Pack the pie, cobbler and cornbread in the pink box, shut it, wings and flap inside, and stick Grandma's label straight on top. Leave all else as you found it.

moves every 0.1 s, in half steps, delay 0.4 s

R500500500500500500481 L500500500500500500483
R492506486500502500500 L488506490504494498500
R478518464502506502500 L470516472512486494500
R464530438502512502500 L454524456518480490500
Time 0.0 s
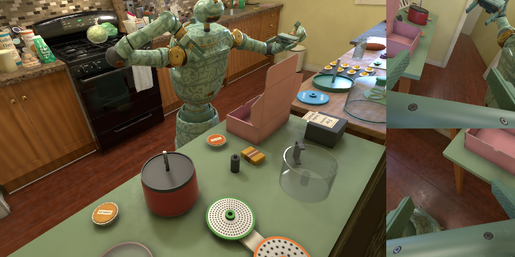C534 R504584524569573493497493400109e401575519 L603592573423507437436487576110e623625666

R454540420502514502500 L448528448522474488500
R451546412502516504500 L446532446524472488500
R451546408502518504500e520606492 L446532446524472488500
R449548408502518506500 L446532448522472488500
R447548410502518506500 L446530450522472488500
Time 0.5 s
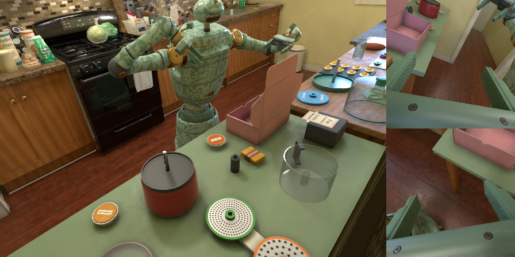C534 R497590512567573490491495401091e404595512 L595597565433520428426482564093e624622666

R447548408502518504500 L446530450524474488500
R449548406502518504500 L446532448524472486500
R449546408502518506500 L446532448524472486500
R447546408502518506500 L448530448524472488500
R447546408502518504500 L448530450522472486500
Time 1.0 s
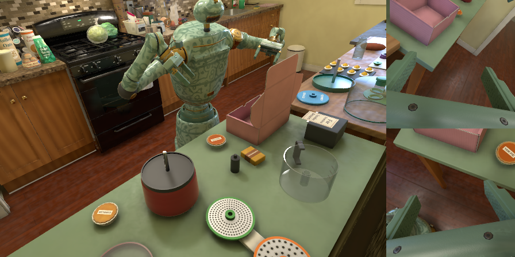C534 R484603487563576482476497403091e407617514 L581606550456543421410479539093e630616652

R447546406502518504500 L446530450522472486500
R449546406502518504500 L446530452524472486500
R449546408502518504500e504496494 L448530452524472486500
R447546408502518504500e506494488 L448530454524472488500e443422388
R447546408502518504500e508486484 L448530454524472488500e433410400
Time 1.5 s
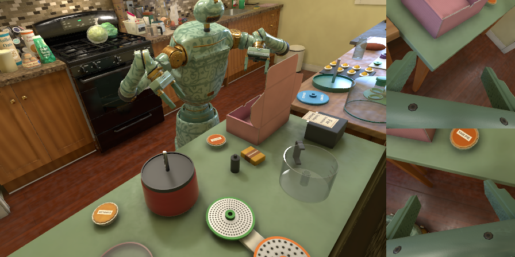C534 R470616462557579476461499408091e404620518 L567615535482563425402485510093e628609618

R454538422500514504500 L454526460522474488500e428418416
R464526442500512504500 L462520468518480490500e432438436
R478516464 L476512480510488494500e454462462
L490504492
R498498498498502500500
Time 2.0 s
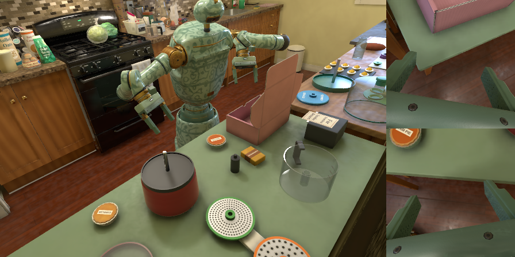C534 R456630437549582470447501415091e406617515 L552623521510580441402498480093e612589589

hold
R500498500 L498498502500500500500
hold
hold
B501495501
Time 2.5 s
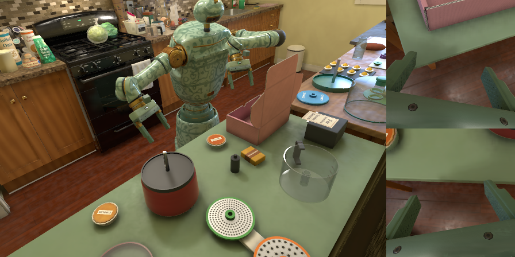C534 R454631434548582469445500416091e407616514 L550625519514582444403500476093e606584584

B502487502
B504477503
B505469503
B506462504
B507456506
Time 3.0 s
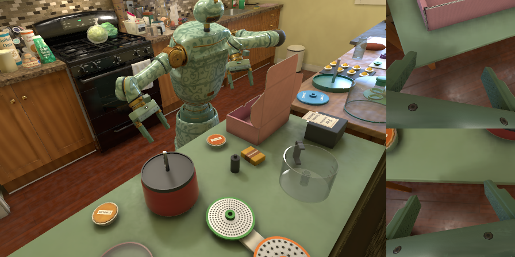C534 R453631432548582469445500416091e405616512 L549624518514582444403500476093e605584582

B509450507
B510445507
B510442507
B510440507
B510440507
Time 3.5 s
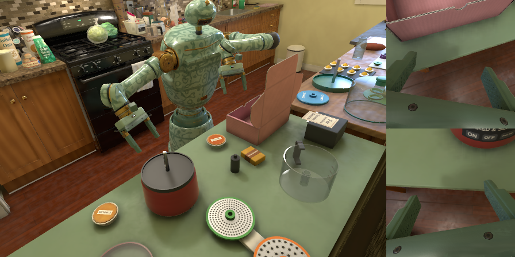C534 R441631413549582470447500415091e393616494 L535624501515582444403500474093e591584568

B510441507
B509443507
B509447506
B508452506
B507458505
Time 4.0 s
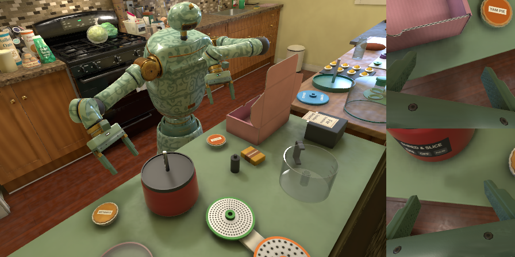C534 R425631387549582471449500414091e375616467 L516625477517582445404500471093e571584546

B506465504
B505472503
B503481503
B501490502
L502498504
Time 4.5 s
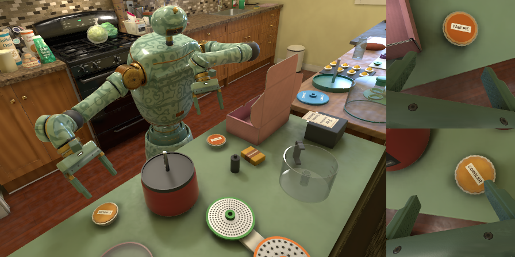C534 R415631369550582472451500413091e362616446 L504625461518582445405500470093e556584529

hold
hold
hold
R502522488 L508518484e500498500
R508546474 L518536466e498508496
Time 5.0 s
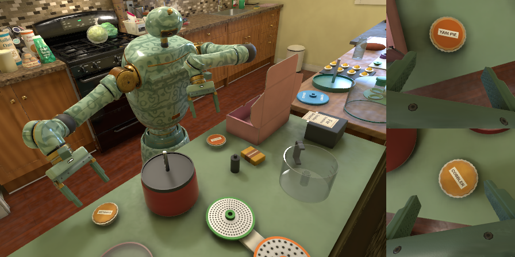C534 R413631365550582472451500413091e359616441 L502624458518582445405500469093e553584526

R518562468 L524550450e496528492
R524564470 L526558446e494540490
R526552478 L522560448e490530488
R522538486 L518558454e490526488
R512520494 L514548464e492528490
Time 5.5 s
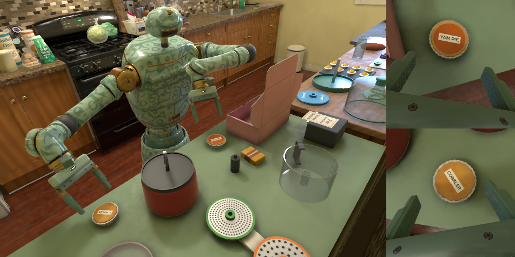C534 R415640361550582473452500412091e362618440 L505632451518582446405500469093e553587525

L508536476e492526492
R500498502 L504518488
hold
R500500500
hold
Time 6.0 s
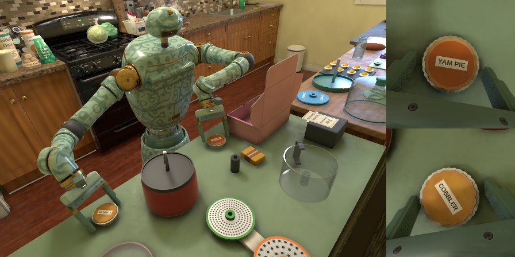C534 R419649357550582472452500413091e367622438 L510646439518582445405501469093e550595522

hold
hold
R498498502
hold
R498496502
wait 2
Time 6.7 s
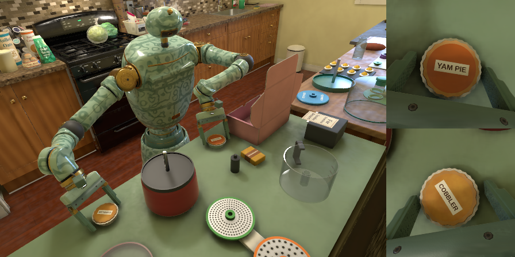C534 R419649357550582472452500413091e367622438 L510646439518582445405500469093e550595522

hold
R500498502500500500497 L500498502500500502497
R500498502500500500496 L500498502500500502496
L500498500500500500500
R500500500500500500497 L498498500500500500497
hold
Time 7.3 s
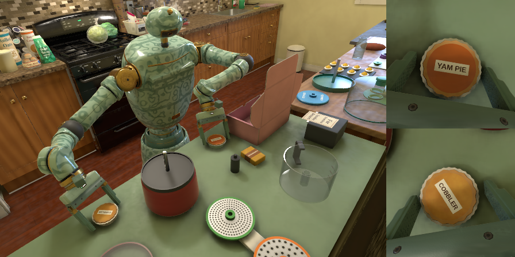C534 R419649357550582472452500413091e366622438 L510646439518582445405500469092e550595522

R500498502500500500497 L500498502500500500497
hold
R500498500500500500497 L500498502500500500497
hold
R500498500500500500497 L500500500500500500497
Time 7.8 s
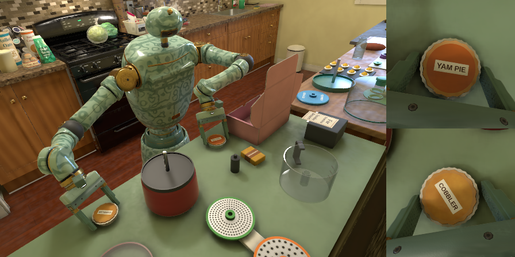C534 R419649357550582472452500413081e366622438 L510646439517582445405500469083e550595522

R498498502
R498498502500500500497
hold
hold
R500488500500500500496 L500490502
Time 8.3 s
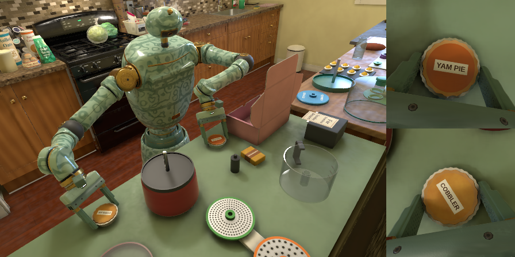C534 R419649357550582473452500413076e367622438 L510646439517582445405500469078e550595522

R500470502500500500509 L500472500
R502446508 L500446500
R504422518 L500422504
R514424540e484478504 L506406512
R528450574500496498500e478508520 L512402522
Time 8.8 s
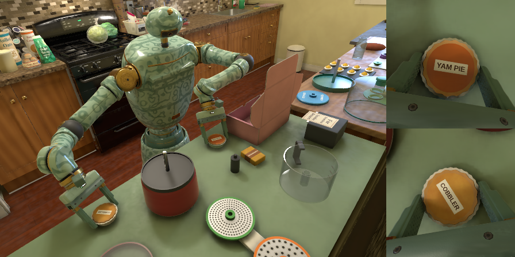C534 R419646357550582473452500413074e366620437 L511644439517582446405500469078e550594522

R537472594e478526528 L526414538498498500500
R539480602502496500500e482530528 L542436558498496498500
R543480602502496500500 L556454570500496498500
R545482600502496500500 L562466574500496500500
R549482598502496500500 L556474566
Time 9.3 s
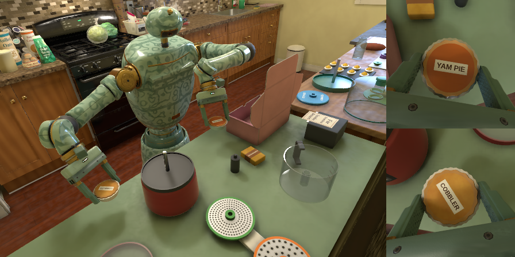C534 R424631371551582473453500412075e361618440 L513621444517582445405499469078e553580527

R551480598500496498500 L544482550502498500500
R555480592500496498500e512502492 L530488528
R564480586500496500500e518490478
R574480578502496500500e526470464 L502500502502500500500
R580480568502496498500e534460456 L500500502
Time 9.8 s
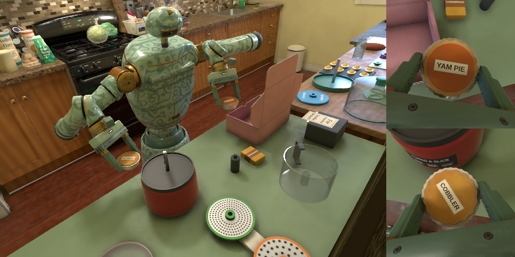C534 R437625397551582474455500411075e359623444 L527612461519581445406500466078e565575544

R580480558500496498500e548466452
R580482546e572490450
R580484538e592504451
R588482537e608504453
R592480539500498498500
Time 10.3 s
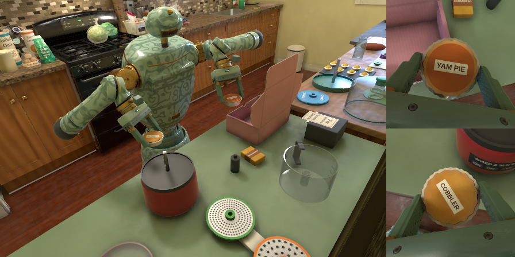C534 R456621417551582475457500410075e368615434 L529612462519582446406500466078e566575546

R578482532
R556488524500498500500e558480480
R530492512e524482488
Re506494496
hold
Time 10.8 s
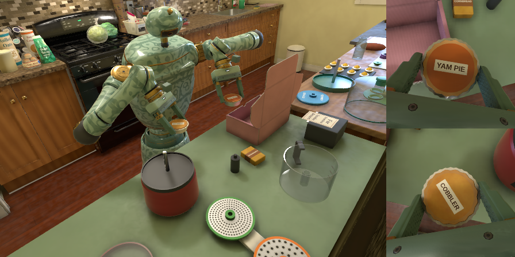C534 R480616427552582476459500409075e394614423 L529612462519582446406500466078e565575546

hold
hold
B502505500
B507515501
B511526502
R506500504 B515535502
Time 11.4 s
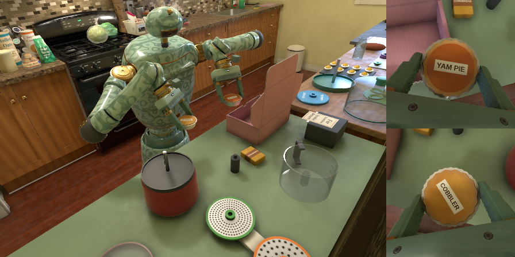C534 R483616428552582476459500409075e398612422 L529612462519582446406500466078e566575546

B517539502
B517538502
B514534502
B511526502
B507516501
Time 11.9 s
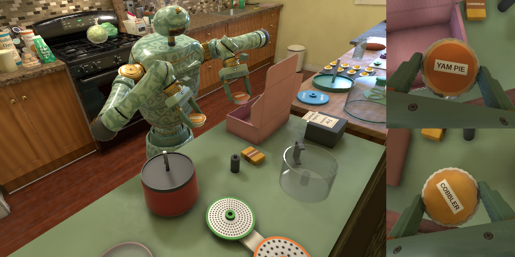C534 R496616433552582477459500409075e414612427 L542612467520582446406500466078e580575552

L496498500500500500500
hold
hold
hold
hold
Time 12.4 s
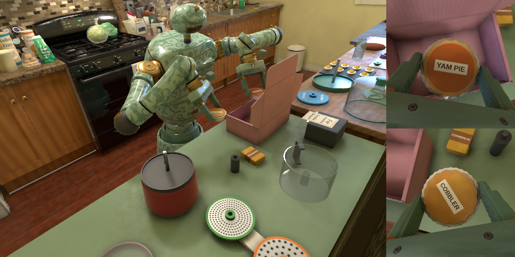C534 R512616439552582477460500408075e426612431 L557612473520582446406500465078e593575557

L498498500
hold
hold
hold
L496516480
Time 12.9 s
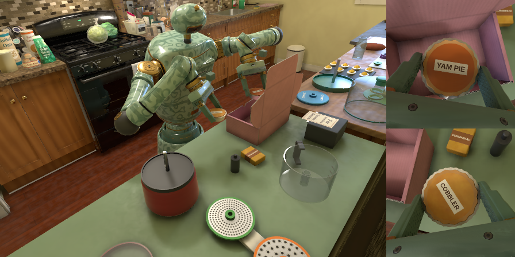C534 R511616439552582477460500408075e426612431 L557612473520582446406500465078e592575557

L494534454
L492550432
L490562426
L492574436
L496580454
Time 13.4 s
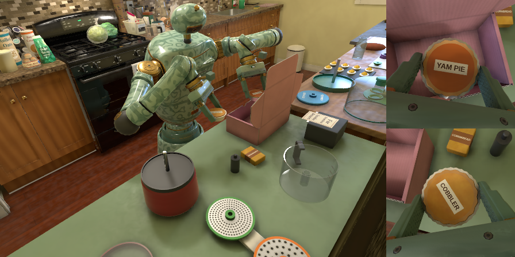C534 R511616439552582477460500408075e426612431 L556617466520582447406500465078e591577553

L500582474
L502578488
L502560494
L500542498
L498520500
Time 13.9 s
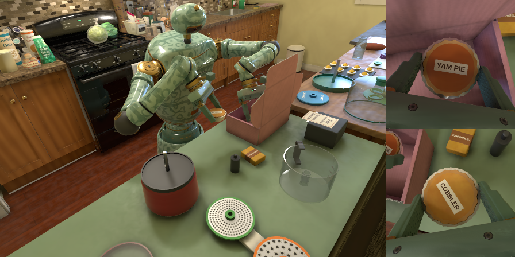C534 R511616439552582477460500408075e426612431 L555636453520582447406500465078e586590542

hold
L500500500
hold
L500500500500500500511
hold
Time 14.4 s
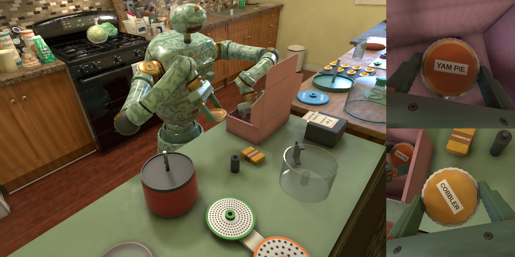C534 R511616439552582477460500408075e426612431 L556646452520582447406500465078e585596541

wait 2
L498494502
L498470502
R502498504 L500442502
R518496516e520490496 L498418506
R538496528e536480490 L498404512
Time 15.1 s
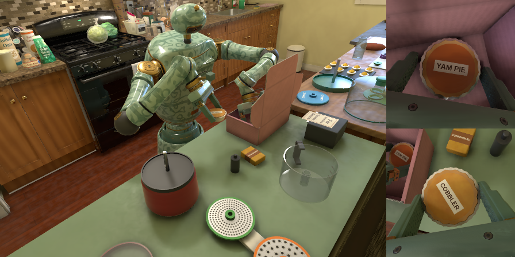C534 R511616439552582477460500408075e426612431 L556646452520582447406500465089e585596541

R558496542e558466488 L502400526498502498500
R570496552e572458490 L510408542496504498500
R576494556e580450496 L528432564492508500500
R578494558e582450502 L544458582488514498500
R580494560e586450510 L553476592488516498500
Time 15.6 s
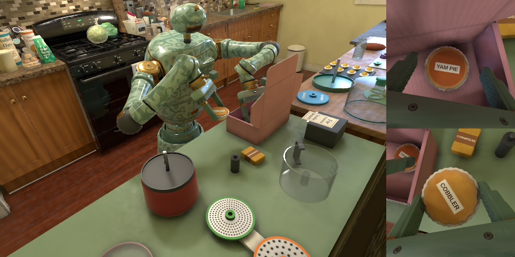C534 R517616443552582477460500408075e434608430 L555627454520582446406500465089e586584544

R580494558e586456516 L555484594488516498500
R576494556e582458522 L553484594486514498500
R572494554e576460526 L553484594486514498500
R556494544e558466524 L555484594488516498500
R538496530e538480518 L555486594488516498500
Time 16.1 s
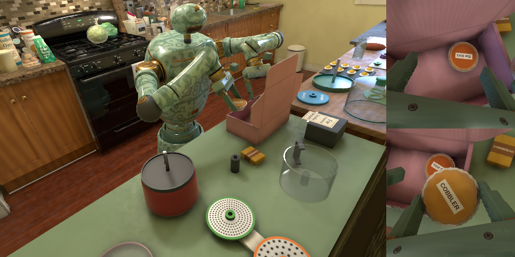C534 R538615458552582476460499408075e457594431 L565613474515576437403499476089e599583570

R518496516e520492510 L553486592486516498500
R506498506e506498502 L551486588488514498500
L542486572490510498500
L530490550492508500500
L516494526
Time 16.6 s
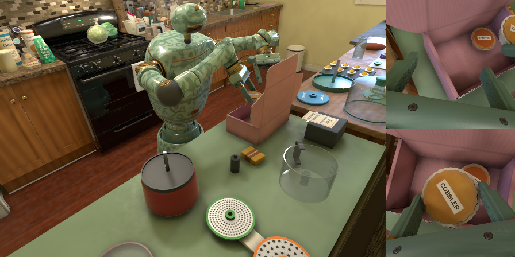C534 R553614469552582476460499408075e470587437 L581608501506566425400500491089e600590609

hold
hold
hold
hold
hold
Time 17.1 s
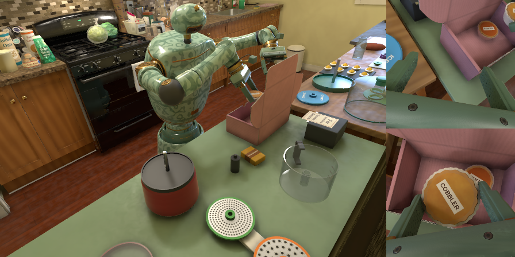C534 R553614469552582477460500408075e471587437 L588606513502561421400500498089e594592626

L498500500
L498502500
hold
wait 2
R516510502
R538524502
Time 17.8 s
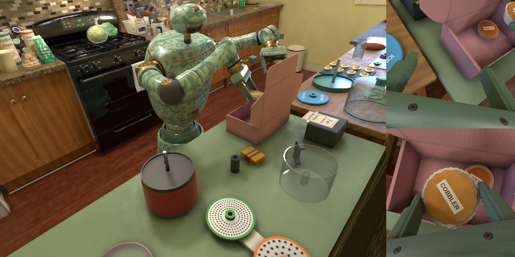C534 R553614469552582477460500408075e471587437 L588607513502562421400500497089e594592626

R556538504e536510518
R568548504502500498500e540514522
R568554504e542516524 L498498502
R560560504e536520522
R542566500
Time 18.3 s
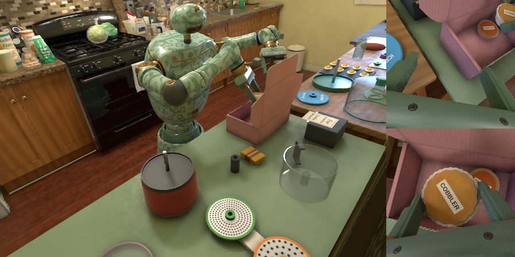C534 R560619469552582477460499408075e476589439 L588607513502562421400500497089e594592626

R524572498e514532510
R512570498e506524504
R508562498e504524502
R504548498500502500500
R502532498
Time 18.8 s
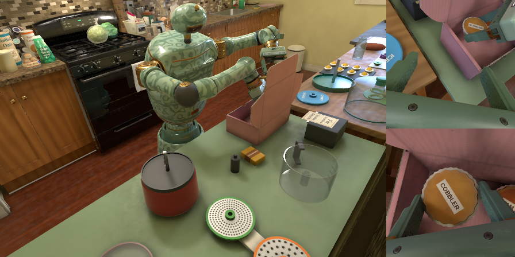C534 R574637470552582477460500408075e484595444 L588607513502562421400500497089e594592626

R500514500
hold
R498504500
hold
R498504500500500502511
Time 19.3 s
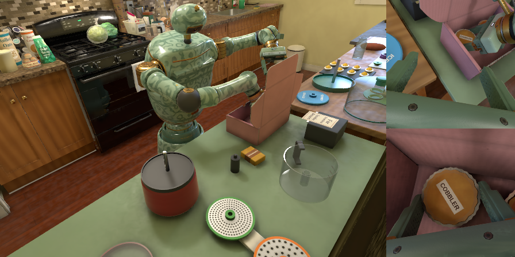C534 R576647469553582477459500409075e484600445 L588606513502562421400500497089e594592626

hold
hold
hold
R498496500
R498474500
R498448500
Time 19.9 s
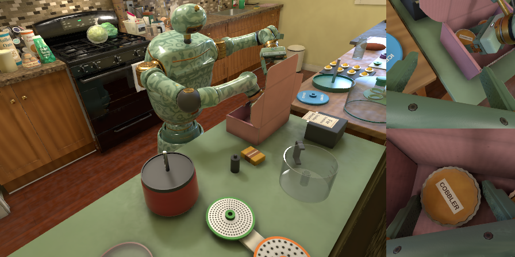C534 R576648469552582476459500409086e485600445 L588607513502562421400500497089e594592626

R496424504
R490412504
R480404504500498500500
R468408500500494500500
R446428486500486502500
R426452468498480504500
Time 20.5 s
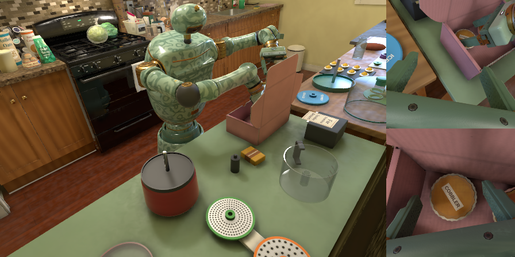C534 R575633469552582476459500409086e484591444 L588607513502562421400500497089e594592626

R414472454498476504500
R410486449498474506500
R414498442498474508500
R420504434498474508500
R426512428498476510500
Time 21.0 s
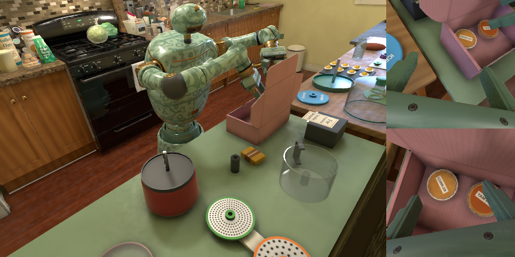C534 R557616462554583484474498403086e468582436 L588607513502561421400500497089e594592626

R432518422496478512500
R436524420496478512500
R438526418496478512500
R440524418496480512500
R446522420496478512500
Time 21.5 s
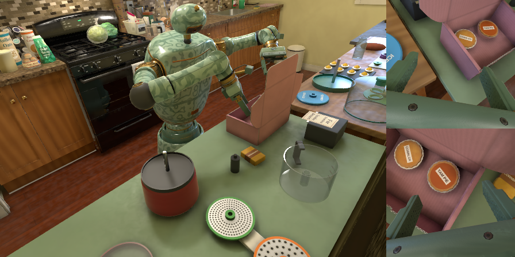C534 R538618445550586493495495400086e443586429 L588607513502562421400500497089e594592626

R464520426498474514500
R484520436498470514500
R506516448498468516500
R518512456498468516500
R526508464500468516500
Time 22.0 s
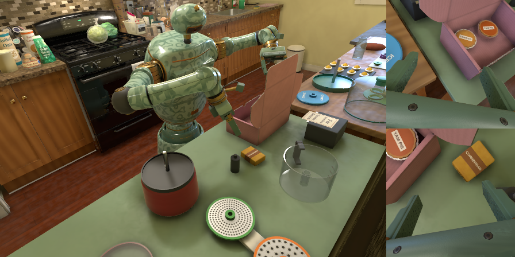C534 R524625421540592502520493402086e431588429 L588606513502562421400500497089e594592626

R528508468500468514500
R528508470500472514500
R524506474500476512500
R514502484498486506500
hold
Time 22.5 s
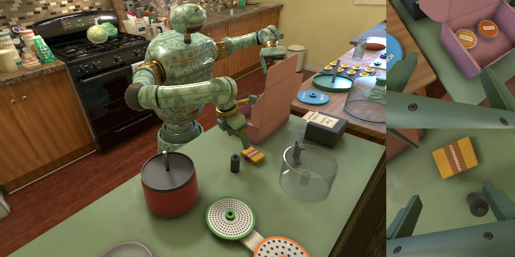C534 R529628411526596511547498412086e447585430 L588607513502562421400500497089e594592626

hold
hold
R514518512500500500505
R528540522
R532558524
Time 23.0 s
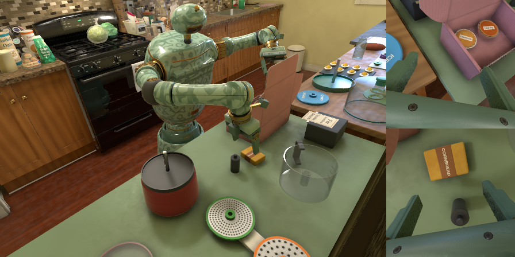C534 R532629408519597513556500417086e457583432 L588606513502562421400500497089e594592626

R528564520498502500500
R518558514
R510544508500500500500
R504522504
R500506502
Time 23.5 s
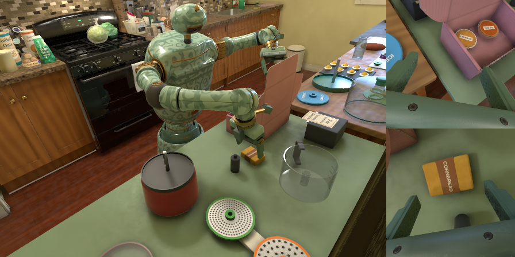C534 R538641412519597513556500417091e461589432 L588607513502562421400500497089e594592626

hold
hold
R500500500500500500497
R500502500500500500496
hold
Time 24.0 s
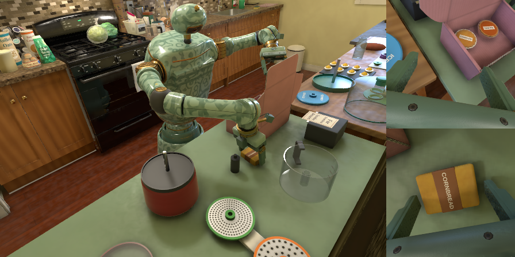C534 R540647413519597513556500417091e462592433 L588607513502562421400500497089e594592626

R498500502500500500497
hold
R498498500500500500497
R500498500
R500498500500500500497
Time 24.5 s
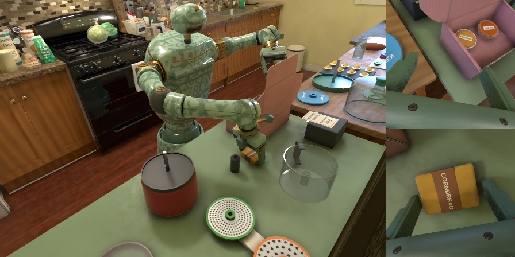C534 R540647413518597513556500417084e462593433 L588607513502562421400500497089e594592626

hold
R498500502500500500497
hold
R500500500500500500497
R500498500
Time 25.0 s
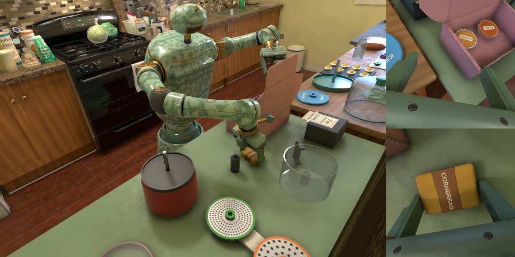C534 R540647413518597513556500417075e462592433 L588607513502562421400500497089e594592626

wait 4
R498496500
R498480500
R496460500
R488436494
R478418488
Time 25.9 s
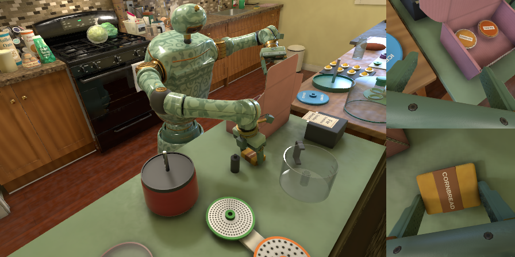C534 R540647413518597513556500417074e462592433 L588607513502562421400500497089e594592626

R466410484500502500500
R460416486500506500500
R460442504502518502500
R464468524502530504500
R470486538502534506500
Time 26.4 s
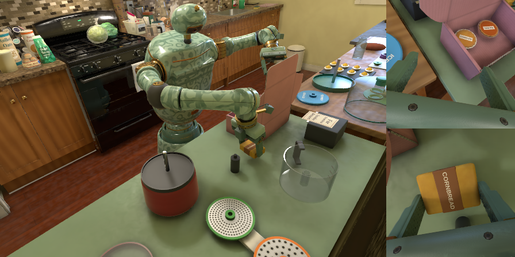C534 R536632411518597513556500417074e459583433 L588607513502562421400500497089e594592626

R476492544504534506500
R480498546504534504500
R486498548502534502500
R494498554502534502500
R500496560500536502500
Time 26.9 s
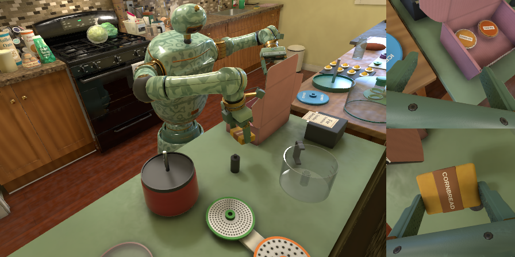C534 R527621416518598510533503406074e448579431 L588607513502562421400500497089e594592626

R508494566498536500500
R516494568498536498500
R518494570498534498500
R520494572498534498500
R520492572498536496500
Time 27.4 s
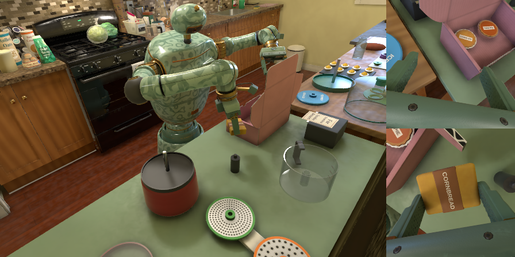C534 R526621431519598503500503400074e443580430 L588607513502562421400500497089e594592626

R520492570498536496500
R524494568498536498500
R530494568498536500500
R540492566498534500500
R548492564500534502500
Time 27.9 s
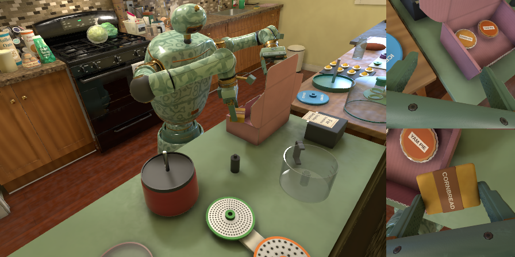C534 R531619450522597494468501405074e451578432 L588607513502562421400500497089e594592626

R556492562502534502500
R558494558504534502500
R550494548502528502500
R536494534500520502500
R520496518500510500500
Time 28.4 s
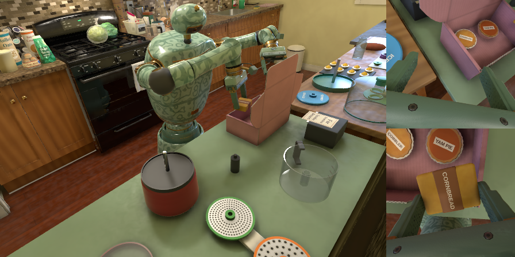C534 R543618468517598487439500421074e471574439 L588607513502562421400500497089e594592626

hold
hold
hold
R500526500
R502554498
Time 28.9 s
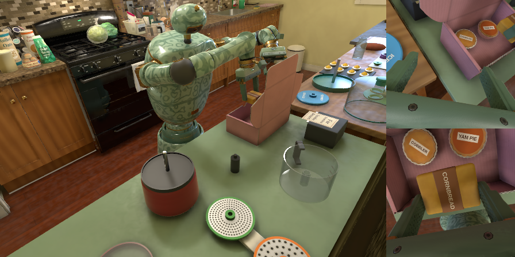C534 R551617476513598485427500432074e482573447 L588607513502562421400500497089e594592626

R502578494
R502588496
R500588500502500498500
R500578500
R500560500
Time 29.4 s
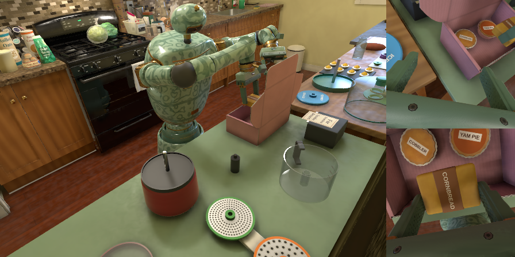C534 R551625475514598485427500431074e482579445 L588607513502562421400500497089e594592626

R500540500
R498520502
R498504500500500500496
R498504500500500500509
hold
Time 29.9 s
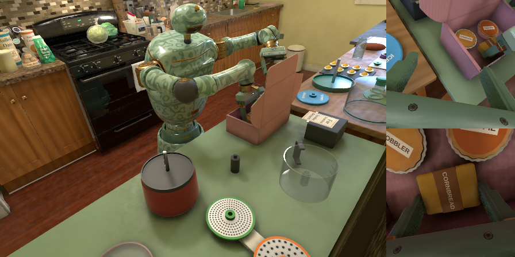C534 R552646475514598486427501431075e483591443 L588607513502562421400500497089e594592626

hold
hold
hold
R498502500500500502511 L500498500500500500460
L500498500500500500460
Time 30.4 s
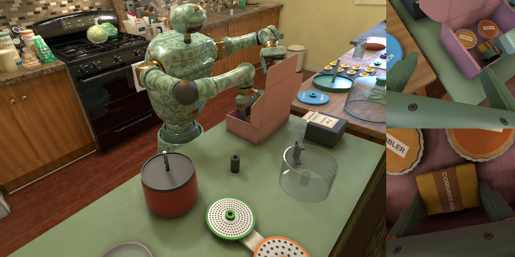C534 R552647475515598486427501431075e483592443 L588607513502562421400500497089e594592626

L498498500500500500460
L498498502500500500481
hold
hold
R500484500 L506494490498506496500
R500460500 L518484470496518492500
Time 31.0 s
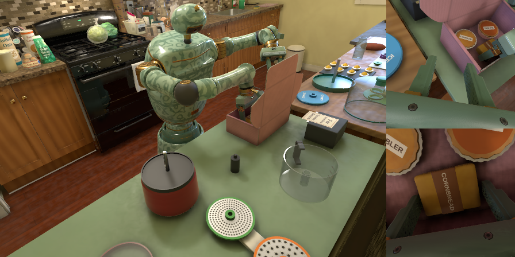C534 R552647475514598486427500431086e483592444 L588606513502562421400500497032e594592626

R500434500 L530476456498526490500
R498416502 L538472450502530488500
R496404498500498500500 L538470450506534488500
R492400492500496498500 L534472456512534492500
R484406476498490494500e468454492 L532474460518532492500
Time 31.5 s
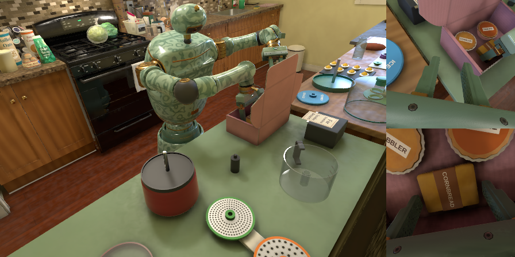C534 R552642475514598486427500431086e483587444 L591604509497561421400503506032e597592620

R474418456498480490500 L534474462520530492500
R468432440498472486500 L532476462520530494500
R464442434498468484500 L532478464518530494500
R466450436496468484500 L526482466516532494500
R470456442496468486500 L518490472512534496500
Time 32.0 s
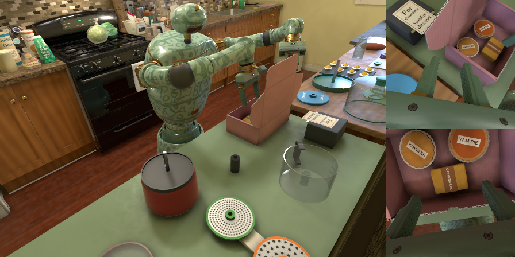C534 R549615470519597486433503426086e475573442 L602596496477571433409507540032e602586598

R474462446496468486500 L512498476508534498500
R478468450494468486500 L508502480506532500500
R482472454494468486500 L504502488504524500500
R484474458494468486500 L502500496
R486476462494468486500
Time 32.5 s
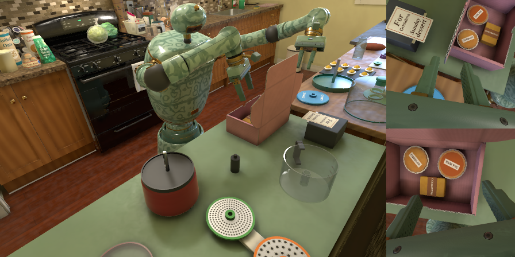C534 R541601453536593492460508409086e455573434 L607593487460579453426502567032e598576573

R488478464494466486500
R490480462494466486500 L500498500
R490482464494468488500
R490484466494468488500
R492488468494466488500
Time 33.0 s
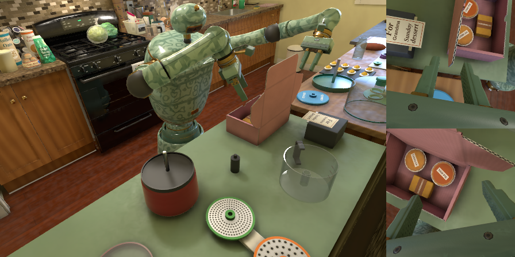C534 R537595442548588500487507401086e443576431 L608593486455579459434501575032e595574566

R496492468496464490500
R500494470498464492500
R504498474498464494500
R506502474498464496500
R506506476500464498500
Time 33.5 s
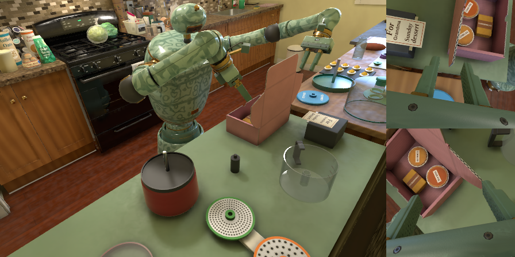C534 R535592432556582512519501402086e439579430 L608593485455580459433501575032e595573565

R508508476500464498500
R508508476500466498500
R508508478498468498500
R506504484498478498500
R502500494500490500500
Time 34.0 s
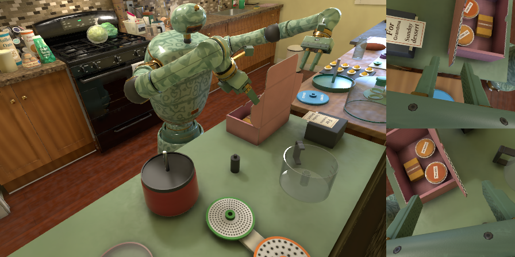C534 R536592425552580531551500414086e447579431 L608593485455580459433501575032e595573565

L498498502
hold
hold
R504514510496500500460 L486512494
R512528518496500500460 L474524488498500498500
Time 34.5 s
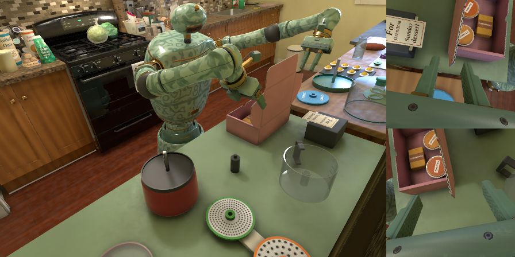C534 R538594420546579541567499426086e454577433 L608593486455580459433501575032e595573566

R516536520498500500460 L472532484
R518534520500500500483 L476532484
R516530516 L478532484
R514524514 L482526488
R508514510 L490514494
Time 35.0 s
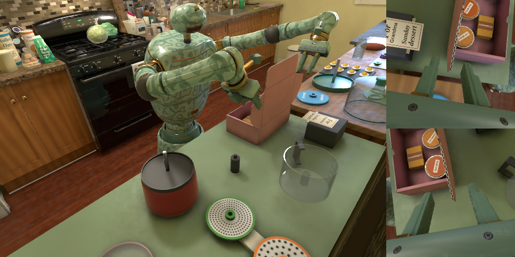C534 R540600424546580539567498426033e453580432 L603599483456580459433502575032e597577567

hold
hold
hold
R498498500498500500467 L500498500500502500468
hold
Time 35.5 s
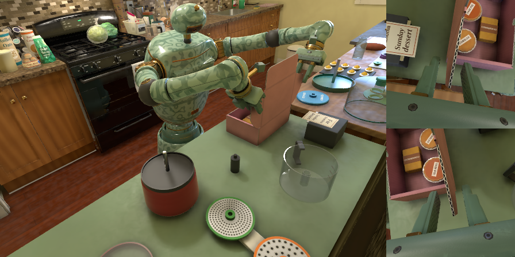C534 R543605426546580539567498426032e454583432 L601604480456580459433502575032e598580567

hold
L498498502
R500498502500502500500 L498498502500498498500
R498498502500506500500 L496498504500490498500
R496498504500510500500 L494498506500482500500
R492498508500522500500 L490500510500472500500
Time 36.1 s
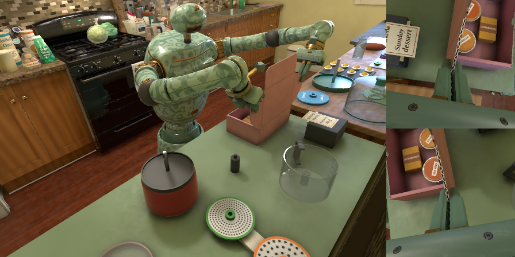C534 R543605426546580539567497426002e454583431 L601603480456580459434502575002e597580566

R490500512500532500500 L488498512500466500500
R490500516500536500500 L486498512500464500500
R490500516500536500500 L486500510500464500500
R492500516500536500500 L486500510500464498500
R492500516498536502500 L484500510502464498500e502490532
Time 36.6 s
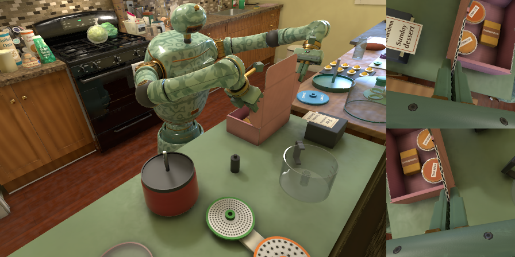C534 R542605427551580533557497418002e448585430 L600604481463580452422502563002e600583575

R492502516498536502500 L484500508502464498500e502490524
R492502516498536504500 L482500508502464496500e500488516
R494502516498536504500 L482502506502464496500
R494504518498536504500 L482502506504464496500
R496504518498536504500 L482502506504464498500
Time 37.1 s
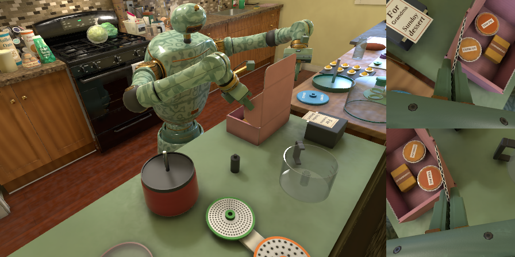C534 R540605431560579514527496404002e439588429 L596604484482579441406503534002e602583585

R498504518498536504500 L482502504504464498500
R498506518498536504500 L482504504504466498500
R498506518498536504500 L482504502504466498500
R500508518500536506500 L482504500506464500500
R502508516502534506500 L484504500506464500500
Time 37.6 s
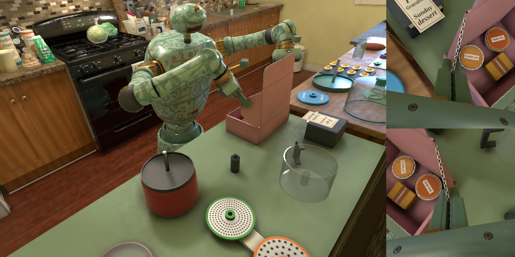C534 R539605435562578492492496400002e437586429 L591604485503578438400503499002e601581587

R502508516502534504500 L484506500504466500500
R502510516502536504500 L484506498504466502500
R504510516504536504500 L484506496506464504500
R504510516506534506500 L484508496506464504500
R504512518506534504500 L482508496504464504500
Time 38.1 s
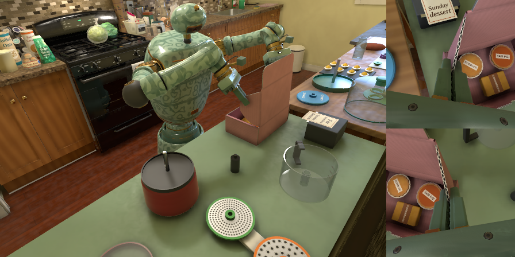C534 R540605440557577470456497410002e444582430 L587604485525577442407503463002e600577582

R502516520506534504500 L480512498504466504500
R492526526504526500500 L474524510500474504500
R482540534502516498500e512494504 L468538520498484502500
R474554536502508498500e500498500 L466550528498494502500
R474560532502502498500e496504498 L470558528496500500500
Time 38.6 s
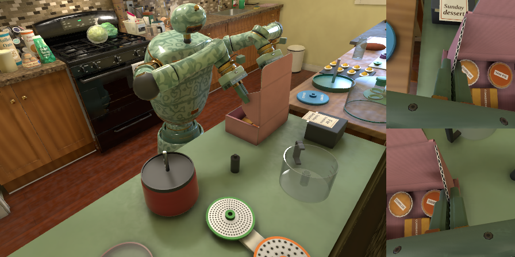C534 R541605444547576455431499427002e454576433 L583605484541576450423500436002e597571572

R478558526500498498500e496500500 L476556522498502500500
R486550516502498500500e496496500 L484548516500502504500
R492534508504498504500 L492532508
hold
R500514500 L500510500506502506500
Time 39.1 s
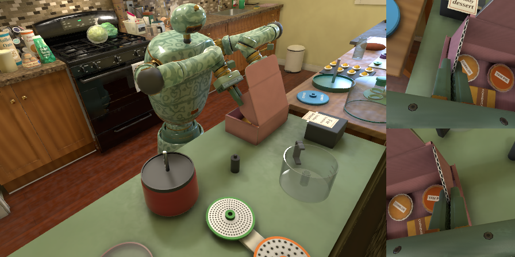C534 R535615452549569446424503436003e454574434 L575614490551569449431498428003e597573570

hold
R500510500504500506534 L500508500504502504500
R500506500502500504500 L500504500502500502500e498494500
R500498500500500500500e498488504 L500500500500500502500e496486502
R498492502498500498500e498480506 L500498502500500500500
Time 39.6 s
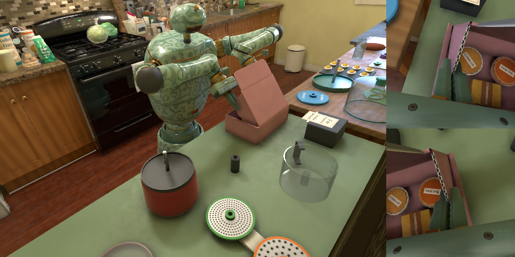C534 R534618453550568446424504435002e454573434 L574617491551568447430497429002e597575571

R496492504e498482506 L500498502
R486480516e494476506
R472464528502500500500
R466462530510500498500
R466468520520500496500
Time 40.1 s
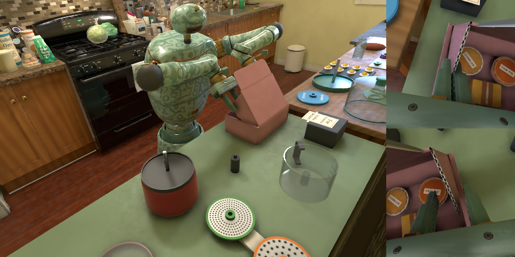C534 R534618453550567445424504435036e454570435 L574617491551568448430497429002e597573571

R472480506528502494500
R480492496534502494500
R484500492538502494500
R484500492538502492500
R484498492536502492500
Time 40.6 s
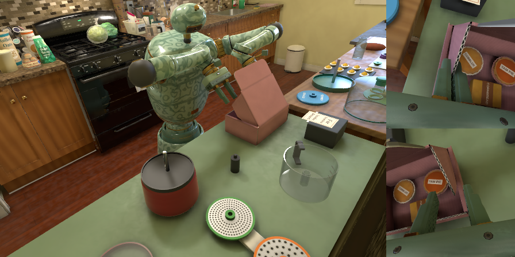C534 R526610459552572454424514437036e445569434 L574617491551568448430497428002e597572571

R482496492536502492500
R484496492536502492500
R486496492536502492500
R488494494536502492500
R488492494536500494500
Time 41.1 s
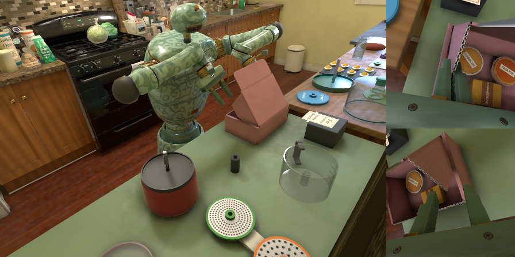C534 R522610456556580480425540448036e431581430 L574617491551568448430497428002e597572571

R490490496536500494500
R494490496538502492500
R496488498538502492500
R498486498536502492500
R500484500536502492500
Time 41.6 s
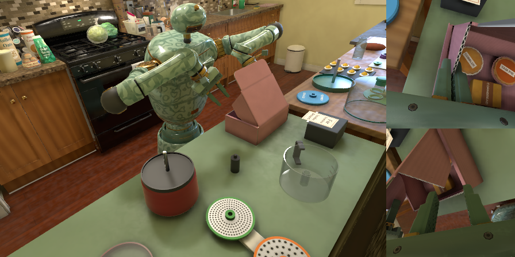C534 R519608454561579507427560466036e420589431 L574617491551568448430497428002e597572571

R502482500536502492500
R506480500536502492500
R508478502536500492500
R508478502538500492500
R508478502538502492500
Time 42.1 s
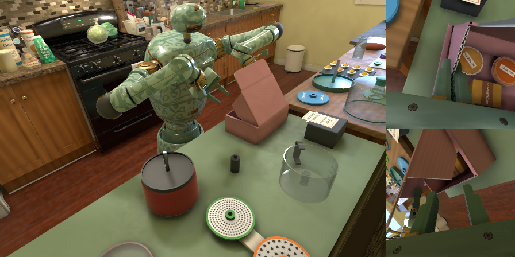C534 R519603453568566533432573493036e415595432 L574617491551568448430497428002e597572571

R508476502536502492500
R510476502536502492500
R510476502536502492500
R508474500536502492500
R508474498536502492500
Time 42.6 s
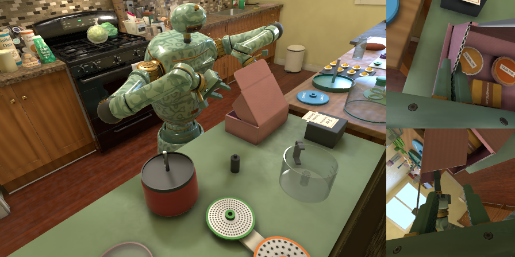C534 R521598454572546552437575520036e414599432 L574617491551568448430497428002e597572571

R510476500536502492500
R514476502538500492500
R520478508536500492500
R536486526524502496500
R548494540512502498500
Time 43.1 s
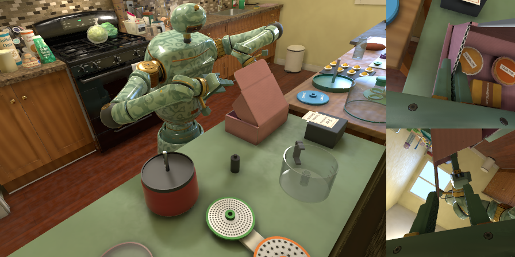C534 R524591453575521562443568546036e416605432 L574617491551568448430497428002e597572571

R546500540
R534504530
R518502516
hold
hold
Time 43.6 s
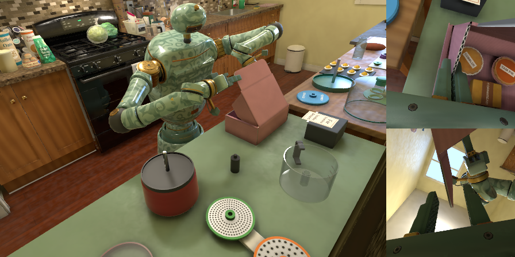C534 R534589461576509564445561557036e424610431 L574617491551568448430497429002e597572571

hold
hold
R498500502500500500464 L500498500498500500540
L500498500498500500540
L500500502498500500540
L498500502500500500530
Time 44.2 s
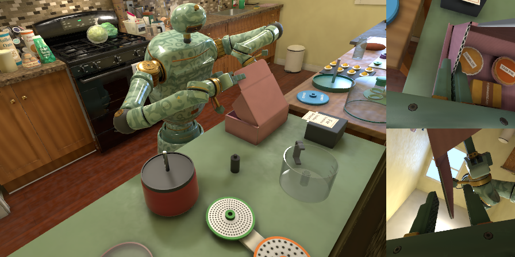C534 R536589462576509564445561557036e426610431 L574617491551568448430497428003e597572571

hold
hold
R500500502500498500500 L498496502
L486480514
L474462530500502500500
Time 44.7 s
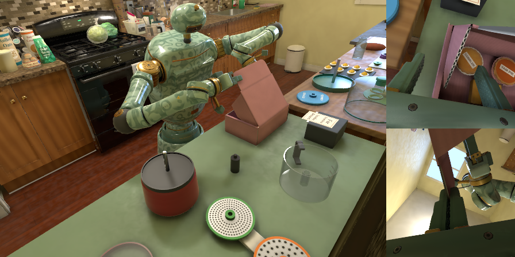C534 R536589462577508564446561557002e426610431 L574617491551568448430497428072e597573571

L472452544502510498500
R498500502498500500500 L476452548506520496500
R498502504492500494500 L488464544510528494500
R496504506486500486500 L498476538512532492500
R494508508480500480500 L502484534512534492500
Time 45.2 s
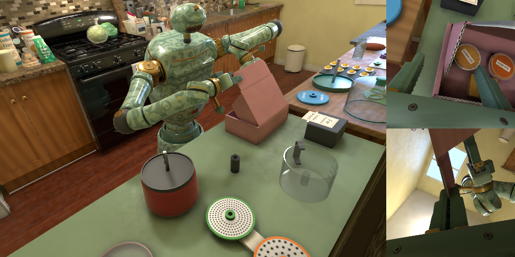C534 R536589462576508564446562557002e426610431 L569609498549568445426498432072e596568574

R494510508476498476500 L504486532510536492500
R494512508474498476500 L502484528510536492500
R494512508474500474500 L500484522510534492500
R494512508472500474500 L496484514510534492500
R494512508472500474500 L492484508512534492500
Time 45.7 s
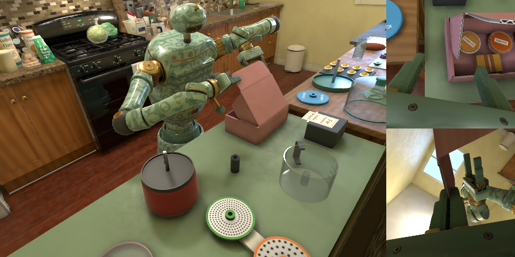C534 R534591463577507563455576547002e424613432 L568604507537571440411509455072e598569592

R494514506472500474500 L486482496512534492500
R494514506472500474500 L480482484510534492500
R496514506472500474500 L472482470510534492500
R496514504474500474500 L464480456510534492500
R496516504474500474500 L458478446510534492500
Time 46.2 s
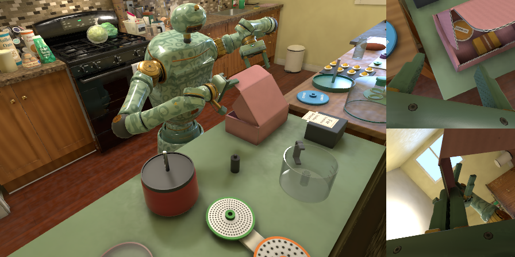C534 R533595465578504562474593527002e422618434 L567600510523575438403519488072e598571600

R498516504472500474500 L458480444510534492500
R498516502472500474500 L458482442510534492500
R498516502474500474500 L460486444510534492500
R498516502474500474500 L464494446510534492500
R500516502474500474500 L470504446510534492500
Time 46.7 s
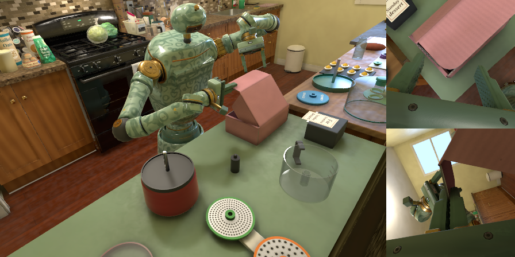C534 R532599466579500561497600503002e420623436 L557595498509580441406526522072e597566586

R500514500474500474500 L476514448510534492500
R500514500474500474500 L480522450508534492500
R502514498474500474500 L482528452508532492500
R502516498474500474500 L482534454508528494500
R502512498478500478500 L488538464504516496500
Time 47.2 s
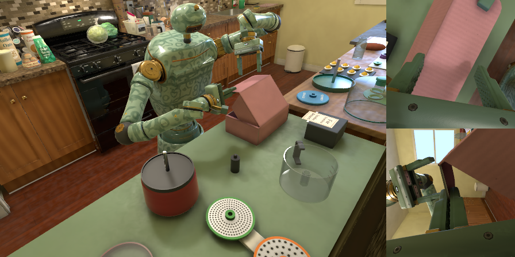C534 R532604466579497562521596479002e421630439 L549594483497586449420528553072e592563568

R502508500484500484500 L492536476500506498500
R502504500490500490500 L496522490
hold
R500498502
hold
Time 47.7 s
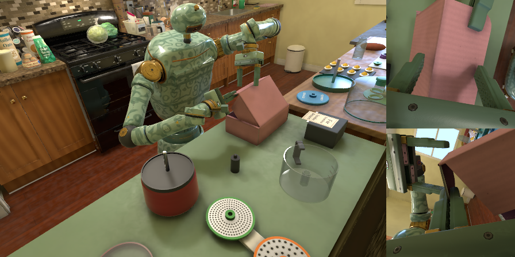C534 R532608465578494563539583459002e422635441 L545605471491589455434528570072e589566556

R500498502500500500511
L500500500500500500500
L500500500
hold
R496500498
R486498486494490506500
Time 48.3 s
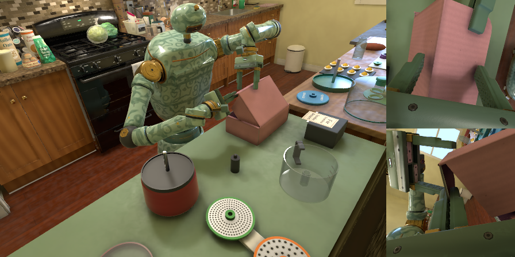C534 R532608465577494563540582459013e423635442 L545605471491589455434529569072e589567556

R476498472488478512500
R472498462484472512500
R474500456482472510500
R486502450478476500500
R502506444472482492500
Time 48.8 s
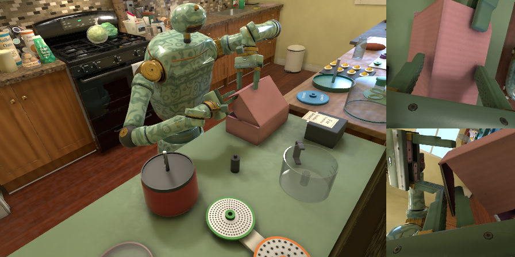C534 R531607463574498567540582458013e423632439 L545605471491589455434528569072e589567556

R518512444470488488500
R528514446468492486500
R540518450466496486500
R550518454466500486500
R556520456466504486500
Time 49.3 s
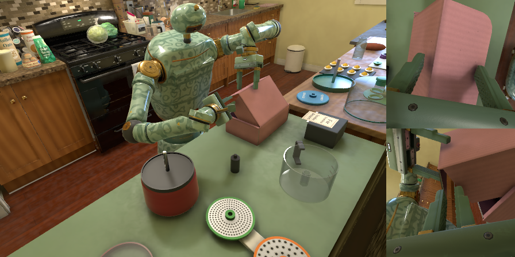C534 R528609448558516580550571450013e434622434 L545605471491589455434528569072e589567556

R556520456464504486500
R554520458464504488500
R554522460466504488500
R550524468466498488500
R544528478464494490500
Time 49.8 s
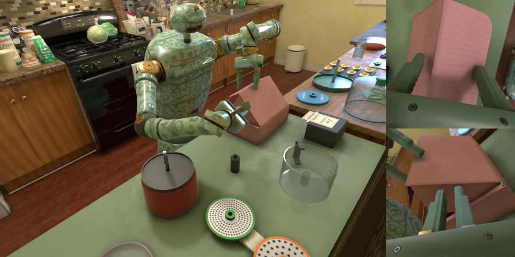C534 R540614437560530574558548434013e448615432 L545605471491589455434528569072e589567556

R538530488464490492500
R534532496466488494500
R538542508470488496500
R542554520474490496500
R544558530484494498500
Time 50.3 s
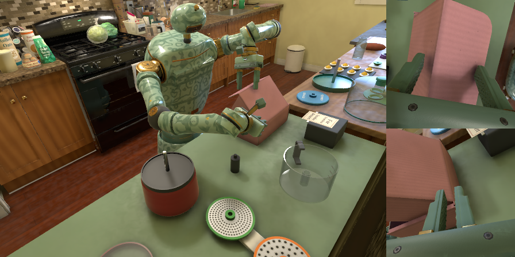C534 R554621428562548563565515425013e461608434 L545605471491589455434528569072e589567556

R538554538
R518538534 L504506496496498496500
R500518526 L510512490
R494504514 L512518486500498500500
L514520486504498504500
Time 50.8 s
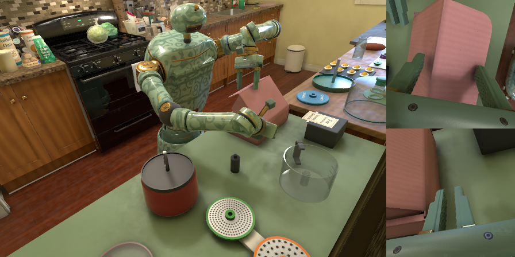C534 R563634433558557558571500429013e469611438 L545605471491589455434528569072e589567556

L514520486510498510500
L512520486516500514500
L512520486518500516500
L510520488518500518500
L504524496512500512500
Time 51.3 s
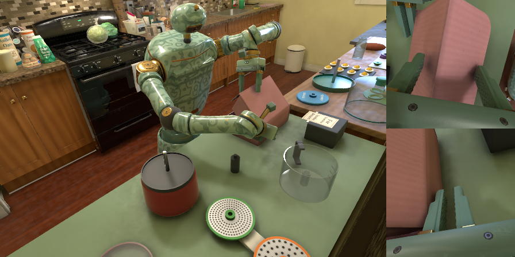C534 R564638438558557558571500429013e467614438 L548608468490589456432526569072e589570554

L500528502
L494530506498500498500
L490530510492500492500
L490532510488500490500
L490530510488500490500e510504514
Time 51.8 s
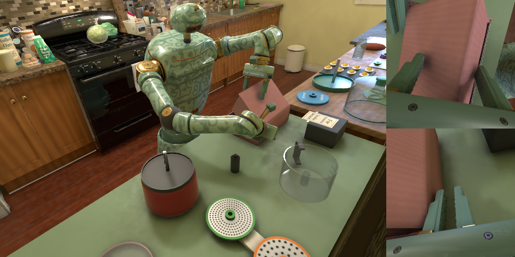C534 R564638438558557558571500429013e467614438 L550614466478593469430508571073e588574550

L492526508490500490500
L494520508494500492500
L496514506
L496508504
L498506504502500502500
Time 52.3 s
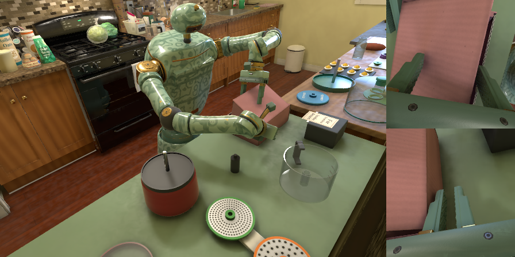C534 R564638438558557558571500429013e467614437 L548620468487590459432521570073e591575554

hold
L498504502
R500498498 L498502502502500502513
R500488486 L498500502
R496474472 L496494504
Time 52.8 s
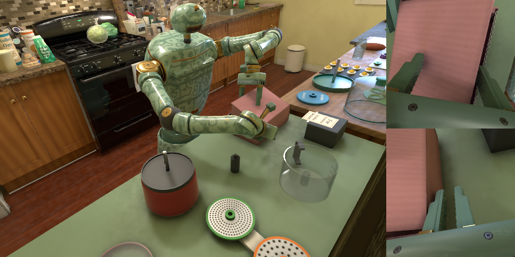C534 R564638438558557558570500429013e467614437 L548622468490589457432526569073e591576554

R478452460 L490482512502500500500
R458432454500504500500 L482474522
R440428470502514502500 L476474534502500502500
R430434494506522502500 L470482542
R430448512506530502500 L474504538502500502500
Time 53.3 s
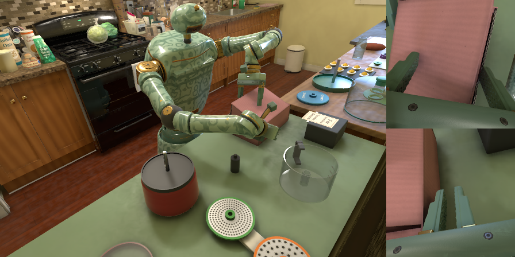C534 R563632432558557558570500429013e468610437 L547621469489590457432525569086e591575554

R436462522504534504500 L480526528
R442474524500536504500 L486538518
R444482524498536504500 L490542512
R444484524496536504500 L492538508
R444484526496536506500 L494534506
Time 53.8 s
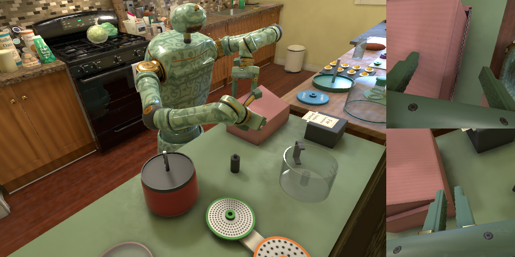C534 R546616430569557545553504415013e444609430 L541619478488590458432523569087e592573558

R444484524496536506500 L496530504
R442484524496536504500 L498524504
R434482526498534502500 L498514502
R426480526498534502500 L498502502
R434484522500526500500 L498480502
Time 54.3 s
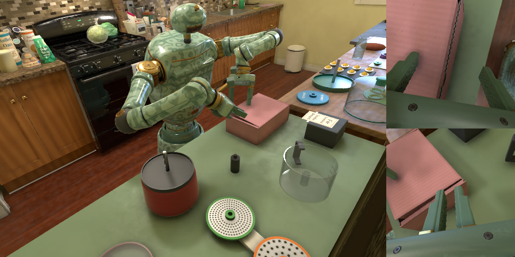C534 R531612436577561517520501402013e422608431 L539629479488590458432523569087e593578557

R450488518500518500500 L500454502
R474492510 L512428498498502500500
R492498504502502500500 L526420498492504500500
L556436498480506502500
L584460496470508502500
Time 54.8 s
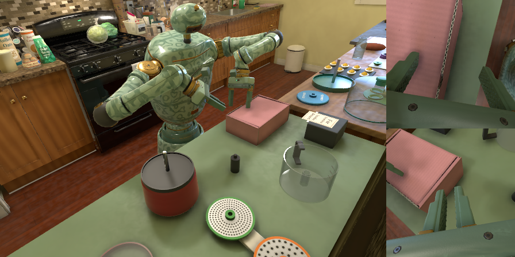C534 R514607441579561494493499400013e404602436 L539626480488590459432523569086e593577557

L598476495468510500500
L600480491468512498500
R498498500 L600488487470512498500
L600494485470512496500
L602502481472512494500
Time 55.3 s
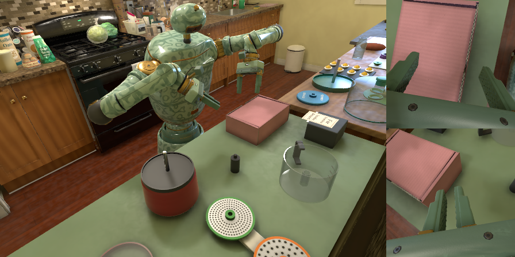C534 R513607442579561494492500400013e403602437 L556612479484581443436536568086e599578573

L600506477474510492500
L600508475474510492500
L598508475474510492500
L596510475474510492500
L586514476472510490500
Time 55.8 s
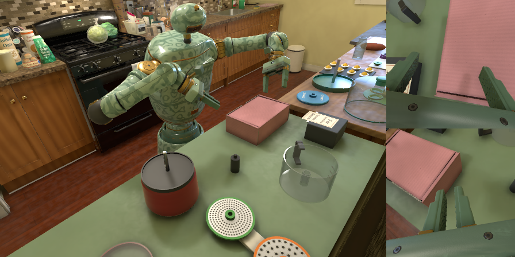C534 R513607442579561494492500400013e403602437 L581611475480566427445554564086e602590586

L558528484470506488500
L528542490468502486500
L506544494472498488500
L496538496478498490500
L496522500488498494500
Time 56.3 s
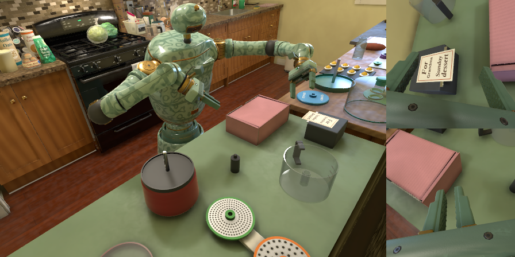C534 R513607441579561494492500400013e403602437 L606614469477548415456573553086e602602585

hold
L498498500498500500500
hold
hold
L500508480502500500462
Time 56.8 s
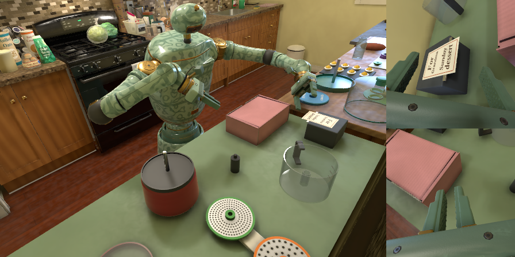C534 R513607441579561494492500400013e403602437 L608623467481533407463585538086e601612588

L500518458
L496520446
L496516448
L494508458
L494504468
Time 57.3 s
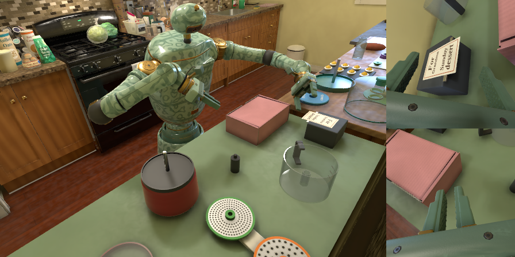C534 R513607442579561494492500400013e403602437 L608625463481533408463585538053e600613583

L496500482
hold
L500498502
hold
L500498502500500500460
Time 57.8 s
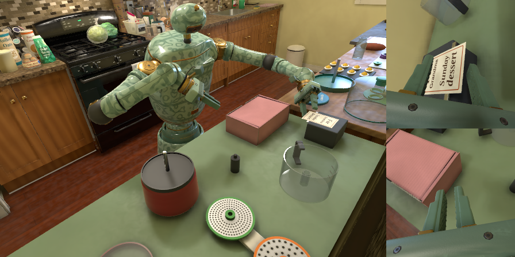C534 R513607441579561494492500400013e403602437 L607628453481533408462584538048e598615573

L500498502500502500460
L500498502500500500460e502494500
L498500500500500500500e502496502
L498500502e502496500
L500486500
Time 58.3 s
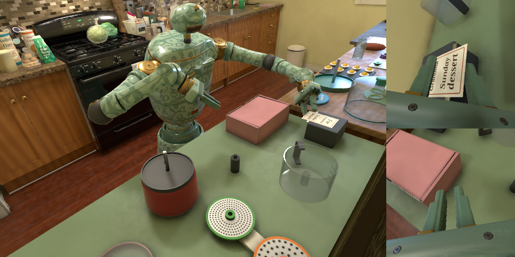C534 R513607441579561494492500400013e403602437 L607628452480533408463585538009e598615573

L500468498
L502454498
L504450496
L504442496
L500436496
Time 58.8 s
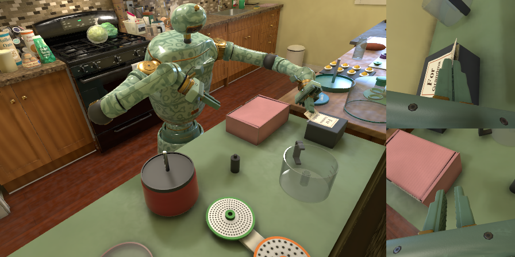C534 R513607441579561494492500400013e403602437 L607623452480533408463585538000e599612573

L484436504498500500500
L462444514
L434466528
L408484537500502500500
L398496541500504500500
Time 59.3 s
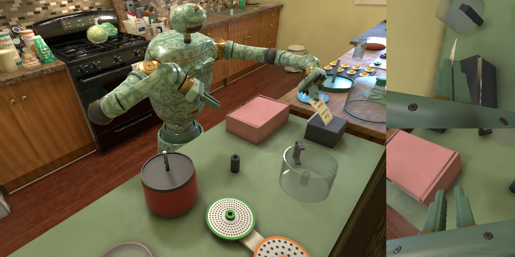C534 R513607441579561494492500400013e403602437 L606609451480533408463585538000e600604572

L396498543
L394498543
L394498543500504500500
L396498543
L402498541
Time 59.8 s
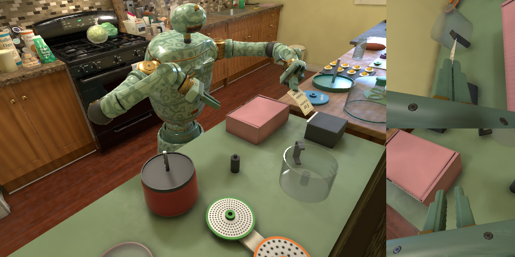C534 R513607441579561494492500400013e403602437 L581605462480533408463585538000e602598582

L422498532500502502500
L446498522e500500494
L472498512
L490498504
hold
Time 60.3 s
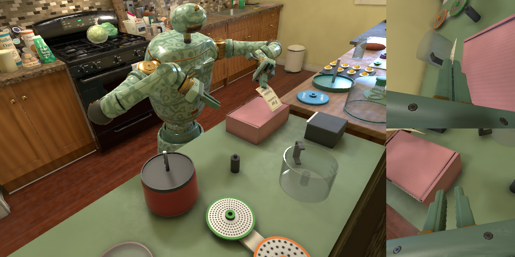C534 R513607441579561494492500400013e403602437 L558604471479532408464585538000e602599585

hold
L502518496
L506536492
L504542496
L496538504
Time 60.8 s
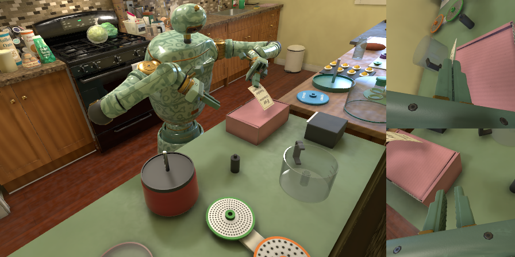C534 R513607441579561494492500400013e403602437 L555605472479532408464585538000e602599584

L490534510
L488532512
L490532512
L490532512
L492528510
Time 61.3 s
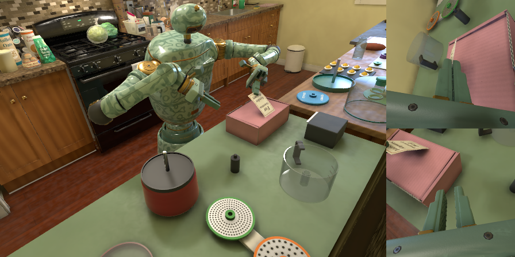C534 R513607442579561494492500400013e403602437 L554614472479532408464585538000e602606585

L492524508
L494516504
hold
hold
hold
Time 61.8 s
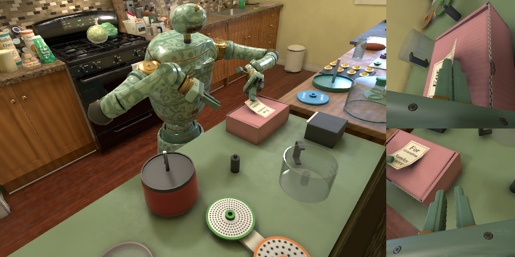C534 R513607441579561494492500400013e403602437 L552623474479532408464585538000e601612587

hold
L498498502500500500513
hold
hold
L500500500
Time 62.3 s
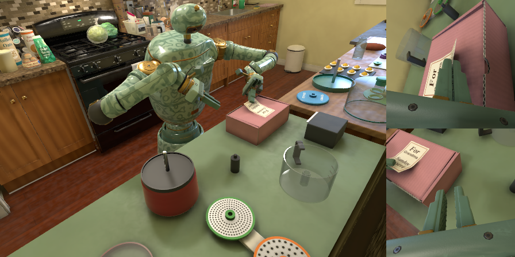C534 R513607441579561494492500400013e403602437 L552624474479532408464585538000e601613587

L500498502
L494490510
L488482520
L484478528e504482514
L486474530504500502500
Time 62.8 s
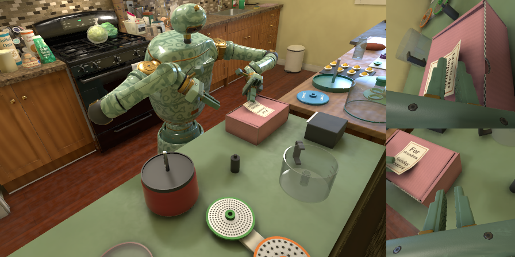C534 R513607441579561494492500400013e403602437 L552623475479532408464585538013e601613587

L492470524514496506500
L500470512524492510500
L508482492528490512500
L514496474528490512500
L516502464528492512500
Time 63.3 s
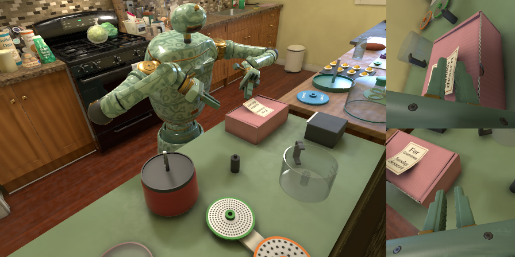C534 R513607442579561494492500400013e403602437 L549617481479536409461583541013e602607589

L518502462528490512500
L522504458526490512500
L530510452524492510500
L542518444518494506500
L548522442508496502500
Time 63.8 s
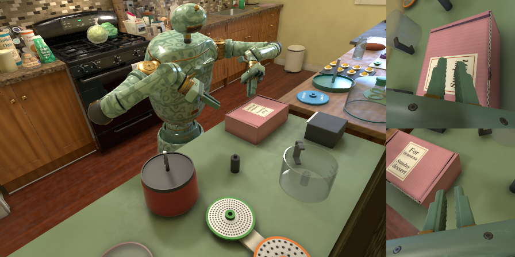C534 R513607441579561494492500400013e403602437 L552616474481556419448564557013e602597578

L542520454
L530516468
L516522484
L506532494
L502522500
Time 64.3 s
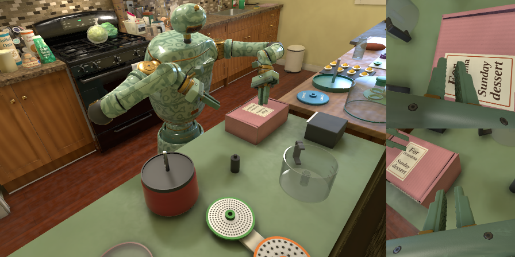C534 R513607441579561494492500400013e403602437 L563620460481565427442552562013e599596567

hold
hold
hold
L500508502
L500506502
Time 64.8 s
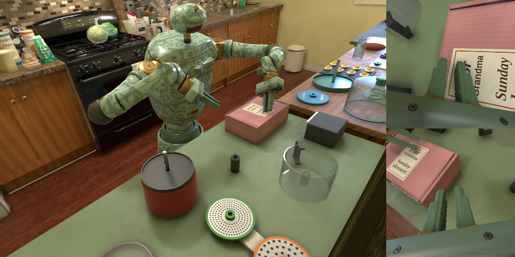C534 R512607442579561494492500400013e403602437 L565625458481565426442553561013e599599567

L500492502
L496478506
L472476530
L452490552500502500500
L462514540
L486532516
L496526502
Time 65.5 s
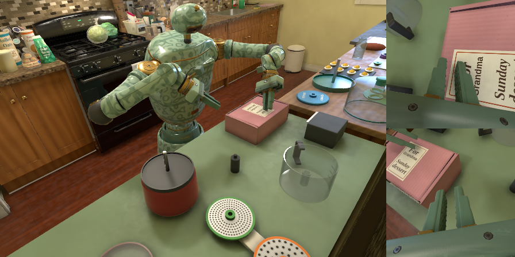C534 R513607441579561494492500400013e403602437 L563622461481565426442553562013e599598568

L500508502
L500492502
L494478506
L474476528
L456490548e506486518
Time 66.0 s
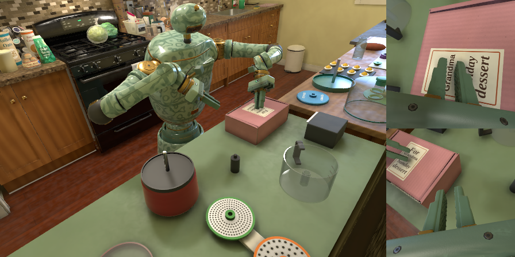C534 R512607442579561494492500400013e403602437 L558625466481564426442554562012e600600571

L468514538
L488532514
L498526502
L500506500
L500492500
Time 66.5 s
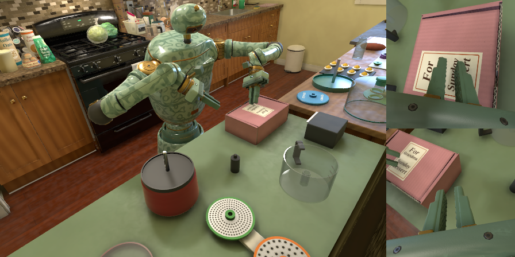C534 R512607442579561494492500400013e403602437 L552623472481565426442554562013e601598573

L498478500
L498476500
hold
hold
hold
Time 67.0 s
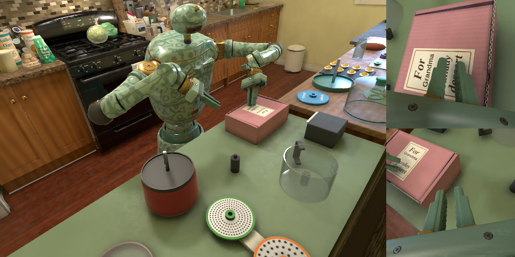C534 R513607441579561494492500400013e403602437 L551623472481565426442553562013e601598573

hold
R500498500500500500540 L500472502500500500540
R500500500500500500540 L502446506500500500540
R498500502500500500532 L508434530500500500538
L516438560
L522448582
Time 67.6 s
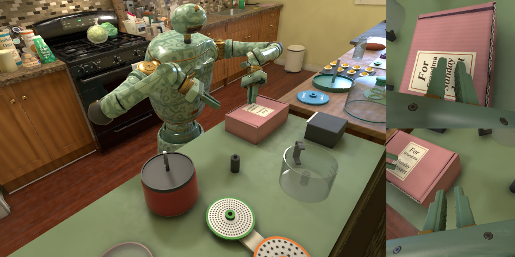C534 R513607441579561494492500400014e403602436 L551622473481565427442553562013e601596573

L523462588
L520476574
L514484552
L506492526
hold
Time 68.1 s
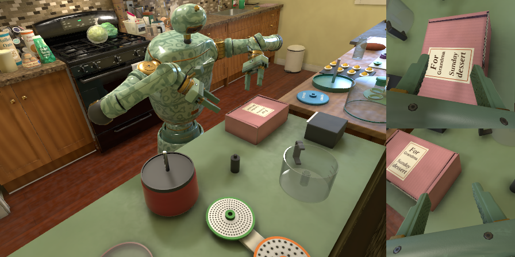C534 R513607442579561494492500400060e403602437 L555606486481565426442553562060e603589589

R500498500 L498500502
hold
hold
hold
hold
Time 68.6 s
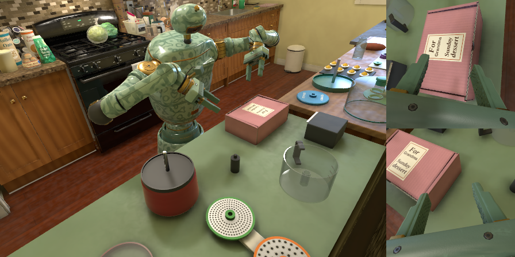C534 R513607441579561494492500400060e403602437 L558604495481565426442553562060e602589596

hold
hold
hold
hold
hold
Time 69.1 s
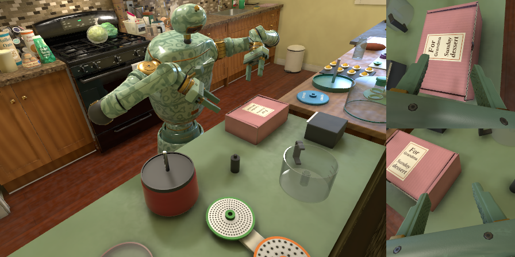C534 R513607441579561494492500400060e403602436 L557604496481565426442553562060e602589596

hold
hold
hold
hold
hold
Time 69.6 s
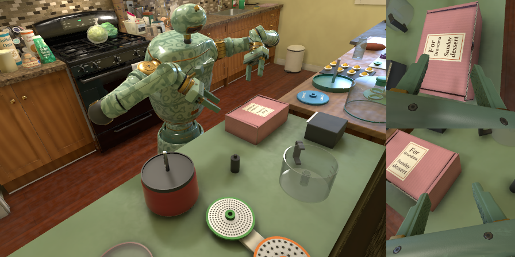C534 R513607441579561494492500400060e403602436 L557604496481565426442553562060e602589596

done
